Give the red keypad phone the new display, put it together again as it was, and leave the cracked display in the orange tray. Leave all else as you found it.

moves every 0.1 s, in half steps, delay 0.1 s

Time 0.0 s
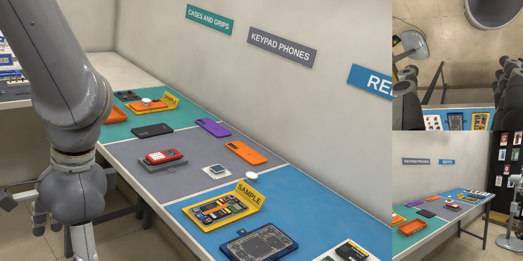C526 R467622369500600500447500585152t500408676i530590678m500590678r470590678e409473374

hold
R498498508
R494496519500498500500
R490492537500496500500
R487488552500492500500
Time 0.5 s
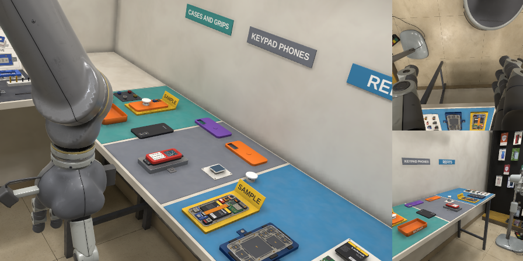C526 R466622372500600500446500584152t500408676i530590678m500590678r470590678e408473375

R483484570500488500500
R480480586500486500500
R476478593500482500500
R475478597500480500500
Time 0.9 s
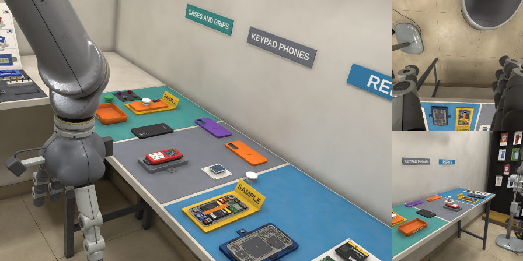C526 R462618389500600500438500579152t500408676i530590678m500590678r470590678e405469382

R476478595500480500500
R476478595500480502500
R475478597502478502500
R475480597502476500500
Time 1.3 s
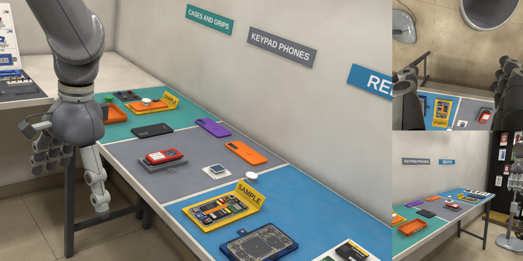C526 R457613410500600499427501568152t500408676i530590678m500590678r470590678e401465391

R476480595502476500500
R478478595500478500500
R478478595500478500500
R475478597502478500500
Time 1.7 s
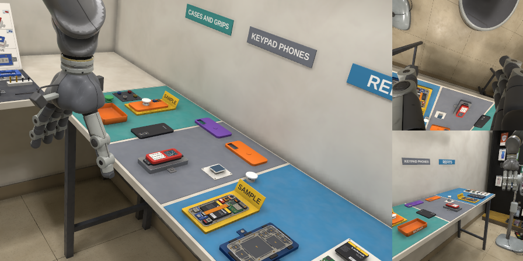C526 R451608431501600499416501554152t500408676i530590678m500590678r470590678e397463399

R476478595502478502500
R476478595500480502500
R478480592500482500500
R480482586502484500500
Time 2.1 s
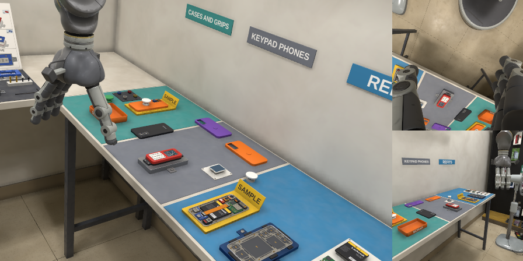C526 R447604450500600499409500541152t500408676i530590678m500590678r470590678e396462406

R480484574502488500500
R486488558502492500500
R488490545502494500500
R493492531
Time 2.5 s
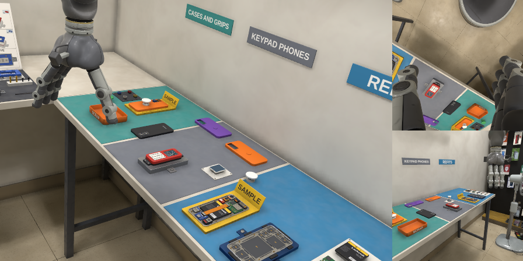C526 R443600466500600500405500532152t500408676i530590678m500590678r470590678e396463411

R497496516
R499498504500500500500
R500500500
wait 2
B503500500
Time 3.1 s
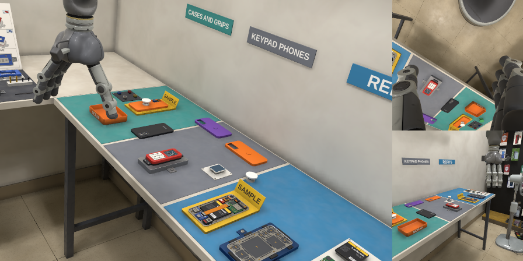C526 R442599471500600500405500531152t500408676i530590678m500590678r470590678e397464413

B512500500
B525500500
B537500499
B546500499
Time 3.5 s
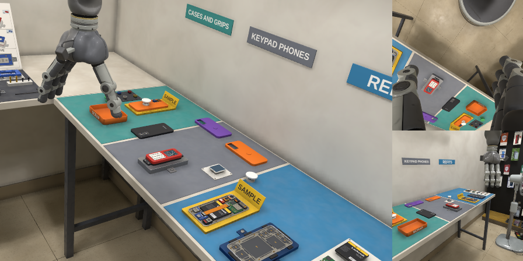C526 R445599473500600500405500531152t500408676i530590678m500590678r470590678e401464416

B553500499
B559500499
B562500499
B563500499
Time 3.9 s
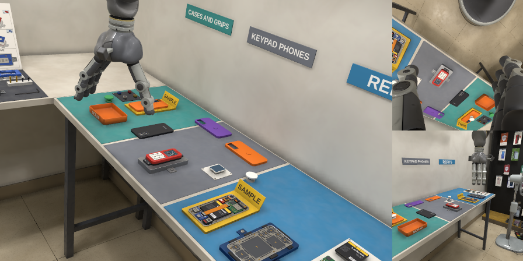C526 R465599485500600500405500531152t500408676i530590678m500590678r470590678e421464428

B561500499
B557500499
B550500499
B541500499
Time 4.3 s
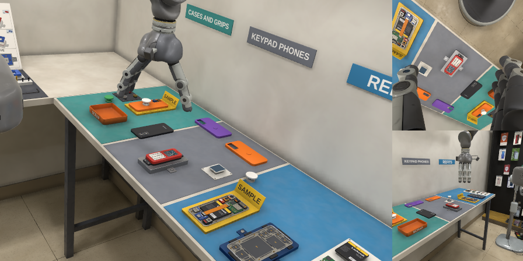C526 R489599500500600500405500531152t500408676i530590678m500590678r470590678e444464442

B530500500
B518500500
hold
hold
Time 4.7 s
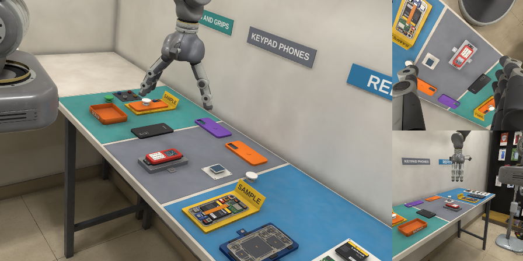C526 R501599507500600500405500531152t500408676i530590678m500590678r470590678e456464449

hold
hold
hold
hold
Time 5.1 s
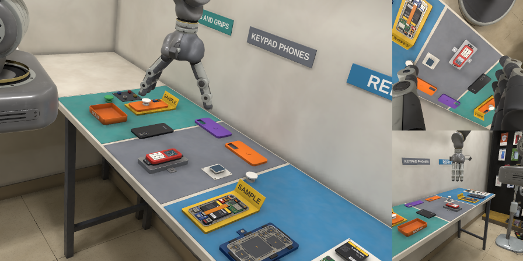C526 R501599507500600500405500531152t500408676i530590678m500590678r470590678e456464449

hold
R499510504500502500500t500505500i500495500m500495500r500495500
R498522508500504500500t500512500i500488500m500488500r500488500
R498530512500508500500i500489500m500489500r500489500
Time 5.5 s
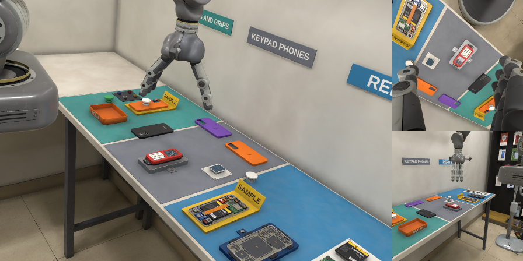C526 R501600507500600500405500532152t500409676i530589678m500589678r470589678e456464450

R498532512500512500500t500510499i500490499m500490499r500490499
R498534512500514500500t500508499i500490499m500490499r500490499
R496534511500516500500t500507500i500489500m500489500r500489500
R496534511500516500500t500506500i500488500m500488500r500488500
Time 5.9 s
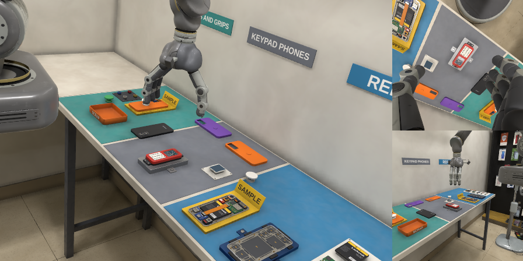C526 R500607510500600500408500540128t500422676i530574678m500574678r470574678e460467454

R498532512500518498500t500507500i500488500m500488500r500488500
R497532514500518498500t500507500i500488500m500488500r500488500
R498534512500518500500t500508499i500490500m500490500r500490500
R498534510500518500500t500509499i500495500m500495500r500495500
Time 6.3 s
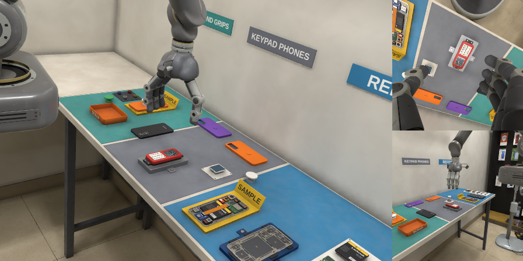C526 R500615512500600500415500552106t500430676i530559678m500559678r470559678e464471459

R498534510500518500500t500510500i500496500m500496500r500496500
R496534509502518498500t500510500i500498500m500498500r500498500
R496534507500518498500t500502500i500497500m500497500r500497500
R498534508500518500500t500513500i500491500m500491500r500491500
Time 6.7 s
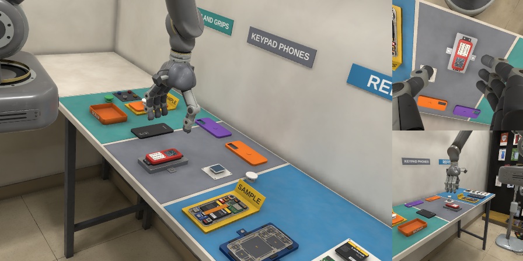C526 R499622515500600500422500562092t500438676i530554678m500554678r470554678e467475464

R500534508500518500500t500504500i500499500m500499500r500499500
R497536505500516500500t500510500i500496500m500496500r500496500
R497534505500514500500t500499500i500504500m500504500r500504500
R497534505500512500500
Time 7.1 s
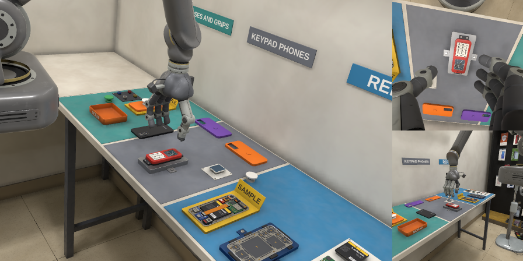C526 R499630516500600500432500574079t500447676i530549678m500549678r470549678e469480470

R501534506502512498500
R499528504
R500518502500502500500
R500510500
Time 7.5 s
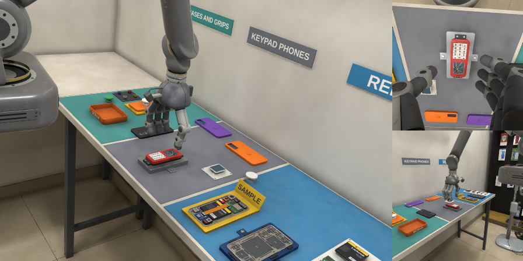C526 R498637518500600500438500579082t500446676i530552678m500552678r470552678e471484474

hold
hold
hold
R498510500t500508500i500492500m500492500r500492500
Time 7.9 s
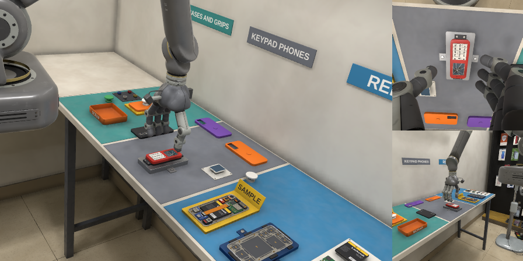C526 R498639518500600500439500579083t500446676i530552678m500552678r470552678e472485475

R496526501502500500500t500503500i500498500m500498500r500498500
R495542503503500503500t500514499i500493500m500493500r500493500
R496548501505500503500t500505500i500495500m500495500r500495500
R498546502505500503500t500505500
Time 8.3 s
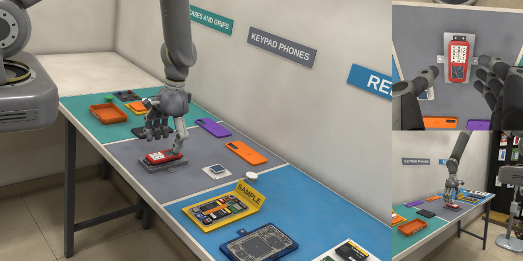C526 R498643518499600501439499579075t500450676i530548678m500548678r470548678e474489476

R498538500t500503500i500495500m500495500r500495500
R498528500t500509498i500496499m500496499r500496499
R500518500t500522495i500489498m500490498r500490498
R500508500t500505500i500497500m500497500r500497500
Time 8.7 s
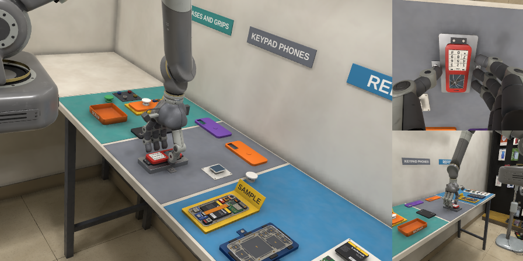C526 R497653518497600503439496579060t500458676i530542678m500542678r470542678e479495478

Rt500494502i500501501m500501501r500501501
Rt500490502
Rt500491501
Rt500495500
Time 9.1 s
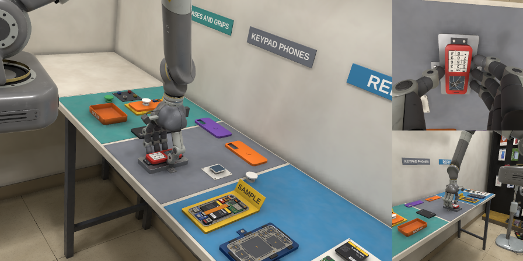C526 R497654518498600503439496579054t500462676i530538678m500539678r470539678e479496479

R502502500
Rt500504500i500496500m500496500r500496500
Ri500495500m500495500r500495500
Rt500505500i500495500m500495500r500495500
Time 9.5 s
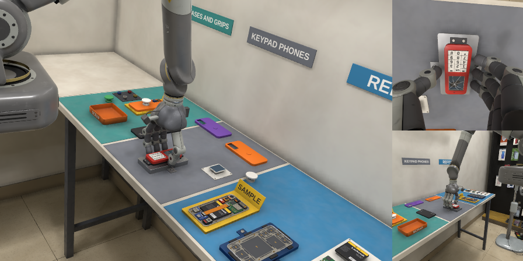C526 R497654518498600503439496579060t500456676i530539678m500539678r470539678e479496479

Rt500505500i500495500m500495500r500495500
Rt500505500i500500499m500499500r500499500
Rt500505500m500501500r500501500
Rt500505500i500501500
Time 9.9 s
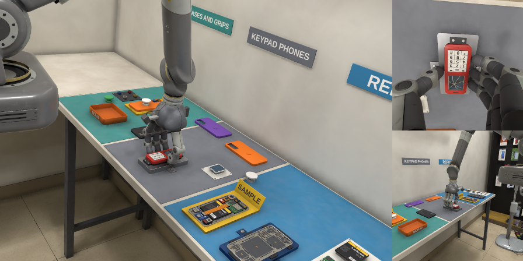C526 R497654518498600503439496579050t500461676i530535678m500534678r470534678e479496479

Rt500506500
Rt500506500
Rt500506498i500497499m500496499r500496499
Rt500519494i500490498m500489498r500489498
Rt500530488i500484496m500483496r500483496
Rt500533486i500484496m500483495r500483495
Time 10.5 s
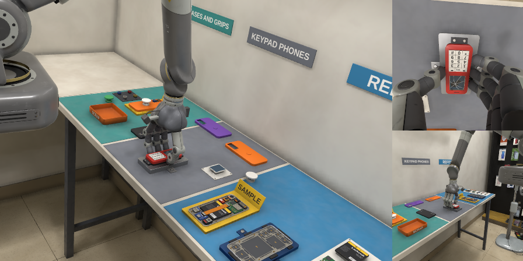C526 R498654518498600503439496579045t500465676i530534677m500534678r470533678e479496479

Rt500535486i500483496m500482495r500482495
hold
hold
Ri500484496
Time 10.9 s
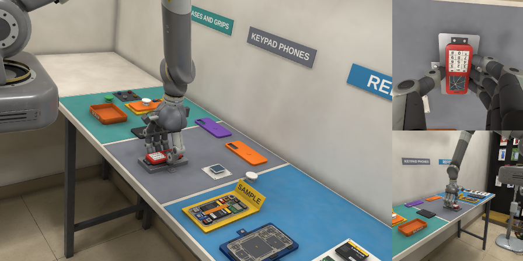C526 R498654518498600503439497579043t500466675i530533677m500533677r470533677e479496479

R498498502
R498496502
R498494502
R498492502
R498490502
R498488502
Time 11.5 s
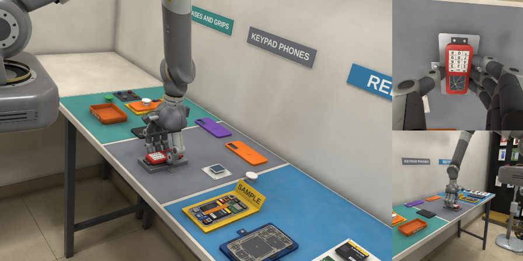C526 R498654518498600503439496579043t500466676i530533677m500533677r470532677e479496479

R497486503
R500490500
R500492500
R500490500
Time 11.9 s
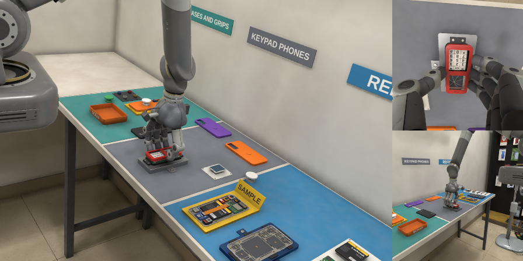C526 R497652518498600503439496579042t500467675i530533677m500532677r470532677e478494478

R500488500
R500488500
R500486500
R500480500
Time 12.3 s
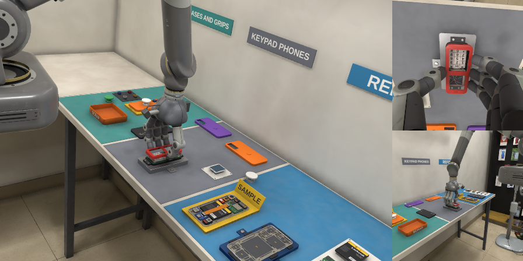C526 R497649518498600503439496579042t500467675i530533677m500532677r470532677e477492477

R500480500
R500488500
hold
hold
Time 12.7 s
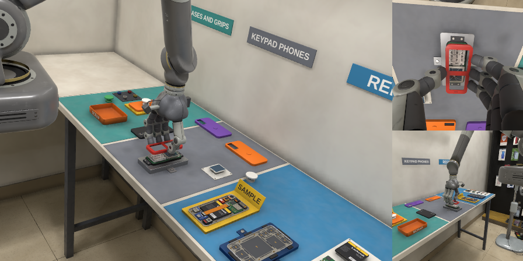C526 R497646518498600503439496579042t500467675i530533677m500532677r470532677e476490475

R508498510t500531488m500484496r500484496
R517498524t500526491i500487497m500487497r500487497
R532500544t500520494i500490498m500490498r500490498
R543502558t500514497i500493499m500493499r500493499
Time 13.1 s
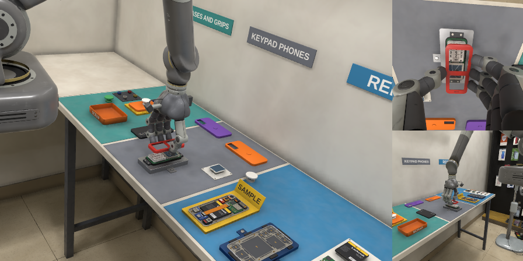C526 R499645521498600503439496579043t500467675i530533677m500533678r470532678e477491476

R554500571t500511498i500495499m500494499r500494499
R559500578t500509498i500496499m500495499r500495499
R559500580t500508498m500496499r500496499
R559500580t500507498i500497499
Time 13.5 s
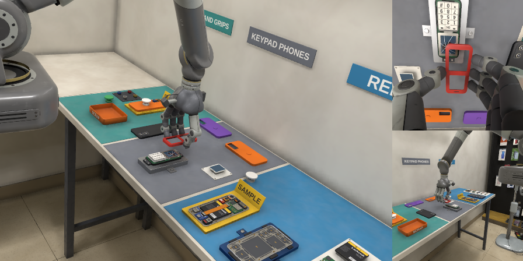C526 R510646536497600503439496579044t500466676i530534678m500533678r470533678e481500481

R559500580r500497499
R559502580t500506499m500497499
R556514575i500497499
R549528568t500505499
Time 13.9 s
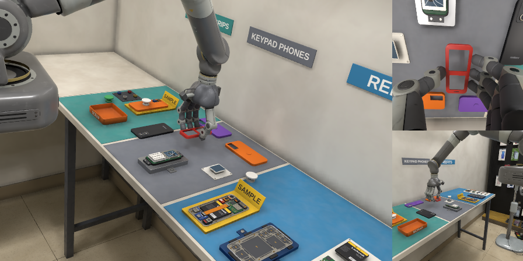C526 R523646554497600503439496579045t500465676i530534678m500534678r470533678e483514488

R534542544i500498500m500497500r500497500
R518550522
R509542508
R503528503
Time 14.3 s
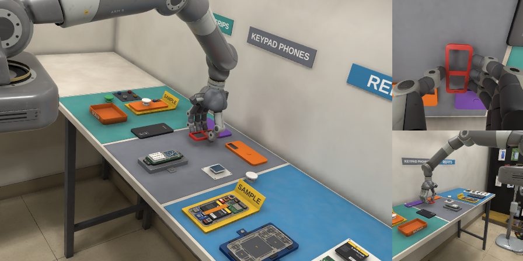C526 R531653564497600502439496579045t500465676i530534678m500534678r470533678e484531495

R500514500
hold
hold
Rt500503500i500499500m500498500r500498500
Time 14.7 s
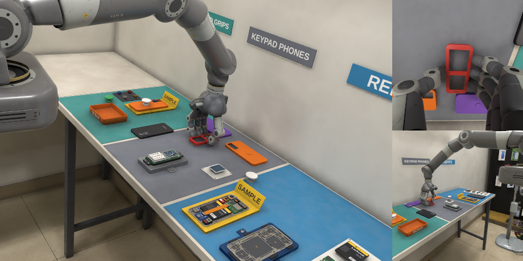C526 R531658564498600503439496579045t500465676i530534678m500534678r470534678e484534496

Rt500500501i500499500m500499500r500499500
Rt500498500i500502500m500501500r500501500
Rt500497500i500503500m500503500r500503500
Rt500496500i500504500m500504500r500504500
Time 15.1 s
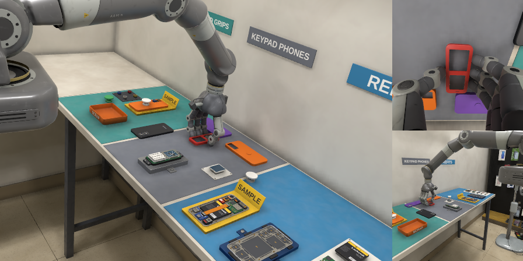C526 R531658564498600503439497579047t500465676i530536678m500535679r470535679e484534496

Rt500495500i500504500m500504500r500504500
Rt500494501i500502500
hold
Rt500494501
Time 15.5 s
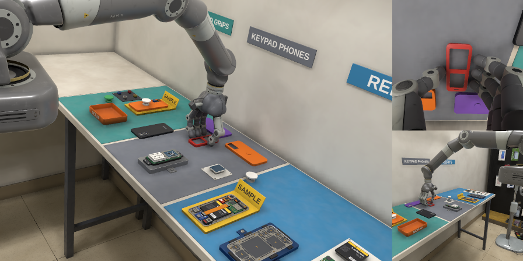C526 R531658565498600503439496579053t500463675i530539678m500539679r470539679e484534496

Rt500493501
R503500497
R503488497t500492501
R501470496500498500500
R495450495498498500500t500499500
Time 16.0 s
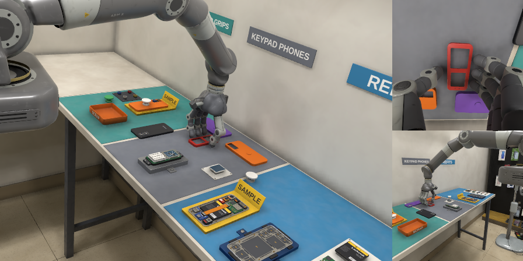C526 R532656564498600503439496579059t500457676i530539678m500539679r470539679e484533496

R490446492497500497500t500502500
R487454485497500497500
R485466483497500497500
R489478483
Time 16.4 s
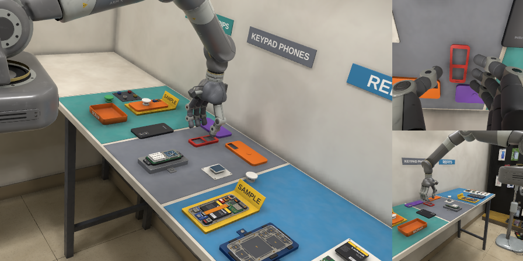C526 R529645562500600501438499578058t500457676i530539678m500539679r470539679e482522494

R492490490t500501500
hold
hold
R500500500
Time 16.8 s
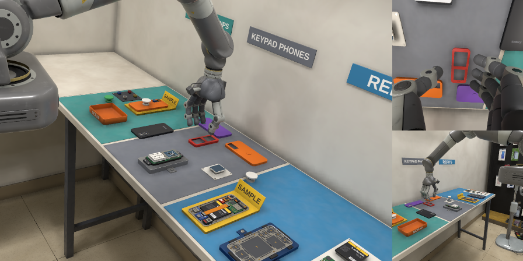C526 R528643560500600501438500579058t500458676i530539678m500539679r470539679e481518493

hold
Rt500498501i500504501m500502500r500505501
Rt500485504i500520502m500515503r500520502
Rt500467504i500552498m500533503r500554497
Rt500455500i500571485m500542500r500570485
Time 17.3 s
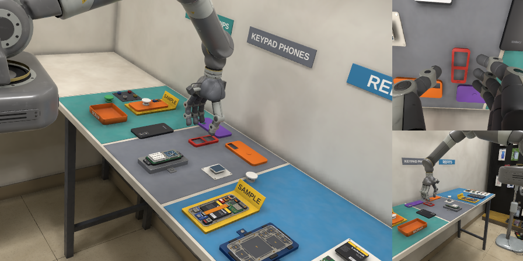C526 R528643560500600500438500579065t500455677i530545679m500543679r470545680e481518493

Rt500466498i500562477m500537497r500562477
Rt500480496i500536480r500528485
Rt500489496i500515489m500509497r500515488
Ri500507495m500502499r500508494
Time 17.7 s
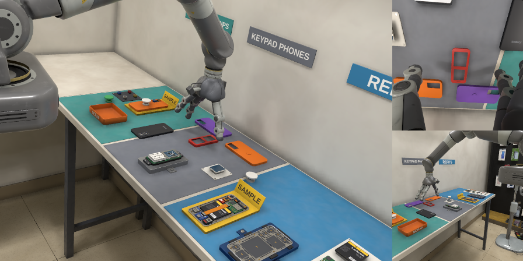C526 R528643560500600500438500579152t500414678i530618662m500589679r470617663e481518493

Rr500506495
R497500495t500506499m500492500r500503498
R490500488t500511500m500488500
R485498483t500511500m500489500
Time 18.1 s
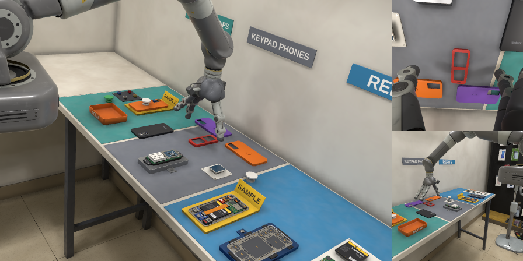C526 R527644559500600500438500578150t500412676i530624658m500585679r470625657e481517493

R484498480t500510499m500490499
R484498478t500508499m500490499
R484500478t500507500m500489500
R486500479t500506500m500488500
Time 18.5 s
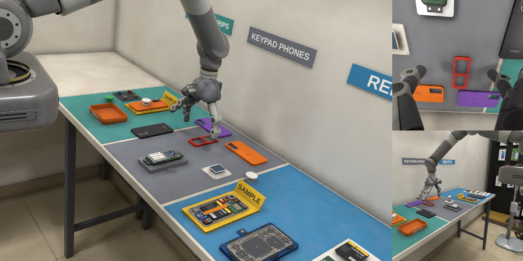C526 R524643555500600501438500578123t500424676i530623658m500571678r470625657e481513491

R484500478t500506500m500488500
R484500480t500507500m500488500
R484500480t500508500m500488500
R484500478t500509500m500488500
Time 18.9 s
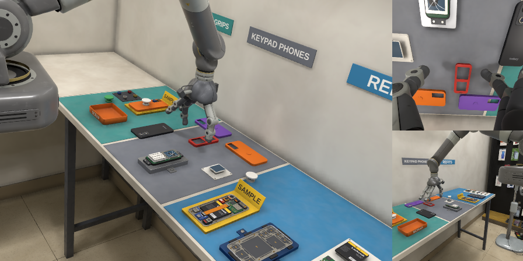C526 R521643551500600501438500578105t500430676i530623658m500559678r470625657e480508489

R484498478t500509500m500488495
R484500480t500509499m500488489
R484500480t500509500m500487483
R484500480t500510500m500489487
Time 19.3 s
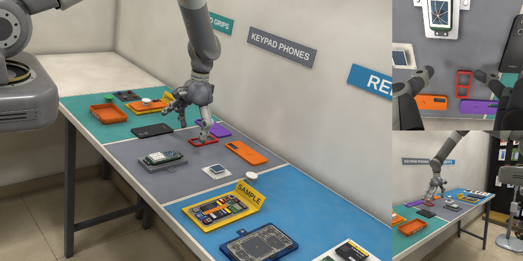C526 R517643546500600501438500578080t500440676i530623658m500543673r470625657e479505487

R484500478t500510499m500491492
R484500478t500511493m500497498
R484498480t500512488m500497500
R484500480t500512484m500498500
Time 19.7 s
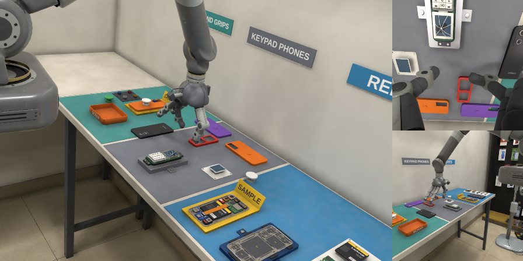C526 R513643541500600501438500579054t500454673i530623658m500531660r470625657e479501485

R484500480t500512487
R484500480t500507495
R484500478t500498504i500499501m500495498r500498502
R484500478t500497502i500501499m500499500r500499500
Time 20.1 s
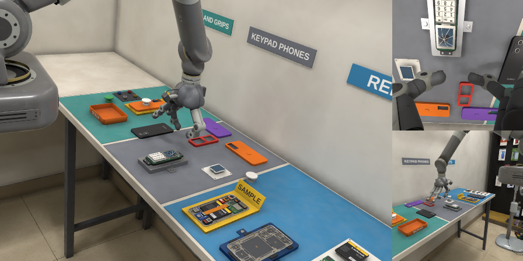C526 R510643537500600501438500579040t500466658i530623658m500529660r470625657e477498483

R484498480t500500498m500501500
R484498480t500503497i500502498r500501499
R484500478t500503498
R484500478t500502499
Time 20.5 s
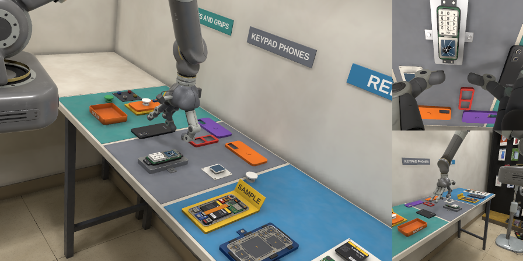C526 R506643532500600501438500578040t500466659i530623659m500529660r470620661e476495481

R484500480t500503499i500503497r500505496
R484500480
R484500478498502500500r500502498
R484500478
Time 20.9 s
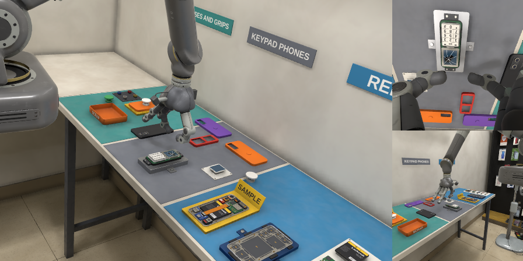C526 R503643528500600501438500578038t500468658i530622659m500529660r470624658e475492480

R484500480
R484500480
R484502478
R484502480
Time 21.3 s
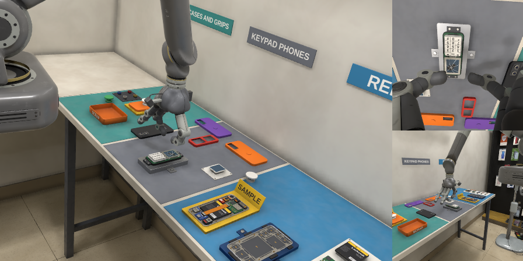C526 R499643523501600500439501579037t500469658i530622659m500529660r470625657e473490479

R484504480
R484506480
R486508481
R486512481
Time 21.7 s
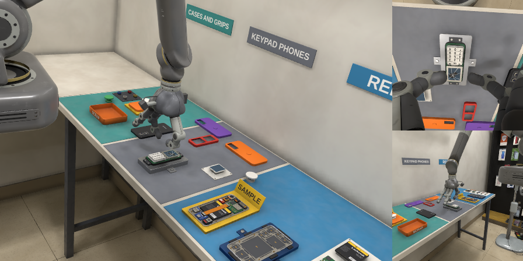C526 R495644519501600500439500579037t500469658i530622659m500529660r470625657e472488478

R489516485
R488520487
R492522490
R495524493
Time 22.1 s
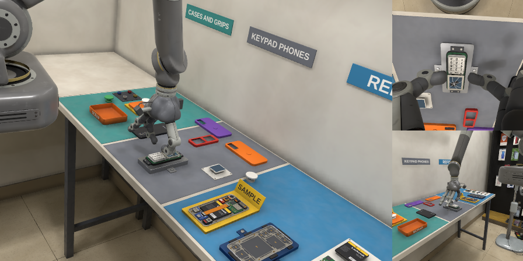C526 R493648516501600500439501579037t500469658i530622659m500529660r470625657e472489480

R497524495
R498524498
R500522500
R500516500
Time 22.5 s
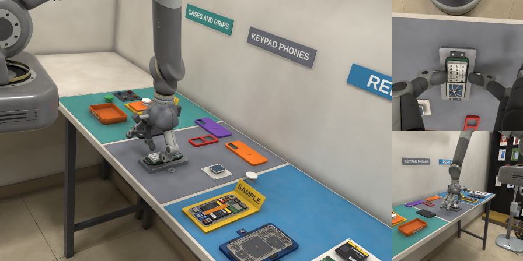C526 R492654514500600500439501579037t500469658i530622659m500529660r470625657e474492482

hold
hold
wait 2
R502498500t500504500i500502498m500496500
Rm500495500
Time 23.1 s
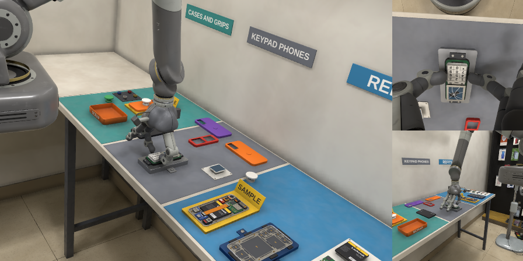C526 R492655514501600500439501579037t500469658i530622659m500529660r470625657e474494483

Rt500504500
Rt500504500i500503497m500495500
Rm500495500
Rt500498500
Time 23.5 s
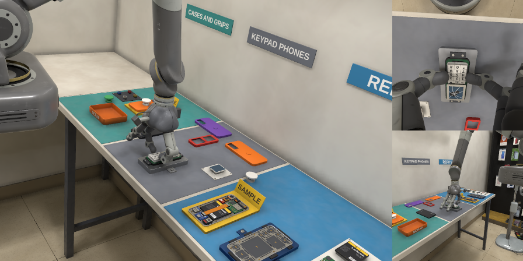C526 R492655515501600500439501579028t500472658i530621660m500524660r470625657e474494483

Rt500499499i500503497m500498499r500499501
Rt500500499i500501499r500496503
Rt500502499m500498499r500495504
Ri500500499r500494505
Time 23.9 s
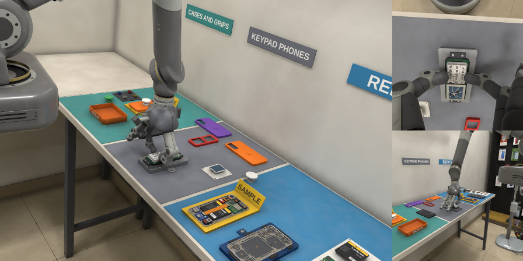C526 R492655515501600500439501579027t500472658i530620661m500522660r470623658e474494483

R500498500i500501499r500496504
R498492500i500501499r500496503
R498484498
R502474490500494500500r500500499
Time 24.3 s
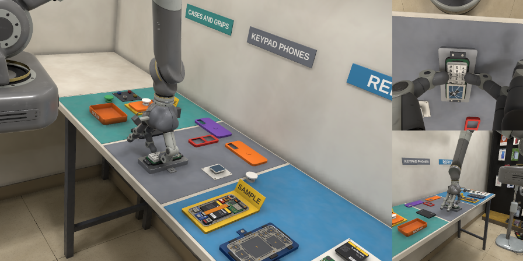C526 R492655515501600500439501579027t500472658i530617664m500522660r470618662e474493483

R505466477500488502500r500499500
R506470452500478502500
R508482432500470500500
R509492428500466500500
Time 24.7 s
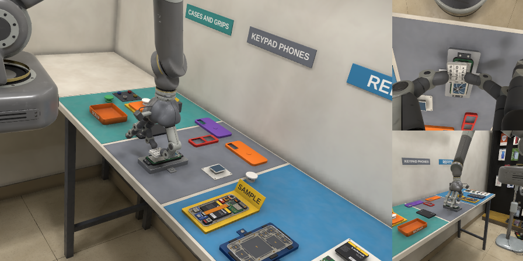C526 R493648509500600500431500573027t500472658i530616664m500522660r470615664e474488476

R511502431500464500500
R510520433500464500500
R509536440500466500500
R505548458500474500500
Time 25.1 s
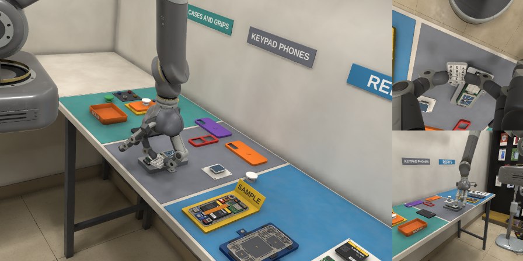C526 R495648495501600500416500554027t500472658i530616664m500522660r470615664e478486466

R503554478500482500500
R502546492
R500530498498498500500
R500514500
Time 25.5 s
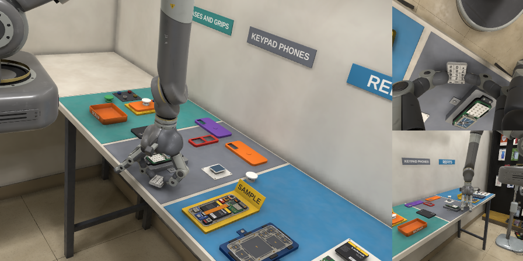C526 R496659487500600500407500538027t500472658i530616664m500522660r470615664e483494469

hold
hold
hold
Rt500501500i500502499m500499500
Rt500501500i500501500m500499500
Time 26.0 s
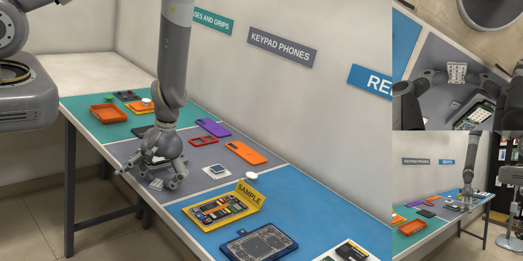C526 R496662487500600500407500538027t500472658i530616664m500522660r470615664e484496470

Rt500498500m500502500
Rt500497500m500503500
Rt500496500m500505500r500501500
Rt500498500i500504497r500505497
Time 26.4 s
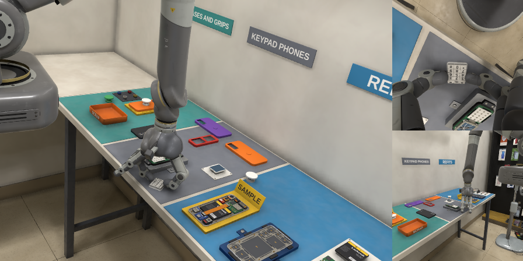C526 R496662487500600500407500538031t500470658i530616664m500524660r470615664e484496471

Ri500506495m500503500r500507495
Ri500506495r500506495
R500492500t500501500i500505495r500505496
R500478500
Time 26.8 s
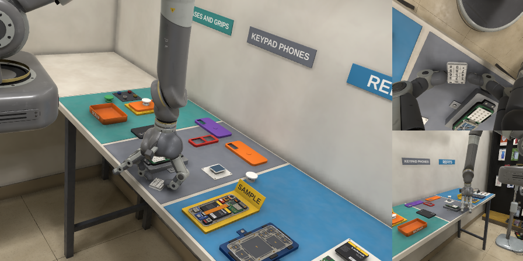C526 R496661487500600500407500538036t500469658i530622660m500528660r470622659e484496471

R501460506500506500500t500497500i500503497m500504500
R502442519502514500500
R506442538500524500500
R511458564500530500500
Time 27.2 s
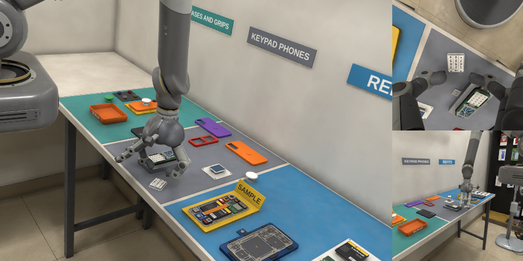C526 R496651490500600500411500545040t500467658i530621660m500531660r470624657e481489465

R514478581500534502500i500505496e486500528
R517492585500534502500e491514541
R515502585500534500500i500503497e494522546
R515508585500532500500
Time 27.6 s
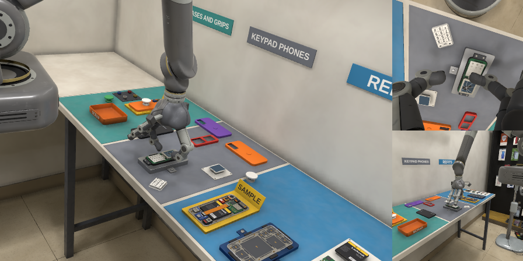C526 R499647505500600500423500564042t500466658i530624658m500532660r470624657e478488470

R513518574500526500500
R509532553500518498500
R506538528502510498500
R502532509
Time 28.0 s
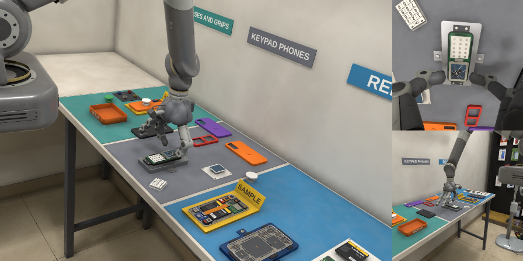C526 R502651521500600499438501578042t500466658i530625657m500532660r470624657e477495480

R502520500
hold
hold
hold
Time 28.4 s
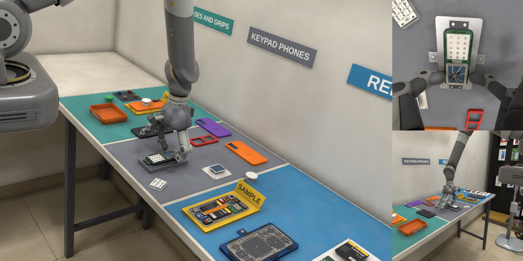C526 R502656522500600500439500579043t500466658i530625657m500532660r470624657e479499483

hold
Rt500506500m500495499
hold
Rm500495500
Rt500499500m500495500
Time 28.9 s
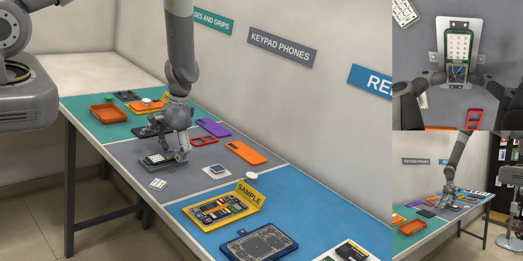C526 R502656522500600500439500579035t500469658i530625657m500528660r470624657e479499482

Rm500495500
Rm500495500
Rt500504498i500499501m500495497
Rt500513494i500493506m500483491r500497503
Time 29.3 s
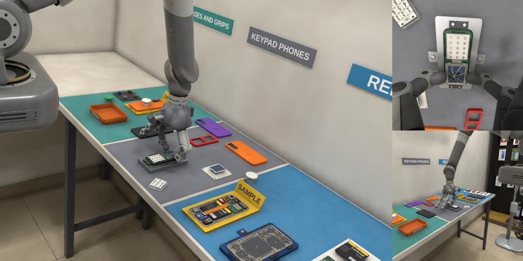C526 R502656523500600500439500579033t500468658i530625657m500524660r470624657e479499482

Rt500520490m500473483r500493506
Rt500522489i500492506m500469480r500491508
Rt500523489i500492506m500467480r500492506
Ri500492506r500491506
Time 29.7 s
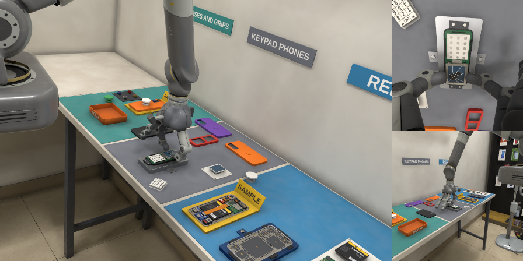C526 R502656522500600500439500579032t500469658i530618662m500525660r470619662e479499483

Rt500523488i500492505m500467479r500494504
Ri500492505r500498501
Ri500492505
Ri500492505
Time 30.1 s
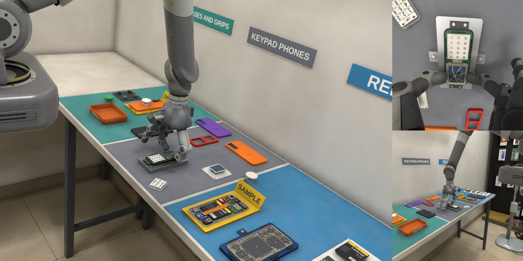C526 R502656522500600500439500579032t500470659i530607670m500525661r470604673e479499483

R500500500i500492505
Ri500493504r500505497
R500498500
R500496500
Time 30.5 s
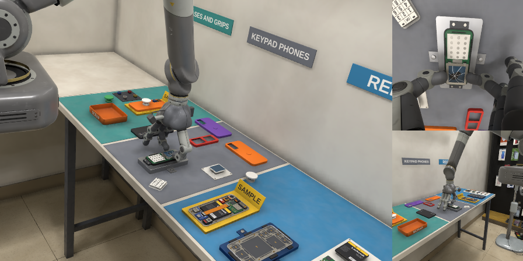C526 R502656522500600500439500579032t500470659i530598675m500525661r470604673e479499483

hold
R500494500
hold
R500492500
hold
R500490500
R500488500
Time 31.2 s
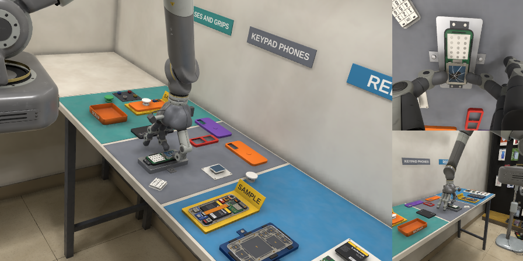C526 R502655522500600500439500579032t500470659i530597676m500525661r470608671e479499482

hold
R500498498
R500496500
R498492500
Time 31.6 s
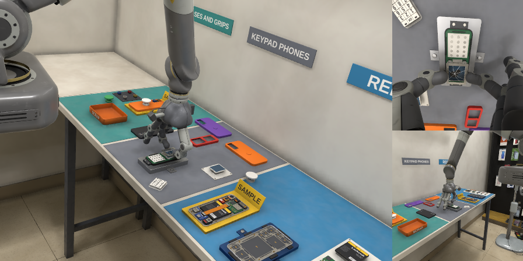C526 R502654522500600500439500579032t500470659i530597676m500525661r470608671e478498482

R498492498
R500492498
R502490500
R500486500
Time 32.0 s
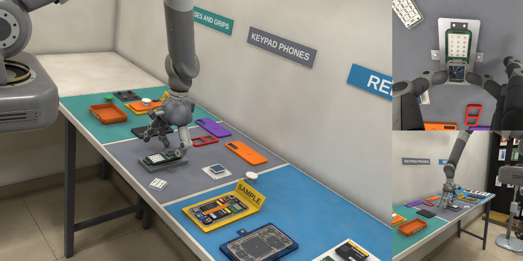C526 R502652522500600500439500579032t500470659i530597676m500525661r470608671e478496481

R500484500
R500482500
R500484500
hold
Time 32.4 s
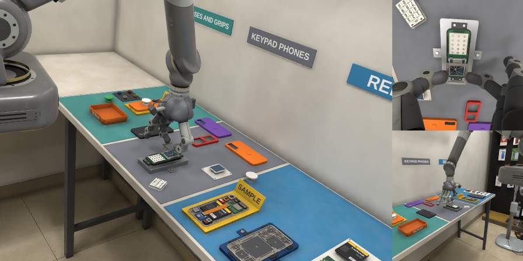C526 R502648522500600500439500579032t500470659i530597676m500525661r470608671e477494479

hold
hold
hold
R509498508t500519489i500499500m500470481r500499500
R523496519t500516492i500497501m500475486r500498501
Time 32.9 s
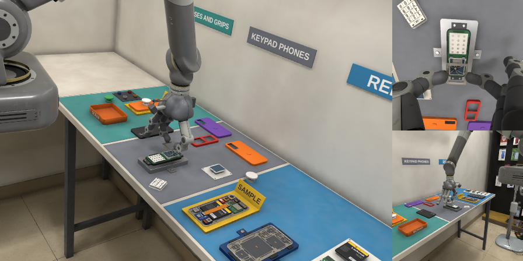C526 R502648522500600500439500579032t500470659i530597676m500525661r470608671e477493479

R543496536t500512493i500496502m500480489r500498501
R559502549t500509496i500495502m500486493r500494504
R566518555t500506497i500497501m500490495r500495503
R563536552t500505498i500499500m500492496r500498501
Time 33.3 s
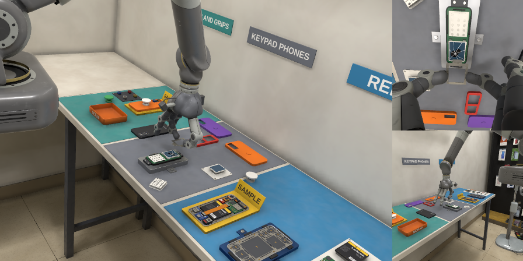C526 R511647530500600500439500579032t500470659i530593677m500525661r470605672e480498480

R543550536t500504498i500503498m500493497r500504497
R521558517i500506497m500495497r500510494
R505548503t500503498i500510495r500513492
R500530500i500511494m500496497r500513492
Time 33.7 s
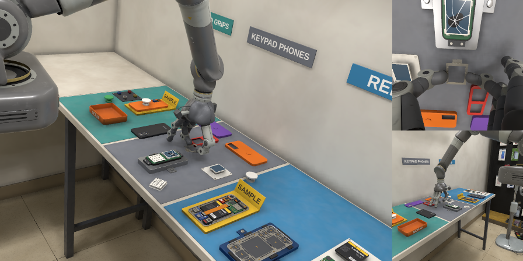C526 R521658538499600500439500579032t500469659i530594676m500525661r470601675e485513485

R500516500i500511494m500496498r500509493
Rt500502499i500512494r500507495
Ri500512494r500506495
Ri500512493r500507495
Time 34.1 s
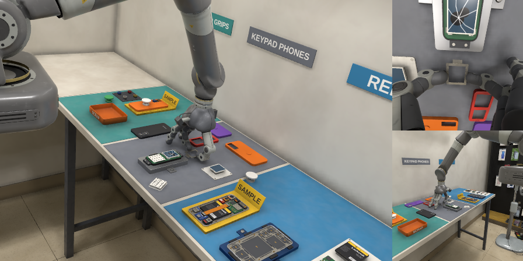C526 R522661537498600501438498579032t500469659i530602672m500525660r470611668e487516484

Ri500504497m500497499r500504497
Rt500501500i500499501m500499500r500501500
Rt500499500i500495503m500501500r500498502
Rt500497500m500502500
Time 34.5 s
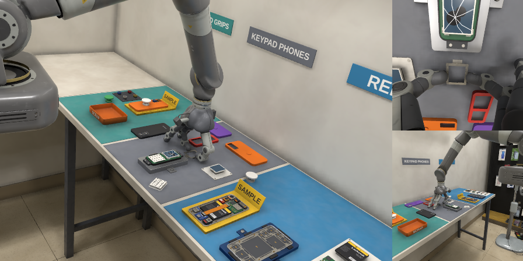C526 R521662538499600501439499579033t500469659i530612667m500525660r470616665e486516485

Rt500496500i500497502m500504500r500498502
Ri500496503m500504500
Ri500495503r500499501
Ri500495503
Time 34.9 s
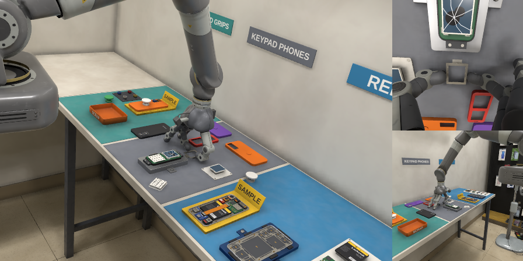C526 R521662538499600501439499579039t500467659i530611668m500528661r470613667e486516485

hold
R500502498i500494504
R500500498i500493504
R500490498i500492504
R500474498t500502499i500513490m500499499r500512490
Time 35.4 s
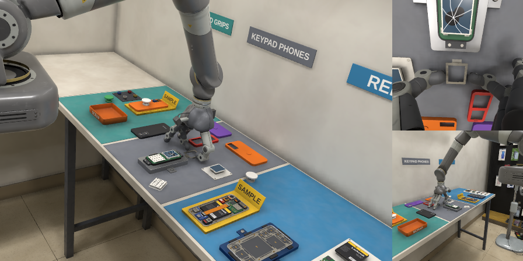C526 R520661538499600501439499579041t500465659i530609669m500530661r470613667e486516485

R493452492t500503499r500508493
R483438486i500514490r500506495
R462446467i500508494r500505495
R443464453
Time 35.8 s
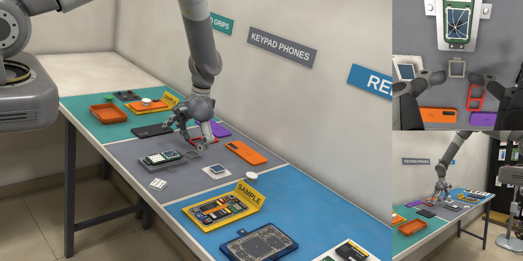C526 R518651535501600501439500579038t500468658i530621660m500529660r470620661e484507483

R436488445t500501500
R437508448
R453528461
R474538478
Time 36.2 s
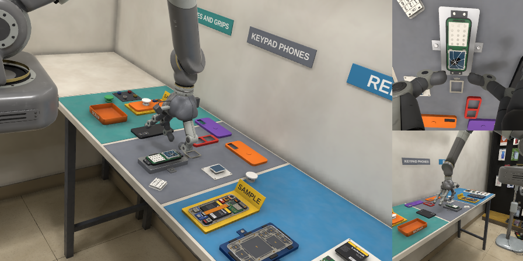C526 R506649525501600501439500579037t500468658i530625657m500529660r470624657e478496480

R488536491
R497526497
R500512500
hold
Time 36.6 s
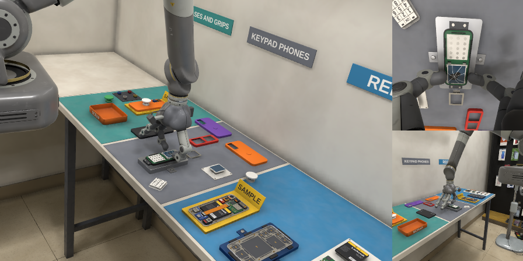C526 R502656522500600500439500579037t500468658i530625657m500529660r470624657e479499482

hold
hold
Rt500505500m500495500
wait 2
Rt500499500m500495501
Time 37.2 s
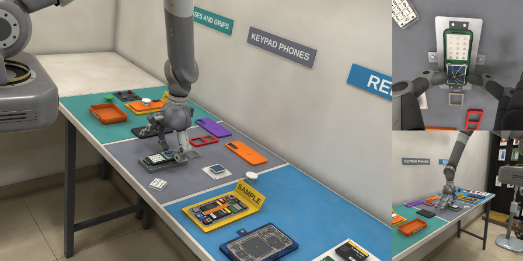C526 R502656522500600500439500579031t500471658i530625657m500526660r470624657e479499482

hold
Rm500495500
Rm500494500
Rt500502499i500499501m500498499r500499501
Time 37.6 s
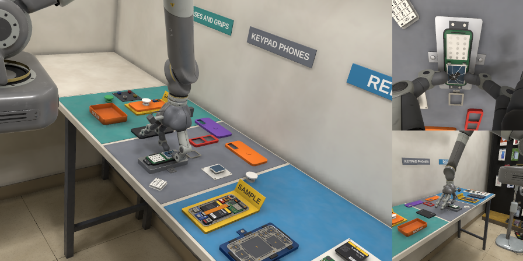C526 R502656522500600500439500579028t500470658i530625657m500522661r470624657e479499482

Ri500497502r500497503
R502498498i500496503r500496504
R500494498i500496503r500495504
R500488500i500495504r500494505
R498476502500498500500i500495504m500497498r500495504
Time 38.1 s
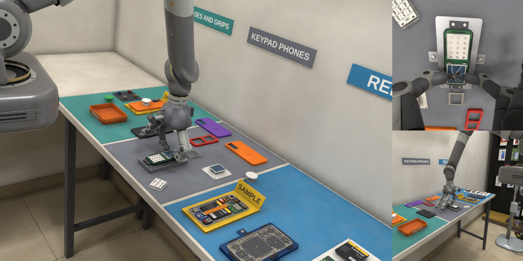C526 R502656522500600500439500579028t500471658i530621660m500522661r470622659e479499482

R495462503
R484452517500494500500
R463452541500488500500
R444464560498486500500
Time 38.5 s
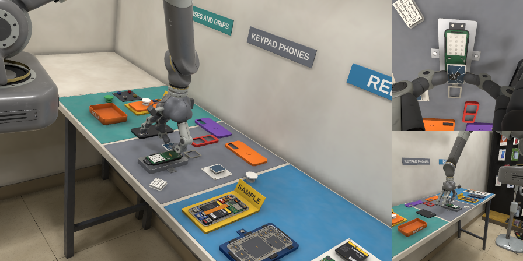C526 R501649523500600500438500578028t500470658i530616663m500522660r470616664e476493480

R436482570498484500500
R431496575500482502500
R431500573500480502500
R433500574500480500500
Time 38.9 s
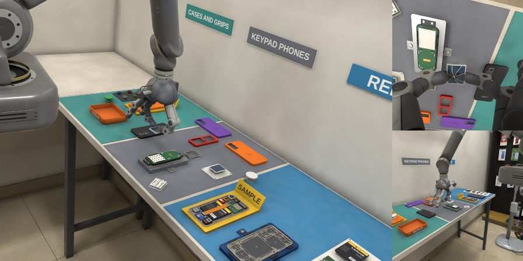C526 R487643539500600500428500569028t500470658i530616664m500522660r470616664e468492487

R431500575500480500500
R429500575502480500500
R431500573502478500500
R433500574500478500500
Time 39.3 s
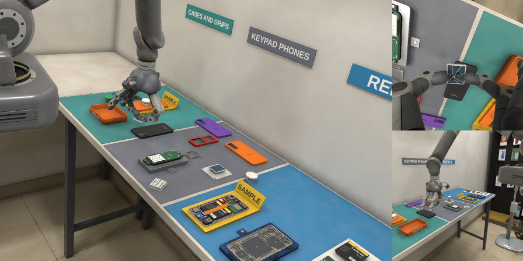C526 R471643555500600500418500557028t500470658i530616664m500522660r470616664e462495497

R431500573500480500500
R431500575502480500500
R431500573502482500500
R432500571502484500500
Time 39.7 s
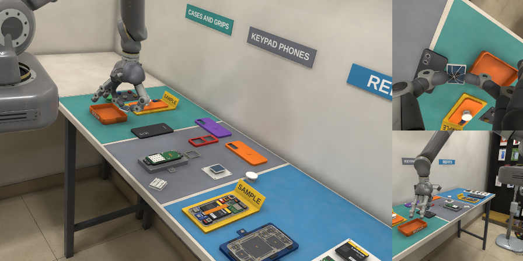C526 R456643572500600500410500543028t500470658i530616664m500522660r470616664e454501506

R434502572500484500500
R444510562500488498500
R455520548502492498500
R473526529502496500500
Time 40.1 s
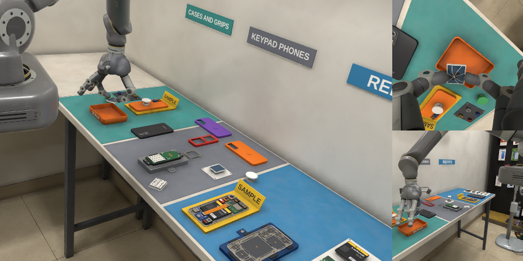C526 R443644586500600500406500533028t500470658i530616664m500522660r470616664e446508515

R490526510
R500518502
R502508500
hold
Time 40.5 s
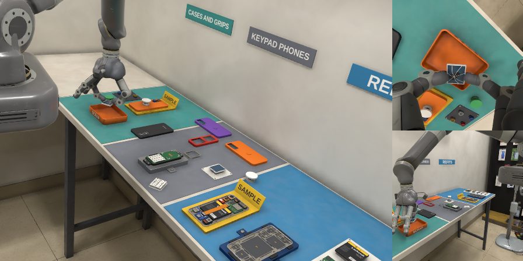C526 R438649591500600500405500530028t500470658i530616664m500522660r470616664e444514518

R500500498
hold
R501506496
R504520489m500498499
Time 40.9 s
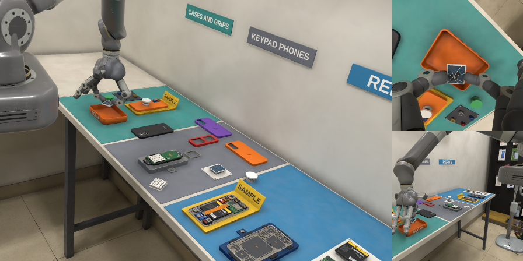C526 R438650591500600500405500531028t500470658i530616664m500522660r470616664e444514518

R505536487
R502548492
R500546500i500501500r500501499
R500534500
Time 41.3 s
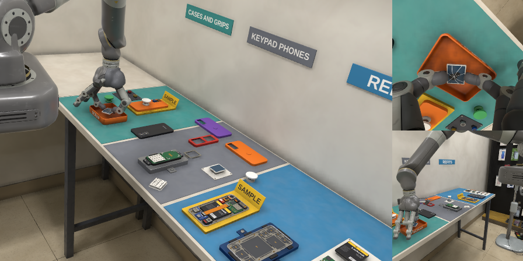C526 R439658589500600500405500531028t500470658i530616664m500522660r470616664e445518519

R500518500
R500508498i500503498
hold
hold
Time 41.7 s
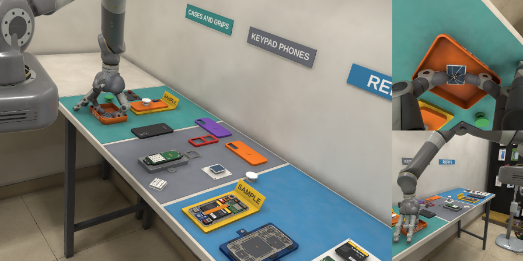C526 R439662589500600500405500531028t500470658i530618663m500522660r470617663e445522521

Rt500501500i500501499m500499500
Rt500500501i500499500m500499500
Rt500498500m500501500
Rt500497500m500503500
Rt500497500i500502499
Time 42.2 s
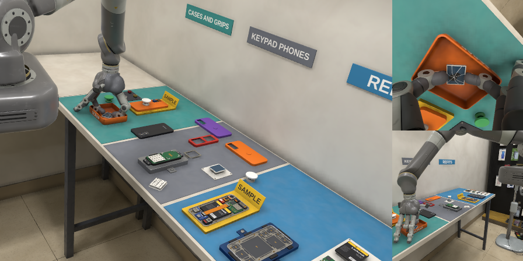C526 R439662589500600500405500531029t500470658i530615665m500522660r470617663e445522521

hold
Rt500498500i500503498
Rt500498500i500503498m500501500
R500492500t500497501
R500478500
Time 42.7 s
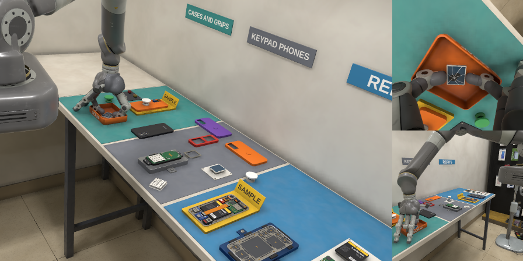C526 R439662589500600500405500531033t500468657i530618663m500525659r470617663e445522521

R502458498t500501501i500503498m500502501r500503498
R505436495500502500500t500503500i500504496r500505496
R519428486500504500500t500502499i500504496m500504500r500506495
R542434468498508500500t500501500i500505496m500503500
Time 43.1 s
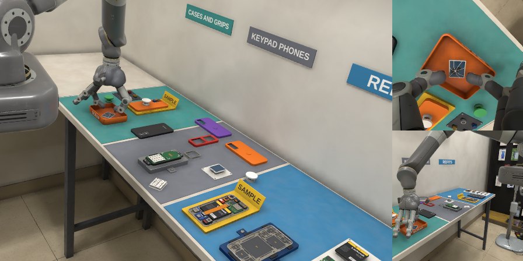C526 R440653589500600501405500531036t500467658i530620661m500526660r470619661e445515518

R563454454498510502500i500503497r500503497
R577480447500512502500i500504497
R582496442500512500500i500505496
R582500442498512500500i500505496
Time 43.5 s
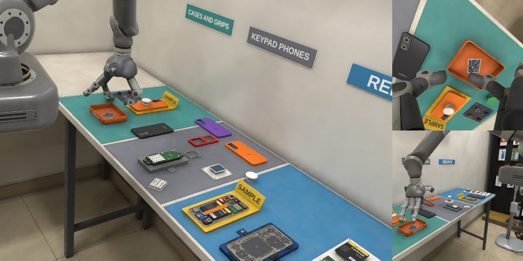C526 R452643580500600501407500538037t500468658i530619662m500529660r470624657e452504509

R580500441498514500500i500504496
R582500442500516500500t500501500
R582500440500514500500i500502498
R582500440500514500500i500503497
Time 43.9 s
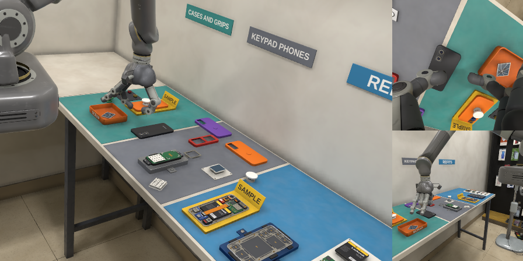C526 R470643567500600500412500547037t500468658i530622660m500529660r470624657e461500501

R582500442500516500500
R580500439498516500500i500505496
R580500439498516500500
R582500442500514500500i500504497
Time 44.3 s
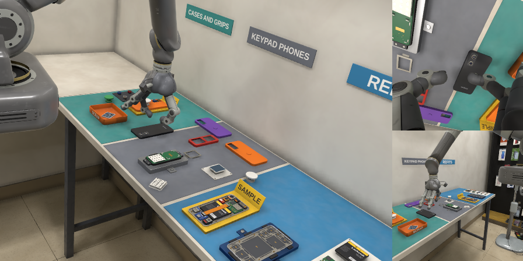C526 R488643553500600500418500557037t500469658i530621660m500529660r470624657e470498492

R582500442500514500500i500501499
R582500442500516500500
R580500441500514500500
R580500441500514500500
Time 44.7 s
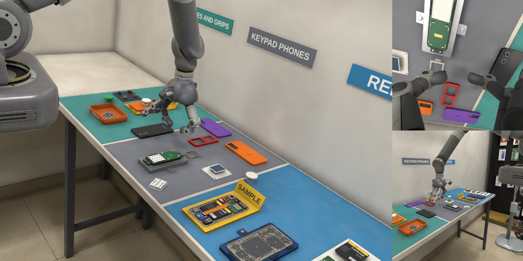C526 R504643542500600500424500565037t500469658i530625657m500529660r470624657e478498483

R580500441500514500500i500502498
R582500442498512500500
R582502442498510500500
R578506443500510498500
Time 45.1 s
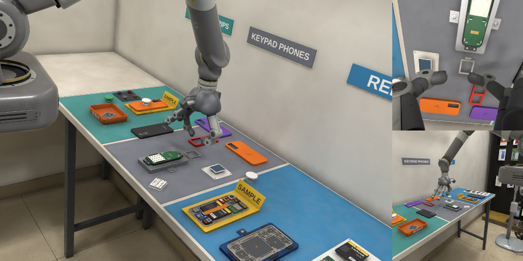C526 R524643527500600500432500574037t500469658i530623659m500529660r470624657e485501474

R566516451500510498500
R548528465500506500500
R528534482500504500500
R512530492
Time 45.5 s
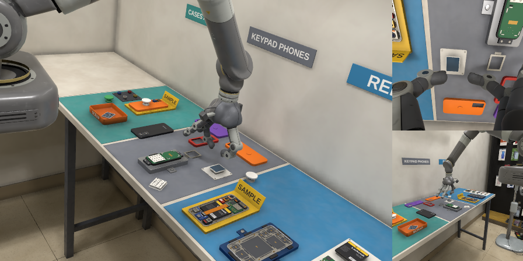C526 R538646517500600500437500578037t500469658i530623659m500529660r470624657e491506468

R500520498
hold
hold
hold
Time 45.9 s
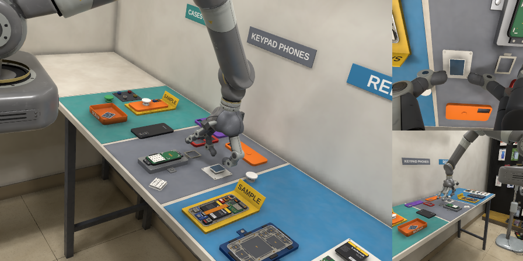C526 R540651515500600500438500578037t500469658i530623659m500529660r470624657e493510468

R502510500
R502520500
R502530500500502500500
R502532500
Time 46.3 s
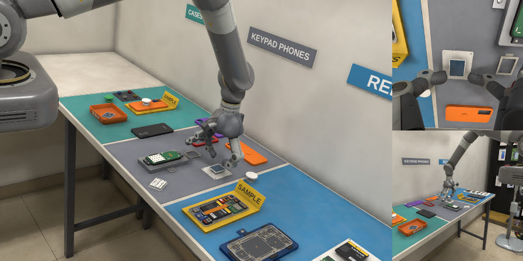C526 R540654516500600500438500578037t500469658i530623659m500529660r470624657e493511469

R500528500
R500518500
hold
R500502500
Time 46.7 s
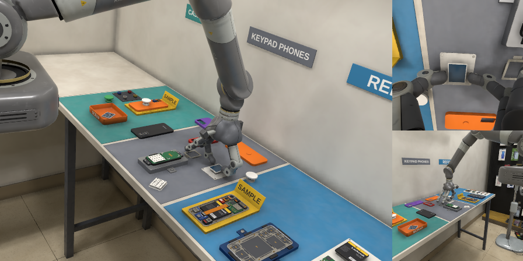C526 R541659516500600500439500579037t500469658i530623659m500529660r470624657e495516470

R500500500
Rt500505500i500502498m500495500
hold
Rm500495500
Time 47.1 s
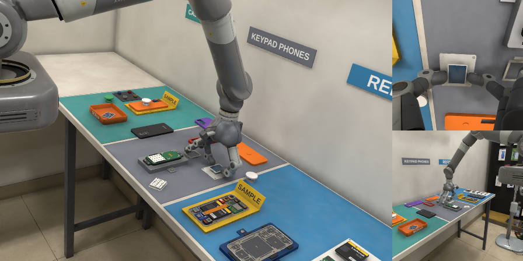C526 R541660516500600500439500579033t500471658i530622659m500527660r470624657e495516470

Rt500503500m500495500
Rt500498500m500499500
Rt500499499i500501499m500498499r500498502
Rt500501499i500499500m500497499r500497503
Ri500499501r500496504
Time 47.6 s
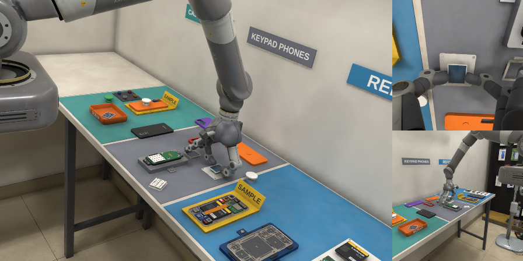C526 R541660516500600500439500579028t500472658i530622660m500523660r470624657e495516470

Rr500495505
Ri500502499r500494505
Rr500497502
Rt500502499
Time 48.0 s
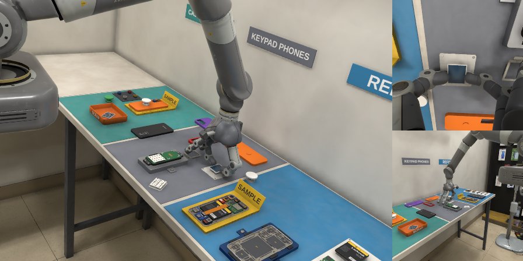C526 R541660516500600500439500579028t500472658i530619662m500523660r470618663e495516470

R500498500i500497502m500497499r500498501
R500492500i500496503r500497502
R500488500i500495503
R498476500i500496503r500498502
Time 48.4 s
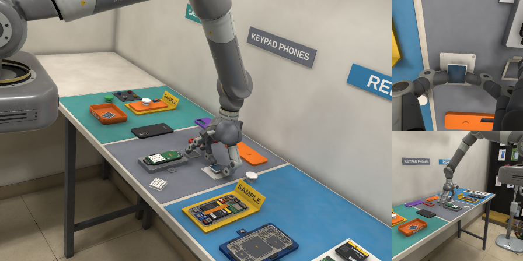C526 R541659516500600500439500579028t500472658i530616664m500523660r470615664e495515470

R492460500
R472450504
R441454510e465442511
R417468515
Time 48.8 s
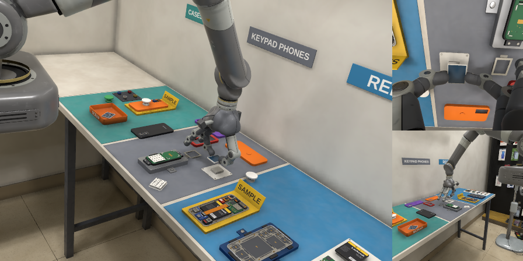C526 R536650516500600500439500579028t500472658i530613666m500523660r470614666e492508469

R402486518
R398498517
R400502518
R413512514
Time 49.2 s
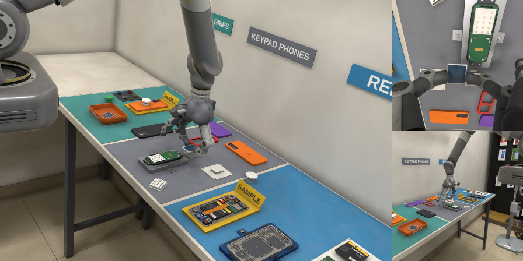C526 R518647520501600500439500579028t500472658i530613666m500523660r470614666e483497474

R434524511
R460532508
R483530503
R496522499
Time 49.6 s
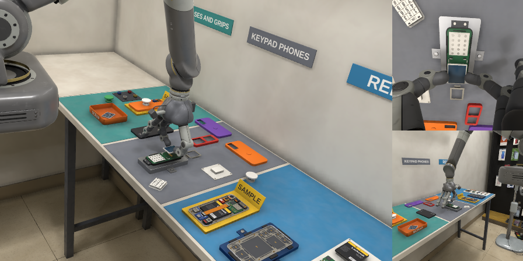C526 R502653523500600500439500579028t500472658i530613666m500523660r470614666e477496481

hold
hold
hold
R500502500
R502506500
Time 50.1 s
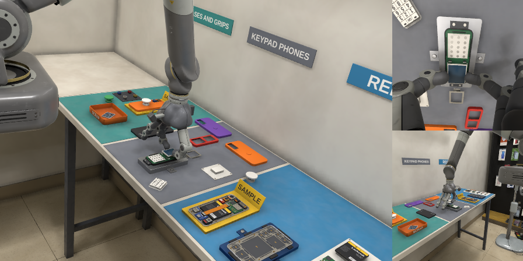C526 R502654522500600500439500579028t500472658i530613666m500523660r470614666e478498482

R502506500
R500506500
hold
R500504500
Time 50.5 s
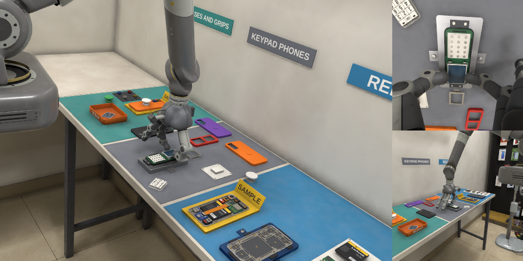C526 R502656522500600500439500579028t500472658i530613666m500523660r470614666e479499483

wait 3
Rt500501499m500498499
Rt500501500m500499500
Rt500499500m500501500
Rt500498500m500502500
Rt500496500m500504500
Rt500497500i500504497m500505500r500504497
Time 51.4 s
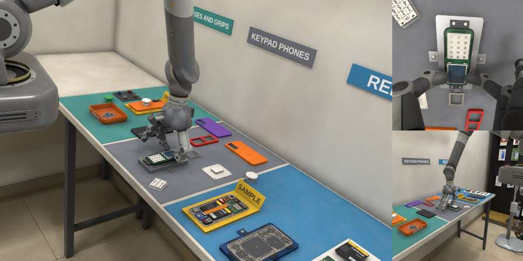C526 R502656522500600500439500579029t500471658i530613666m500524660r470614666e479500483

Rt500499500i500507494r500507494
Ri500509493m500502500r500508493
R500498500i500507494r500507494
R500484500i500505496r500505496
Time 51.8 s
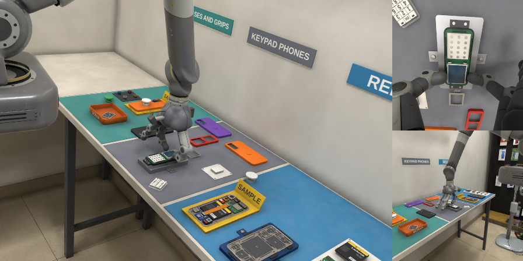C526 R502656522500600500439500579036t500469658i530619661m500528660r470619661e479500483

R503470503t500497500m500503500
R521460515
R544460532
R563476548
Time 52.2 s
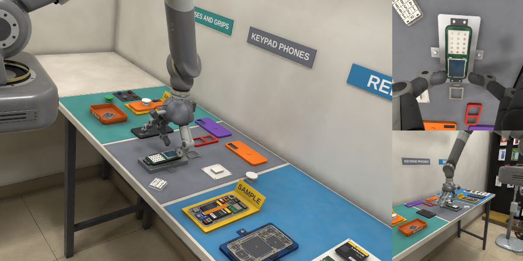C526 R503652523500600500439500579038t500468658i530624657m500530660r470624657e478496481

R570496556
R561514548
R546526534
R525528518
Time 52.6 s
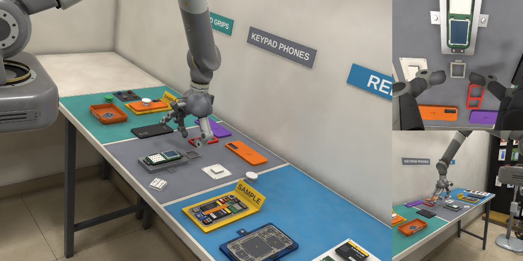C526 R518649535500600500439500579041t500466658i530624657m500531660r470624657e482504482

R509524506r500501499
R502514502
hold
hold
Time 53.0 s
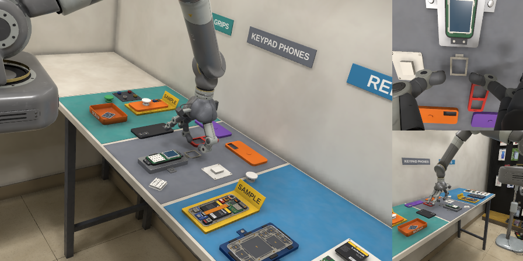C526 R522654537500600500439500579042t500466658i530624657m500531660r470625657e485510484

hold
R498510500
R496520501
R495530503
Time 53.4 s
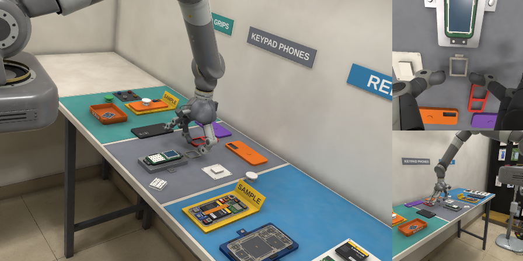C526 R521655537500600500439500579042t500466658i530624657m500531660r470625656e485511484

R497532503
R498528500
R500518500
R500510498
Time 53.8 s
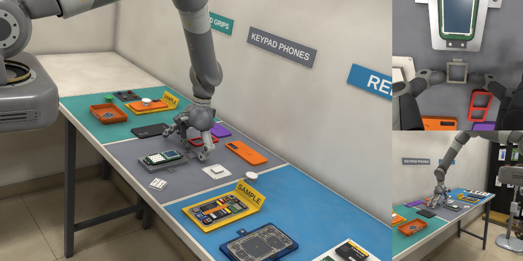C526 R521661538500600500439500579042t500466658i530624657m500531660r470625656e486515486

hold
hold
Rt500505500m500495500
Rt500506500
Rt500506500m500495500
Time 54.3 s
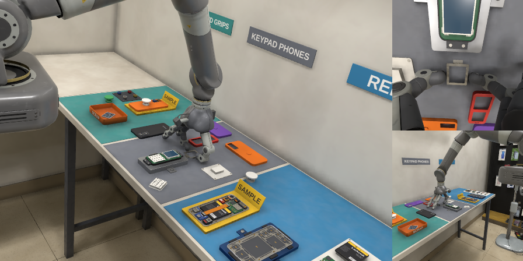C526 R521662538500600500439500579040t500467658i530624657m500530660r470625656e486516486

Rt500504500m500495500
Rt500499499m500498499r500499501
Ri500497503m500498499r500496504
Ri500494505r500494505
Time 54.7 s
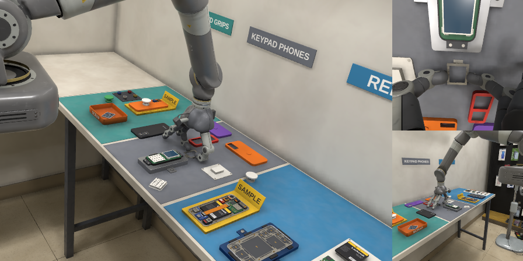C526 R521662538500600500439500579033t500470658i530624657m500526660r470625657e486516486

Rt500501499m500498499
Ri500497502
Ri500497502r500497503
Rr500497502
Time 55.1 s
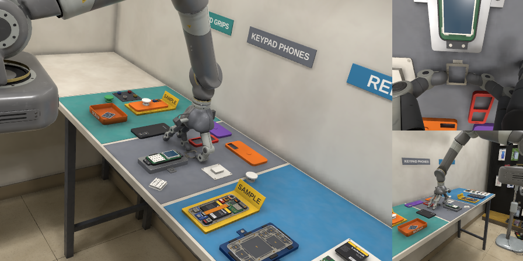C526 R521662538500600500439500579033t500470657i530618662m500526660r470619662e486516486

Rt500502500m500496499
R500498500t500504499i500496503m500493498r500498502
R500496500t500506498i500492505m500490496r500492505
R500492500i500492505
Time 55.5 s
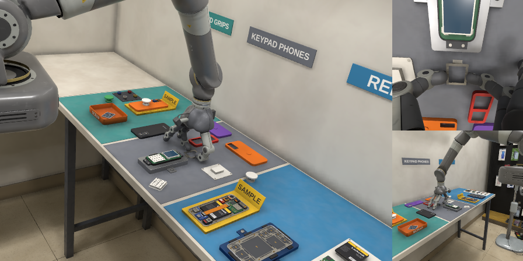C526 R521662538500600500439500579033t500469658i530616663m500525660r470617663e486516486

R500484500t500508497i500492505m500490496r500494504
R498470498i500492505r500499501
R493456494i500492504r500502499
R476444480t500507497i500492504m500489495
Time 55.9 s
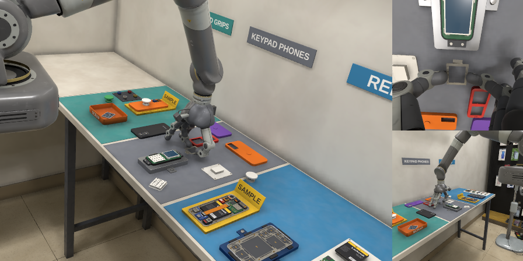C526 R521657537500600500439500579033t500470658i530606670m500526660r470606671e485513485

R455442462i500493504r500501499
R439462448
R432490443i500496503
R441514451i500496502r500497502
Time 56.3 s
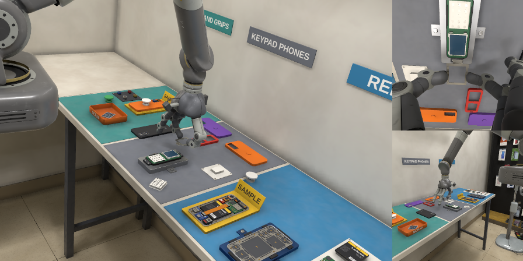C526 R512647530501600501439500579033t500470658i530599674m500526660r470608670e480499480

R458526467
R477530483
R493526494
R500514498r500500499
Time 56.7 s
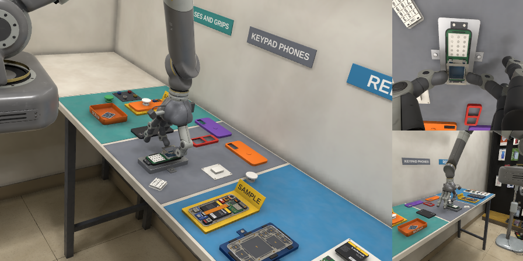C526 R502653522500600500439500579033t500470658i530595676m500526660r470605672e478496481

hold
Rr500499500
Rr500495503
Rr500493504
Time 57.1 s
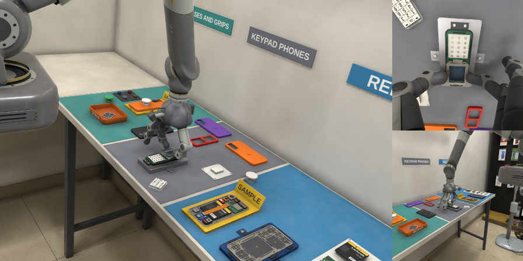C526 R502654522500600500439500579033t500470658i530594676m500526660r470604672e478498481

R500504500
R500506500
R500506500
R500506500
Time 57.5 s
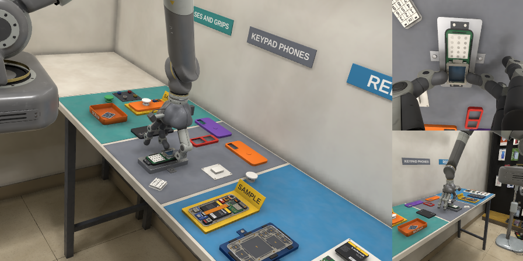C526 R502655522500600500439500579033t500470658i530594676m500526660r470598675e478498482

R500506500
R500504500
hold
hold
R500506500
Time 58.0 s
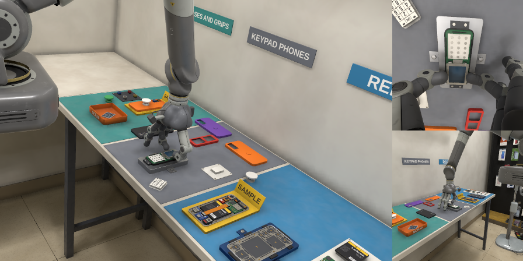C526 R502656522500600500439500579033t500470658i530594676m500526660r470598676e479499482

R500512500
R500518500
R500522500
R500526500
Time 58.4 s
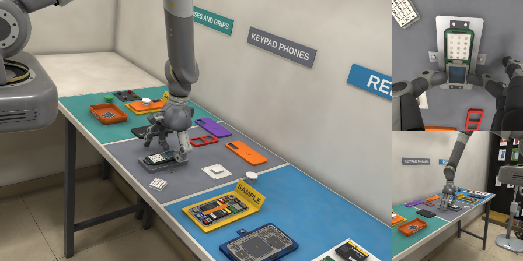C526 R502656522500600500439500579033t500469657i530594676m500526658r470598676e479500483

R500528500
R500530500
R500532500
hold
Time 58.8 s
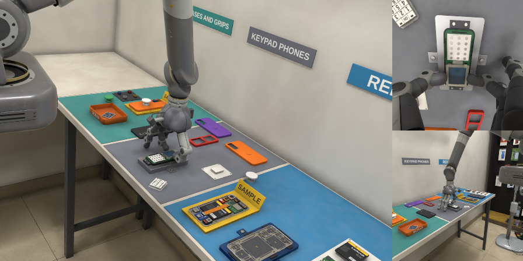C526 R502657522501600500439500579034t500469655i530594676m500527656r470598676e479501483

R500528500
R500518500
R498508500
R500500500
R500492498
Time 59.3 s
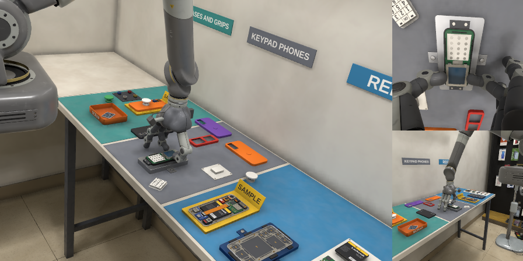C526 R502657522501600500439500579034t500469656i530594676m500526657r470598676e479500483

R500492498
R500494500
R500494500
hold
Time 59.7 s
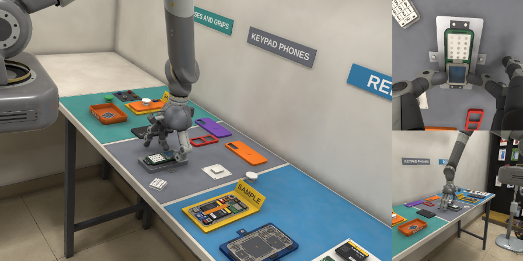C526 R502656522500600500439500579033t500470658i530594676m500526660r470598676e479499482

hold
Rt500504498m500494497
Rt500500499m500500499
Rt500498500m500502500
Rt500497500m500503500
Rt500496500i500504498m500505500r500503498
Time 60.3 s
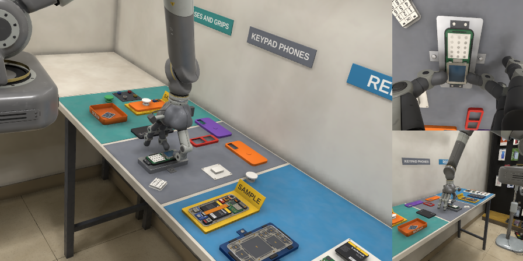C526 R502655522500600500439500579034t500469658i530594676m500526660r470598676e479499482

Rt500498500i500515492r500515491
Ri500520489r500516490
Ri500520488r500516489
R500494500i500515490r500514489
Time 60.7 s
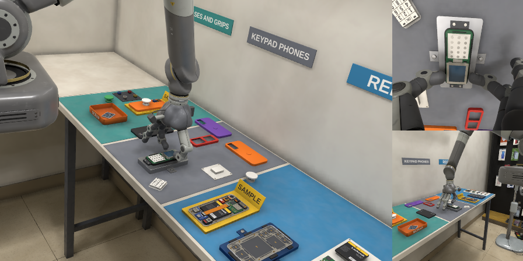C526 R502655522500600500439500579041t500467658i530611668m500531660r470611668e479499482

R500482498i500510492r500511492
R497470485500496500500t500503499i500506495m500498499r500507494
R493462464500486500500t500505498i500502498m500495498r500499501
R491468447500476500500t500502499i500503497m500498499r500501499
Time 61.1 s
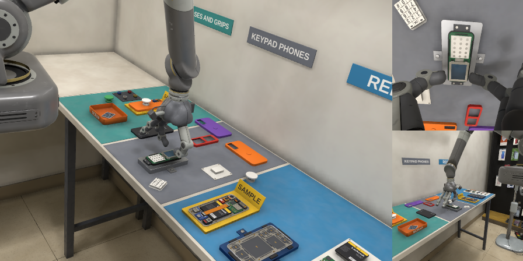C526 R502651520500600500436500577039t500468658i530623659m500530660r470623658e478496480

R489482434500470500500t500503499i500499501m500495499r500498502
R488494430500468500500t500499501i500502498m500501501r500503498
R489498428500468502500
R489500428500468502500
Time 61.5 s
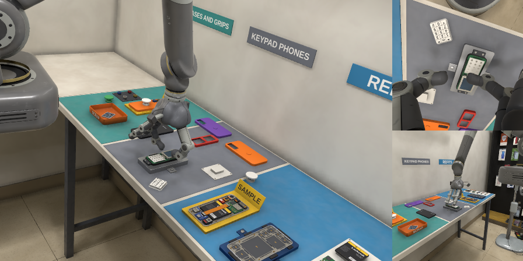C526 R499647505500600501420500560034t500470657i530623658m500527659r470623658e478489471

R487504428500468500500i500503497
R487510434498472500500
R489520447498480500500
R494526462500488500500
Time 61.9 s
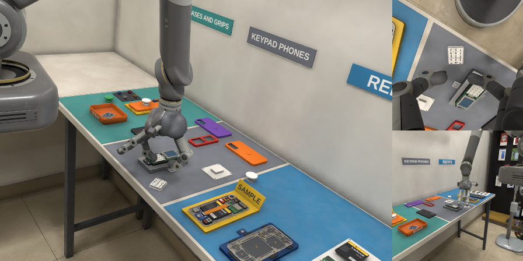C526 R497648490500600500409500541036t500469658i530622660m500528660r470625657e479486463

R497524483
R501516494i500504496
R500508502498500500500
R500502500
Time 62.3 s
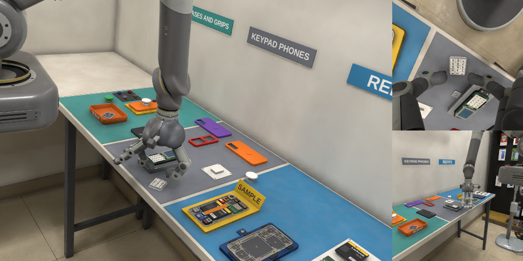C526 R496653487500600500407500538036t500469658i530622660m500528660r470625657e481489463

hold
hold
R500510500
R500522502
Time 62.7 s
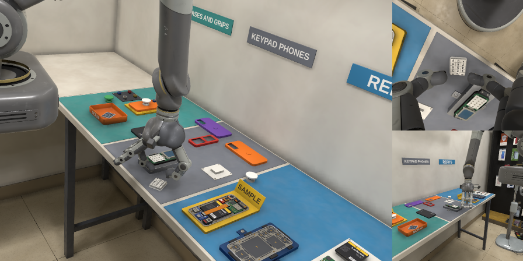C526 R496653487500600500407500538036t500469658i530622660m500528660r470625657e481489464

R500530502
R500532500
R500526498
R500518500
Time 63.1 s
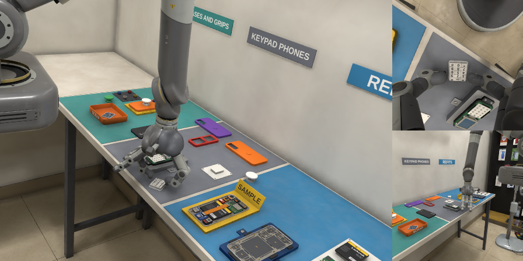C526 R496660487500600500407500538036t500469658i530622660m500528660r470625657e483494468

R500508500
hold
hold
R500500500t500505500i500503497m500496500
hold
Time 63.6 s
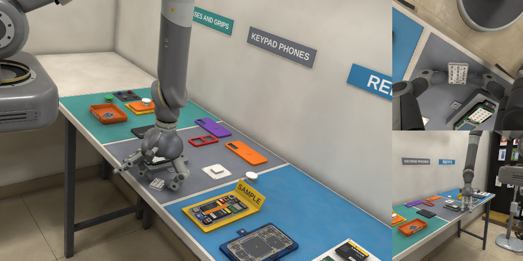C526 R496661487500600500407500538036t500469658i530622660m500528660r470625657e484496470

Rt500505500m500496500
Rt500503500m500496500
Rt500503500m500496500
Rt500498500m500499500
Rt500499499i500502498m500499499r500498502
Rt500501499i500500499m500497499r500496503
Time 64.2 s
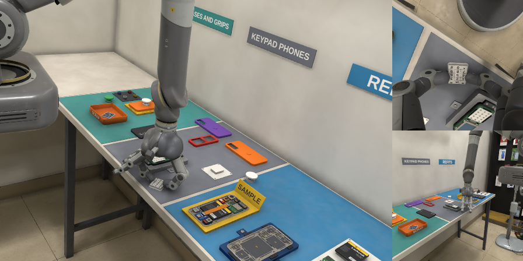C526 R496661487500600500407500538027t500473658i530621660m500524660r470625657e484496470

Ri500500499r500496504
Ri500501499r500497503
Rr500495504
Ri500503497r500498502
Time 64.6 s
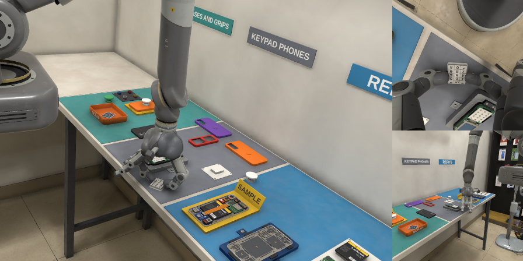C526 R496661487500600500407500538027t500473658i530616664m500523660r470621660e484496470

R500498500
R500496500i500503498
R500492500m500497499r500502499
R500484500i500504497
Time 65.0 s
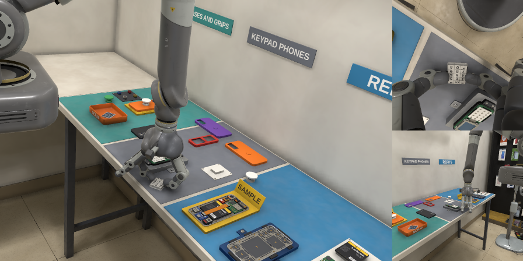C526 R496661487500600500407500538027t500473658i530614666m500523660r470618663e484495470

R500470502500506500500
R498456508500512500500r500498501
R495448525500522500500r500497502
R493450543500532500500r500496503
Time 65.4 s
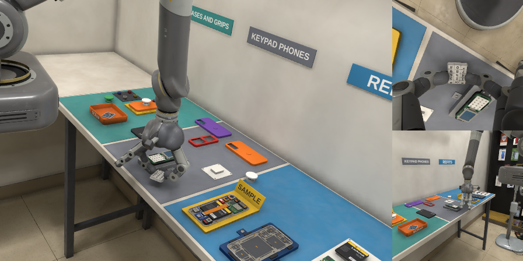C526 R496653488501600500410501544027t500473658i530618663m500523660r470617664e481490466

R492468558500534502500
R490486567500534502500
R489496569500536500500
R489502571500534500500e478510555
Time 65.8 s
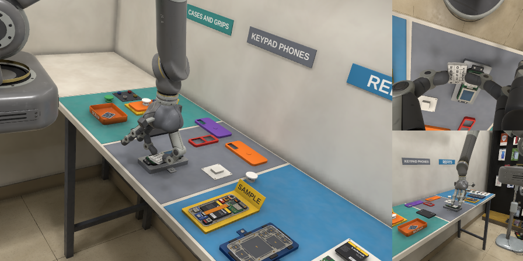C526 R494647502500600500425500566027t500473658i530618663m500523660r470614666e476486469

R491514563500528500500e485520552
R493524554502518500500
R496528528502508500500
R498524508500502498500
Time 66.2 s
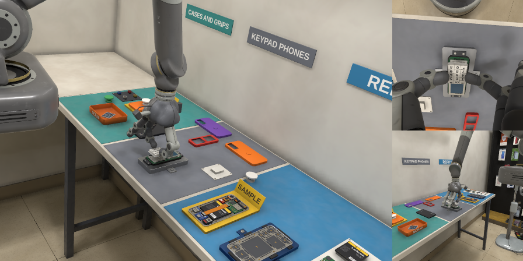C526 R492651514500600500438500579027t500473658i530618663m500523660r470614666e473490480

R500514500
hold
hold
hold
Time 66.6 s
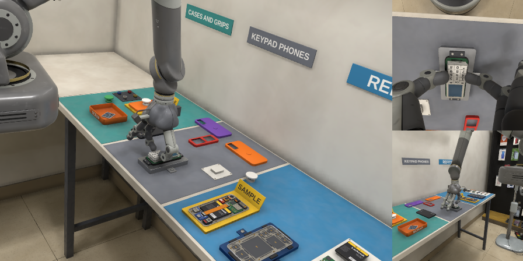C526 R492653515501600500439501579027t500473658i530618663m500523660r470613666e473493483

hold
R500502498
R500506498
R500506498
R500506500
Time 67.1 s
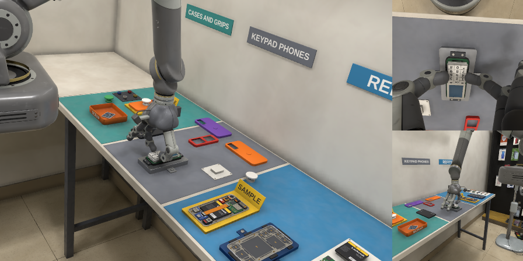C526 R492654514501600500439500579027t500473658i530618663m500523660r470613666e473493483

R500506500
hold
hold
hold
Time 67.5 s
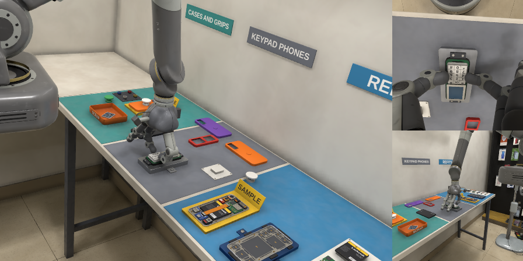C526 R492655514501600500439500579027t500473658i530618663m500523660r470613666e474494483

Rt500501500m500498500
Rt500500499m500499500
Rt500498500m500502500
Rt500497500m500503500
Rt500497500i500501499m500505500r500501499
Ri500504497r500506495
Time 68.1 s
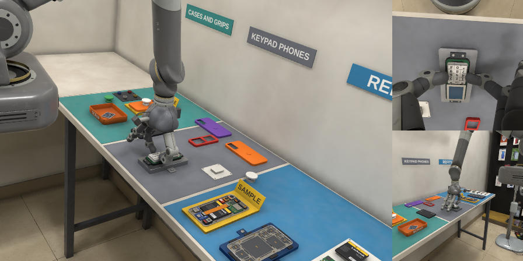C526 R492655514501600500439500579031t500471658i530618663m500525660r470613666e474494483

Ri500505496r500508493
Ri500505495r500508493
R500492500i500504497r500506495
R502478500i500504497
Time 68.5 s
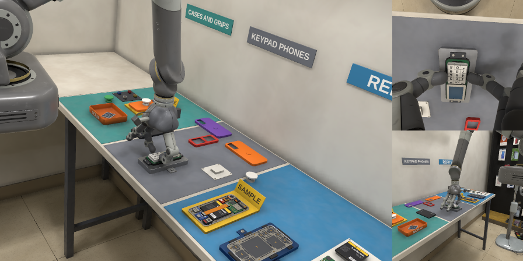C526 R492655514501600500439500579035t500470658i530621660m500528660r470620660e474494483

R513466515t500493501m500507501
R530462541i500502498r500501499
R547472565500500502500
R559488578
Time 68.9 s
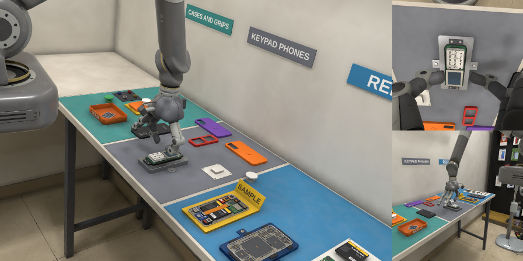C526 R497648520501600500438500579046t500465658i530624658m500533661r470624657e473491481

R564498583i500502498m500501500
R565500587i500503497
R563500587
R566500586
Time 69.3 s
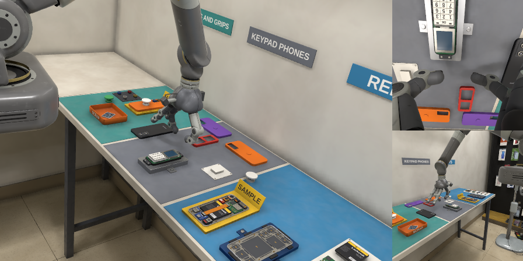C526 R509647537499600499439500579048t500463659i530622659m500535661r470624657e478500485

R566502584502502498500
R564502583
R556506575
R548516563
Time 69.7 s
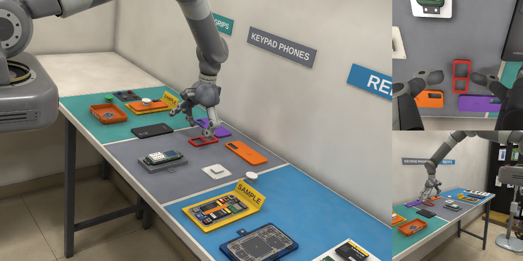C526 R525647557499600500439500580049t500463659i530622659m500535661r470624657e481516492

R532524542
R517526518
R505518505
R502508502
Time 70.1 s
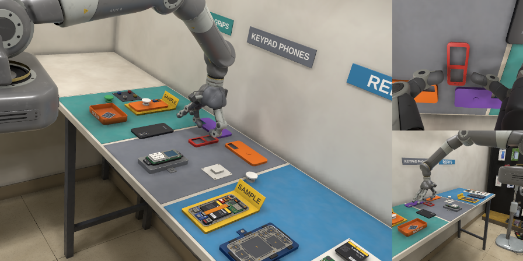C526 R531652565499600500439500580049t500463659i530622659m500535661r470624657e482530497

hold
hold
hold
R498510498
R498520500
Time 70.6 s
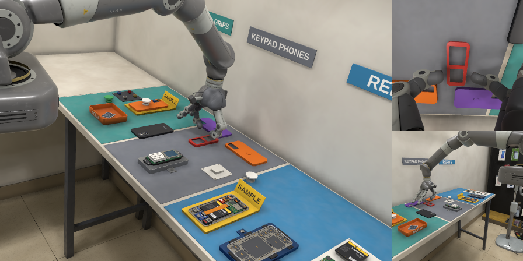C526 R531653565500600500439500579049t500463659i530622659m500535661r470624657e482531498

R500530500
R500534500
R500530500
R500518500
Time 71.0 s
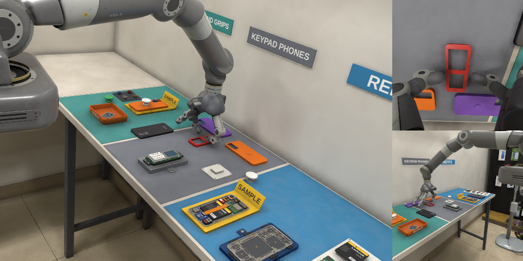C526 R531659565500600500439500580049t500463659i530622659m500535661r470624657e482535498

hold
hold
hold
R500500500t500504499i500502498m500496499
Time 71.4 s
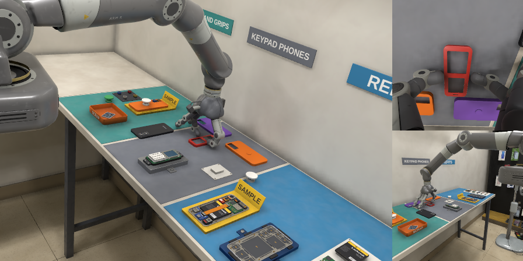C526 R531662565500600500439500579049t500463659i530622659m500535661r470624657e482537499

Rt500505499
Rm500496499
Rt500498500i500503497m500494499
Rt500502500m500499500
Rt500503499i500502498m500498499r500498502
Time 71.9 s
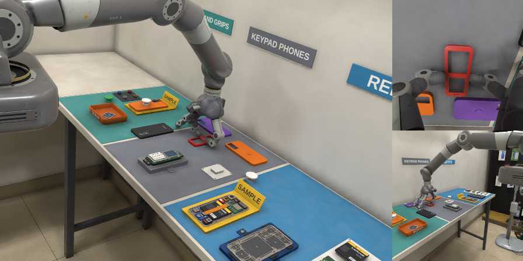C526 R531661565500600500439500580042t500465658i530621660m500530660r470624657e482537499

Rt500505499i500500499r500497503
Ri500500499r500496504
Ri500501499r500495504
Rt500502499r500494505
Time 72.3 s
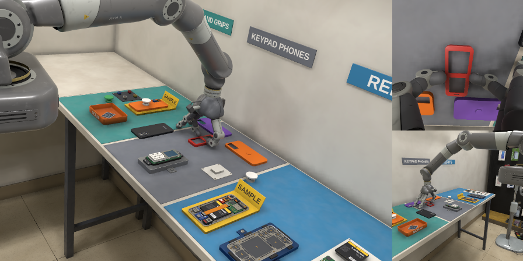C526 R531661565500600500439500580041t500467658i530617664m500532660r470621660e482537499

hold
Rt500503499i500503497m500496499
Rt500504499i500502498m500494498r500497502
R500496500i500501499r500496503
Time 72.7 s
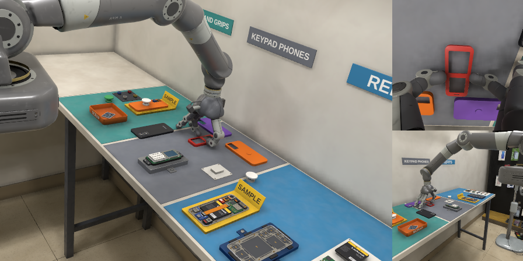C526 R531661565500600500439500580041t500467658i530616665m500532660r470616664e482537499

R500490500r500496503
R500484500i500503498m500494498r500496503
R500468498t500505498i500502498m500493498r500495503
R495454493i500501499m500492498r500495503
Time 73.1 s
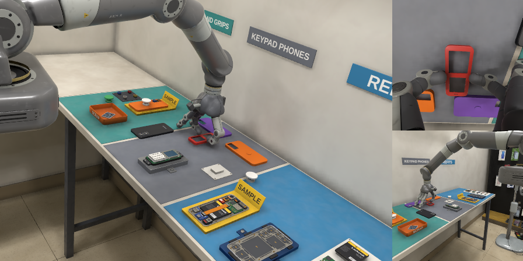C526 R530659565500600500439500579040t500468658i530614666m500531660r470612667e482535498

R483440476t500506498i500499501r500495503
R469440455i500499500m500491497r500493504
R455458435t500507497m500490496r500493504
R445482421i500498501m500489496r500493504
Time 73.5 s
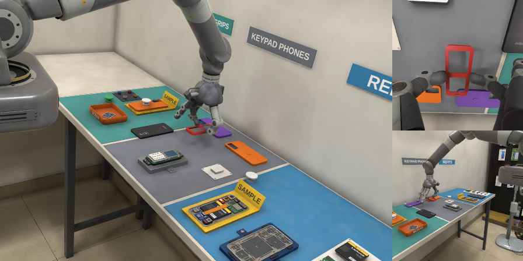C526 R526647558501600501439500580040t500468658i530611668m500531660r470605671e481520494

R442496416498498502500i500492505r500493503
R442498416
R440500416i500492505r500496502
R441500414
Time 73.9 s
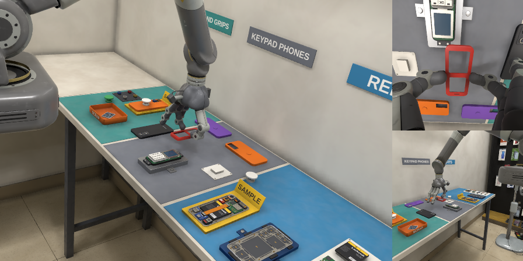C526 R513645540501600500439500579040t500468658i530604672m500531660r470597675e479503486

R442504416
R447508423
R458520440
R470530457
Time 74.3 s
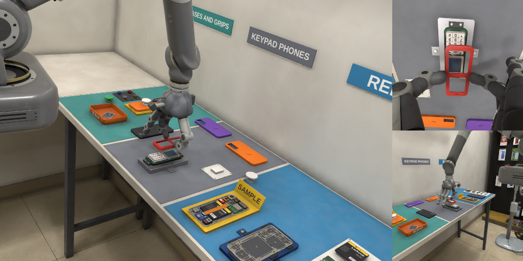C526 R500647522500600500439500579040t500468658i530601674m500531660r470596676e475492480

R486532479
R495526495
R498516500
R500504500
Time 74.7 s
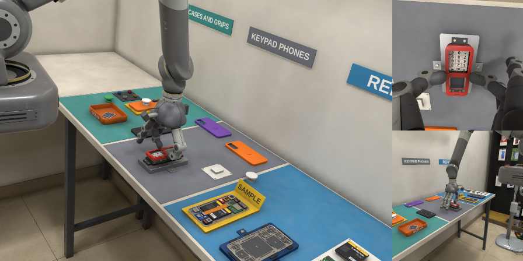C526 R497653518500600500439500579040t500468658i530601674m500531660r470596676e476494481

hold
hold
R500504500
R502506500
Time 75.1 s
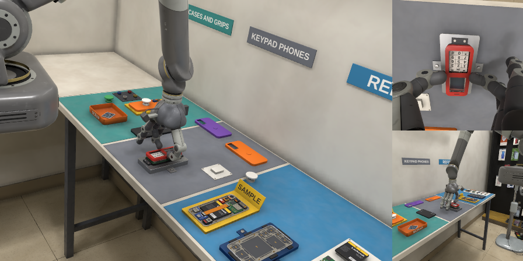C526 R497653518500600500439500579040t500468658i530601674m500531660r470596676e476495481

R502506500
R500506500
R500506500
R500506500
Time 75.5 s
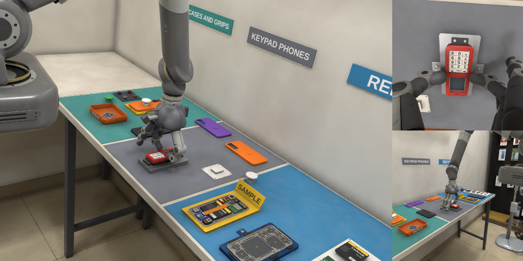C526 R498655518500600500439500579040t500468658i530601674m500531660r470596676e477496482

hold
hold
R500506500
R500512500
R500518500
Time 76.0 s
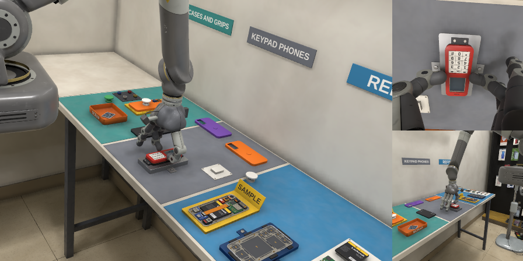C526 R498655518500600500439500579040t500468658i530601674m500531660r470596676e477497482

R500522500
R500526500
R500530500
R500530500
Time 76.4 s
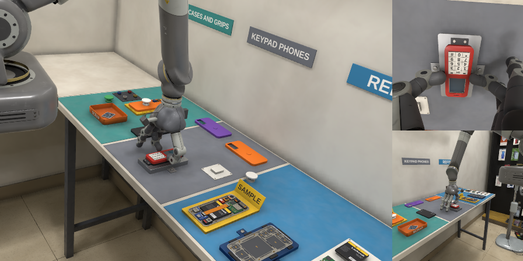C526 R497656518500600500439500579041t500467657i530601674m500531657r470596676e477497483

R500532500
hold
R500528498
R500518498
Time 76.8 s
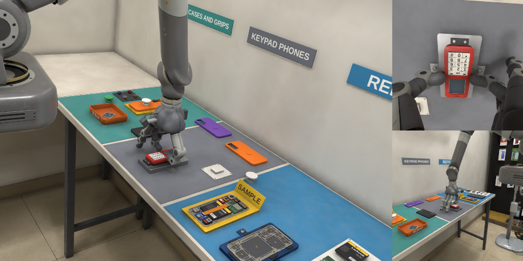C526 R497657518501600500439500579042t500466656i530601674m500532656r470596676e477498483

R500508498
R500500498t500508500m500490501r500499500
R500492498t500505500i500502499m500494501r500503498
R500492500i500504497r500508496
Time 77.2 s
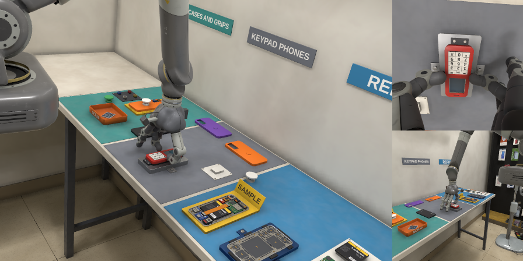C526 R497656518500600500439500579041t500467657i530601674m500531658r470595676e477497482

R500494500i500506496m500494498r500511495
Rt500505498m500493497r500508496
R500496500i500501499m500492497r500503498
Rt500506498i500498501m500491497r500499500
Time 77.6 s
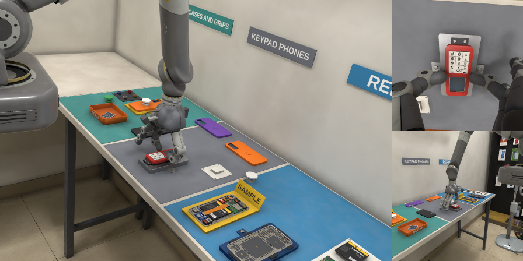C526 R498655518500600500439500579040t500468658i530606671m500531660r470605671e477496482

Ri500496502m500490496r500497502
Rt500505498m500492497
Rt500502499i500501500m500497499r500500501
Rt500499500i500502499m500501500r500502499
Rt500497500i500502499m500503500
Rt500496500m500504501
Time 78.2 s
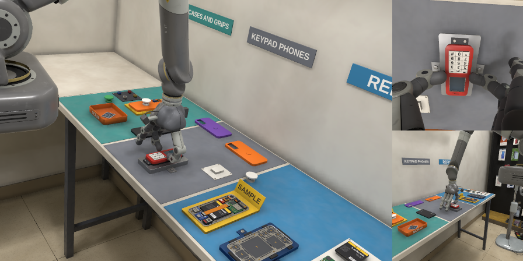C526 R498655518500600500439500579040t500467659i530605671m500531660r470604672e477496482

Rt500495500i500507496m500503500r500507495
Rt500497500i500513491r500513491
Ri500514490r500514490
R500498500i500512491r500512491
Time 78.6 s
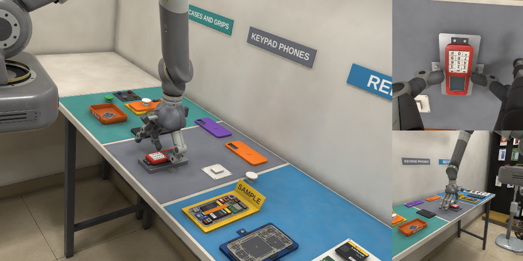C526 R498655518500600500439500579048t500463659i530611668m500534660r470611668e477496482

R500486500i500508494r500508494
R500470500500498500500t500498503i500505496m500505507r500505496
R495448497500490500500t500494511m500509516
R489432496500482500500t500485516m500510514r500501499
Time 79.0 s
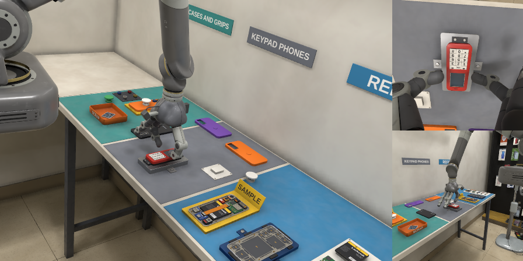C526 R497650518500600500437500578052t500462660i530624658m500538665r470624658e476494480

R481428494500474500500i500501499m500511510
R469436493500468500500
R463446490500464500500t500497503m500504502r500502498
R459452489500464502500
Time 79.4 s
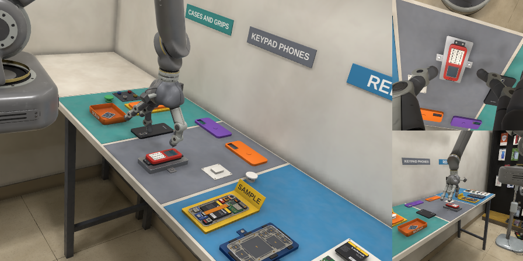C526 R492635517501600500422500563080t500448676i530624657m500551678r470623659e470482472

R459456489500466502500t500501500
R457458489500466500500t500501499
R453456488498466500500
R452454488498466502500
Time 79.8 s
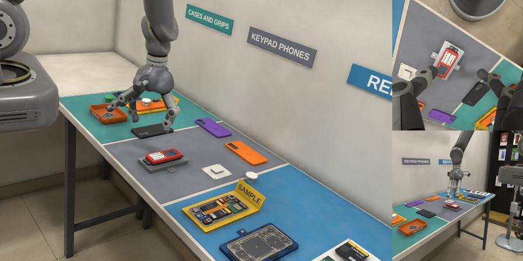C526 R483625514501600501408501539080t500448676i530625657m500551678r470623659e464473465

R455456488500470502500
R459460489500476502500
R469470491500486502500
R478480495500494500500
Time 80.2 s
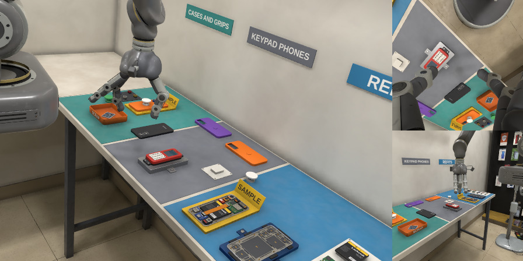C526 R474616512500600500402500520080t500448676i530625657m500551678r470623659e455466458

R490490498500498500500
hold
hold
hold
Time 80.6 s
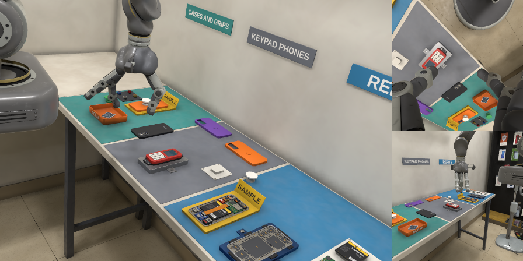C526 R471614511501600500401501517080t500448676i530625657m500551678r470623659e452464457

hold
hold
hold
hold
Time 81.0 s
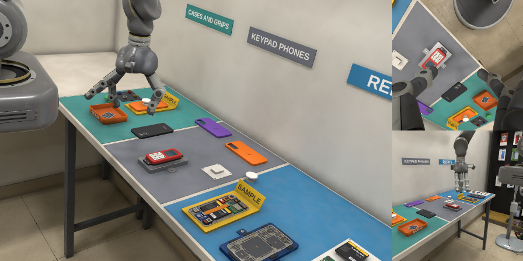C526 R471614511500600500401500517080t500448676i530625657m500551678r470623659e453464457

hold
hold
hold
hold
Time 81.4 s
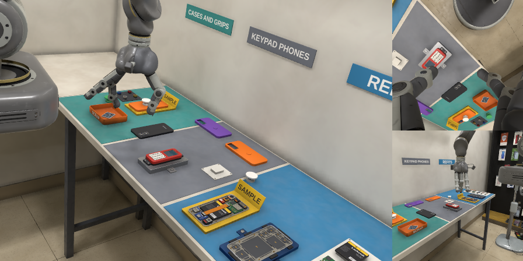C526 R471614511500600500401500517080t500448676i530625657m500551678r470623659e453464457

done
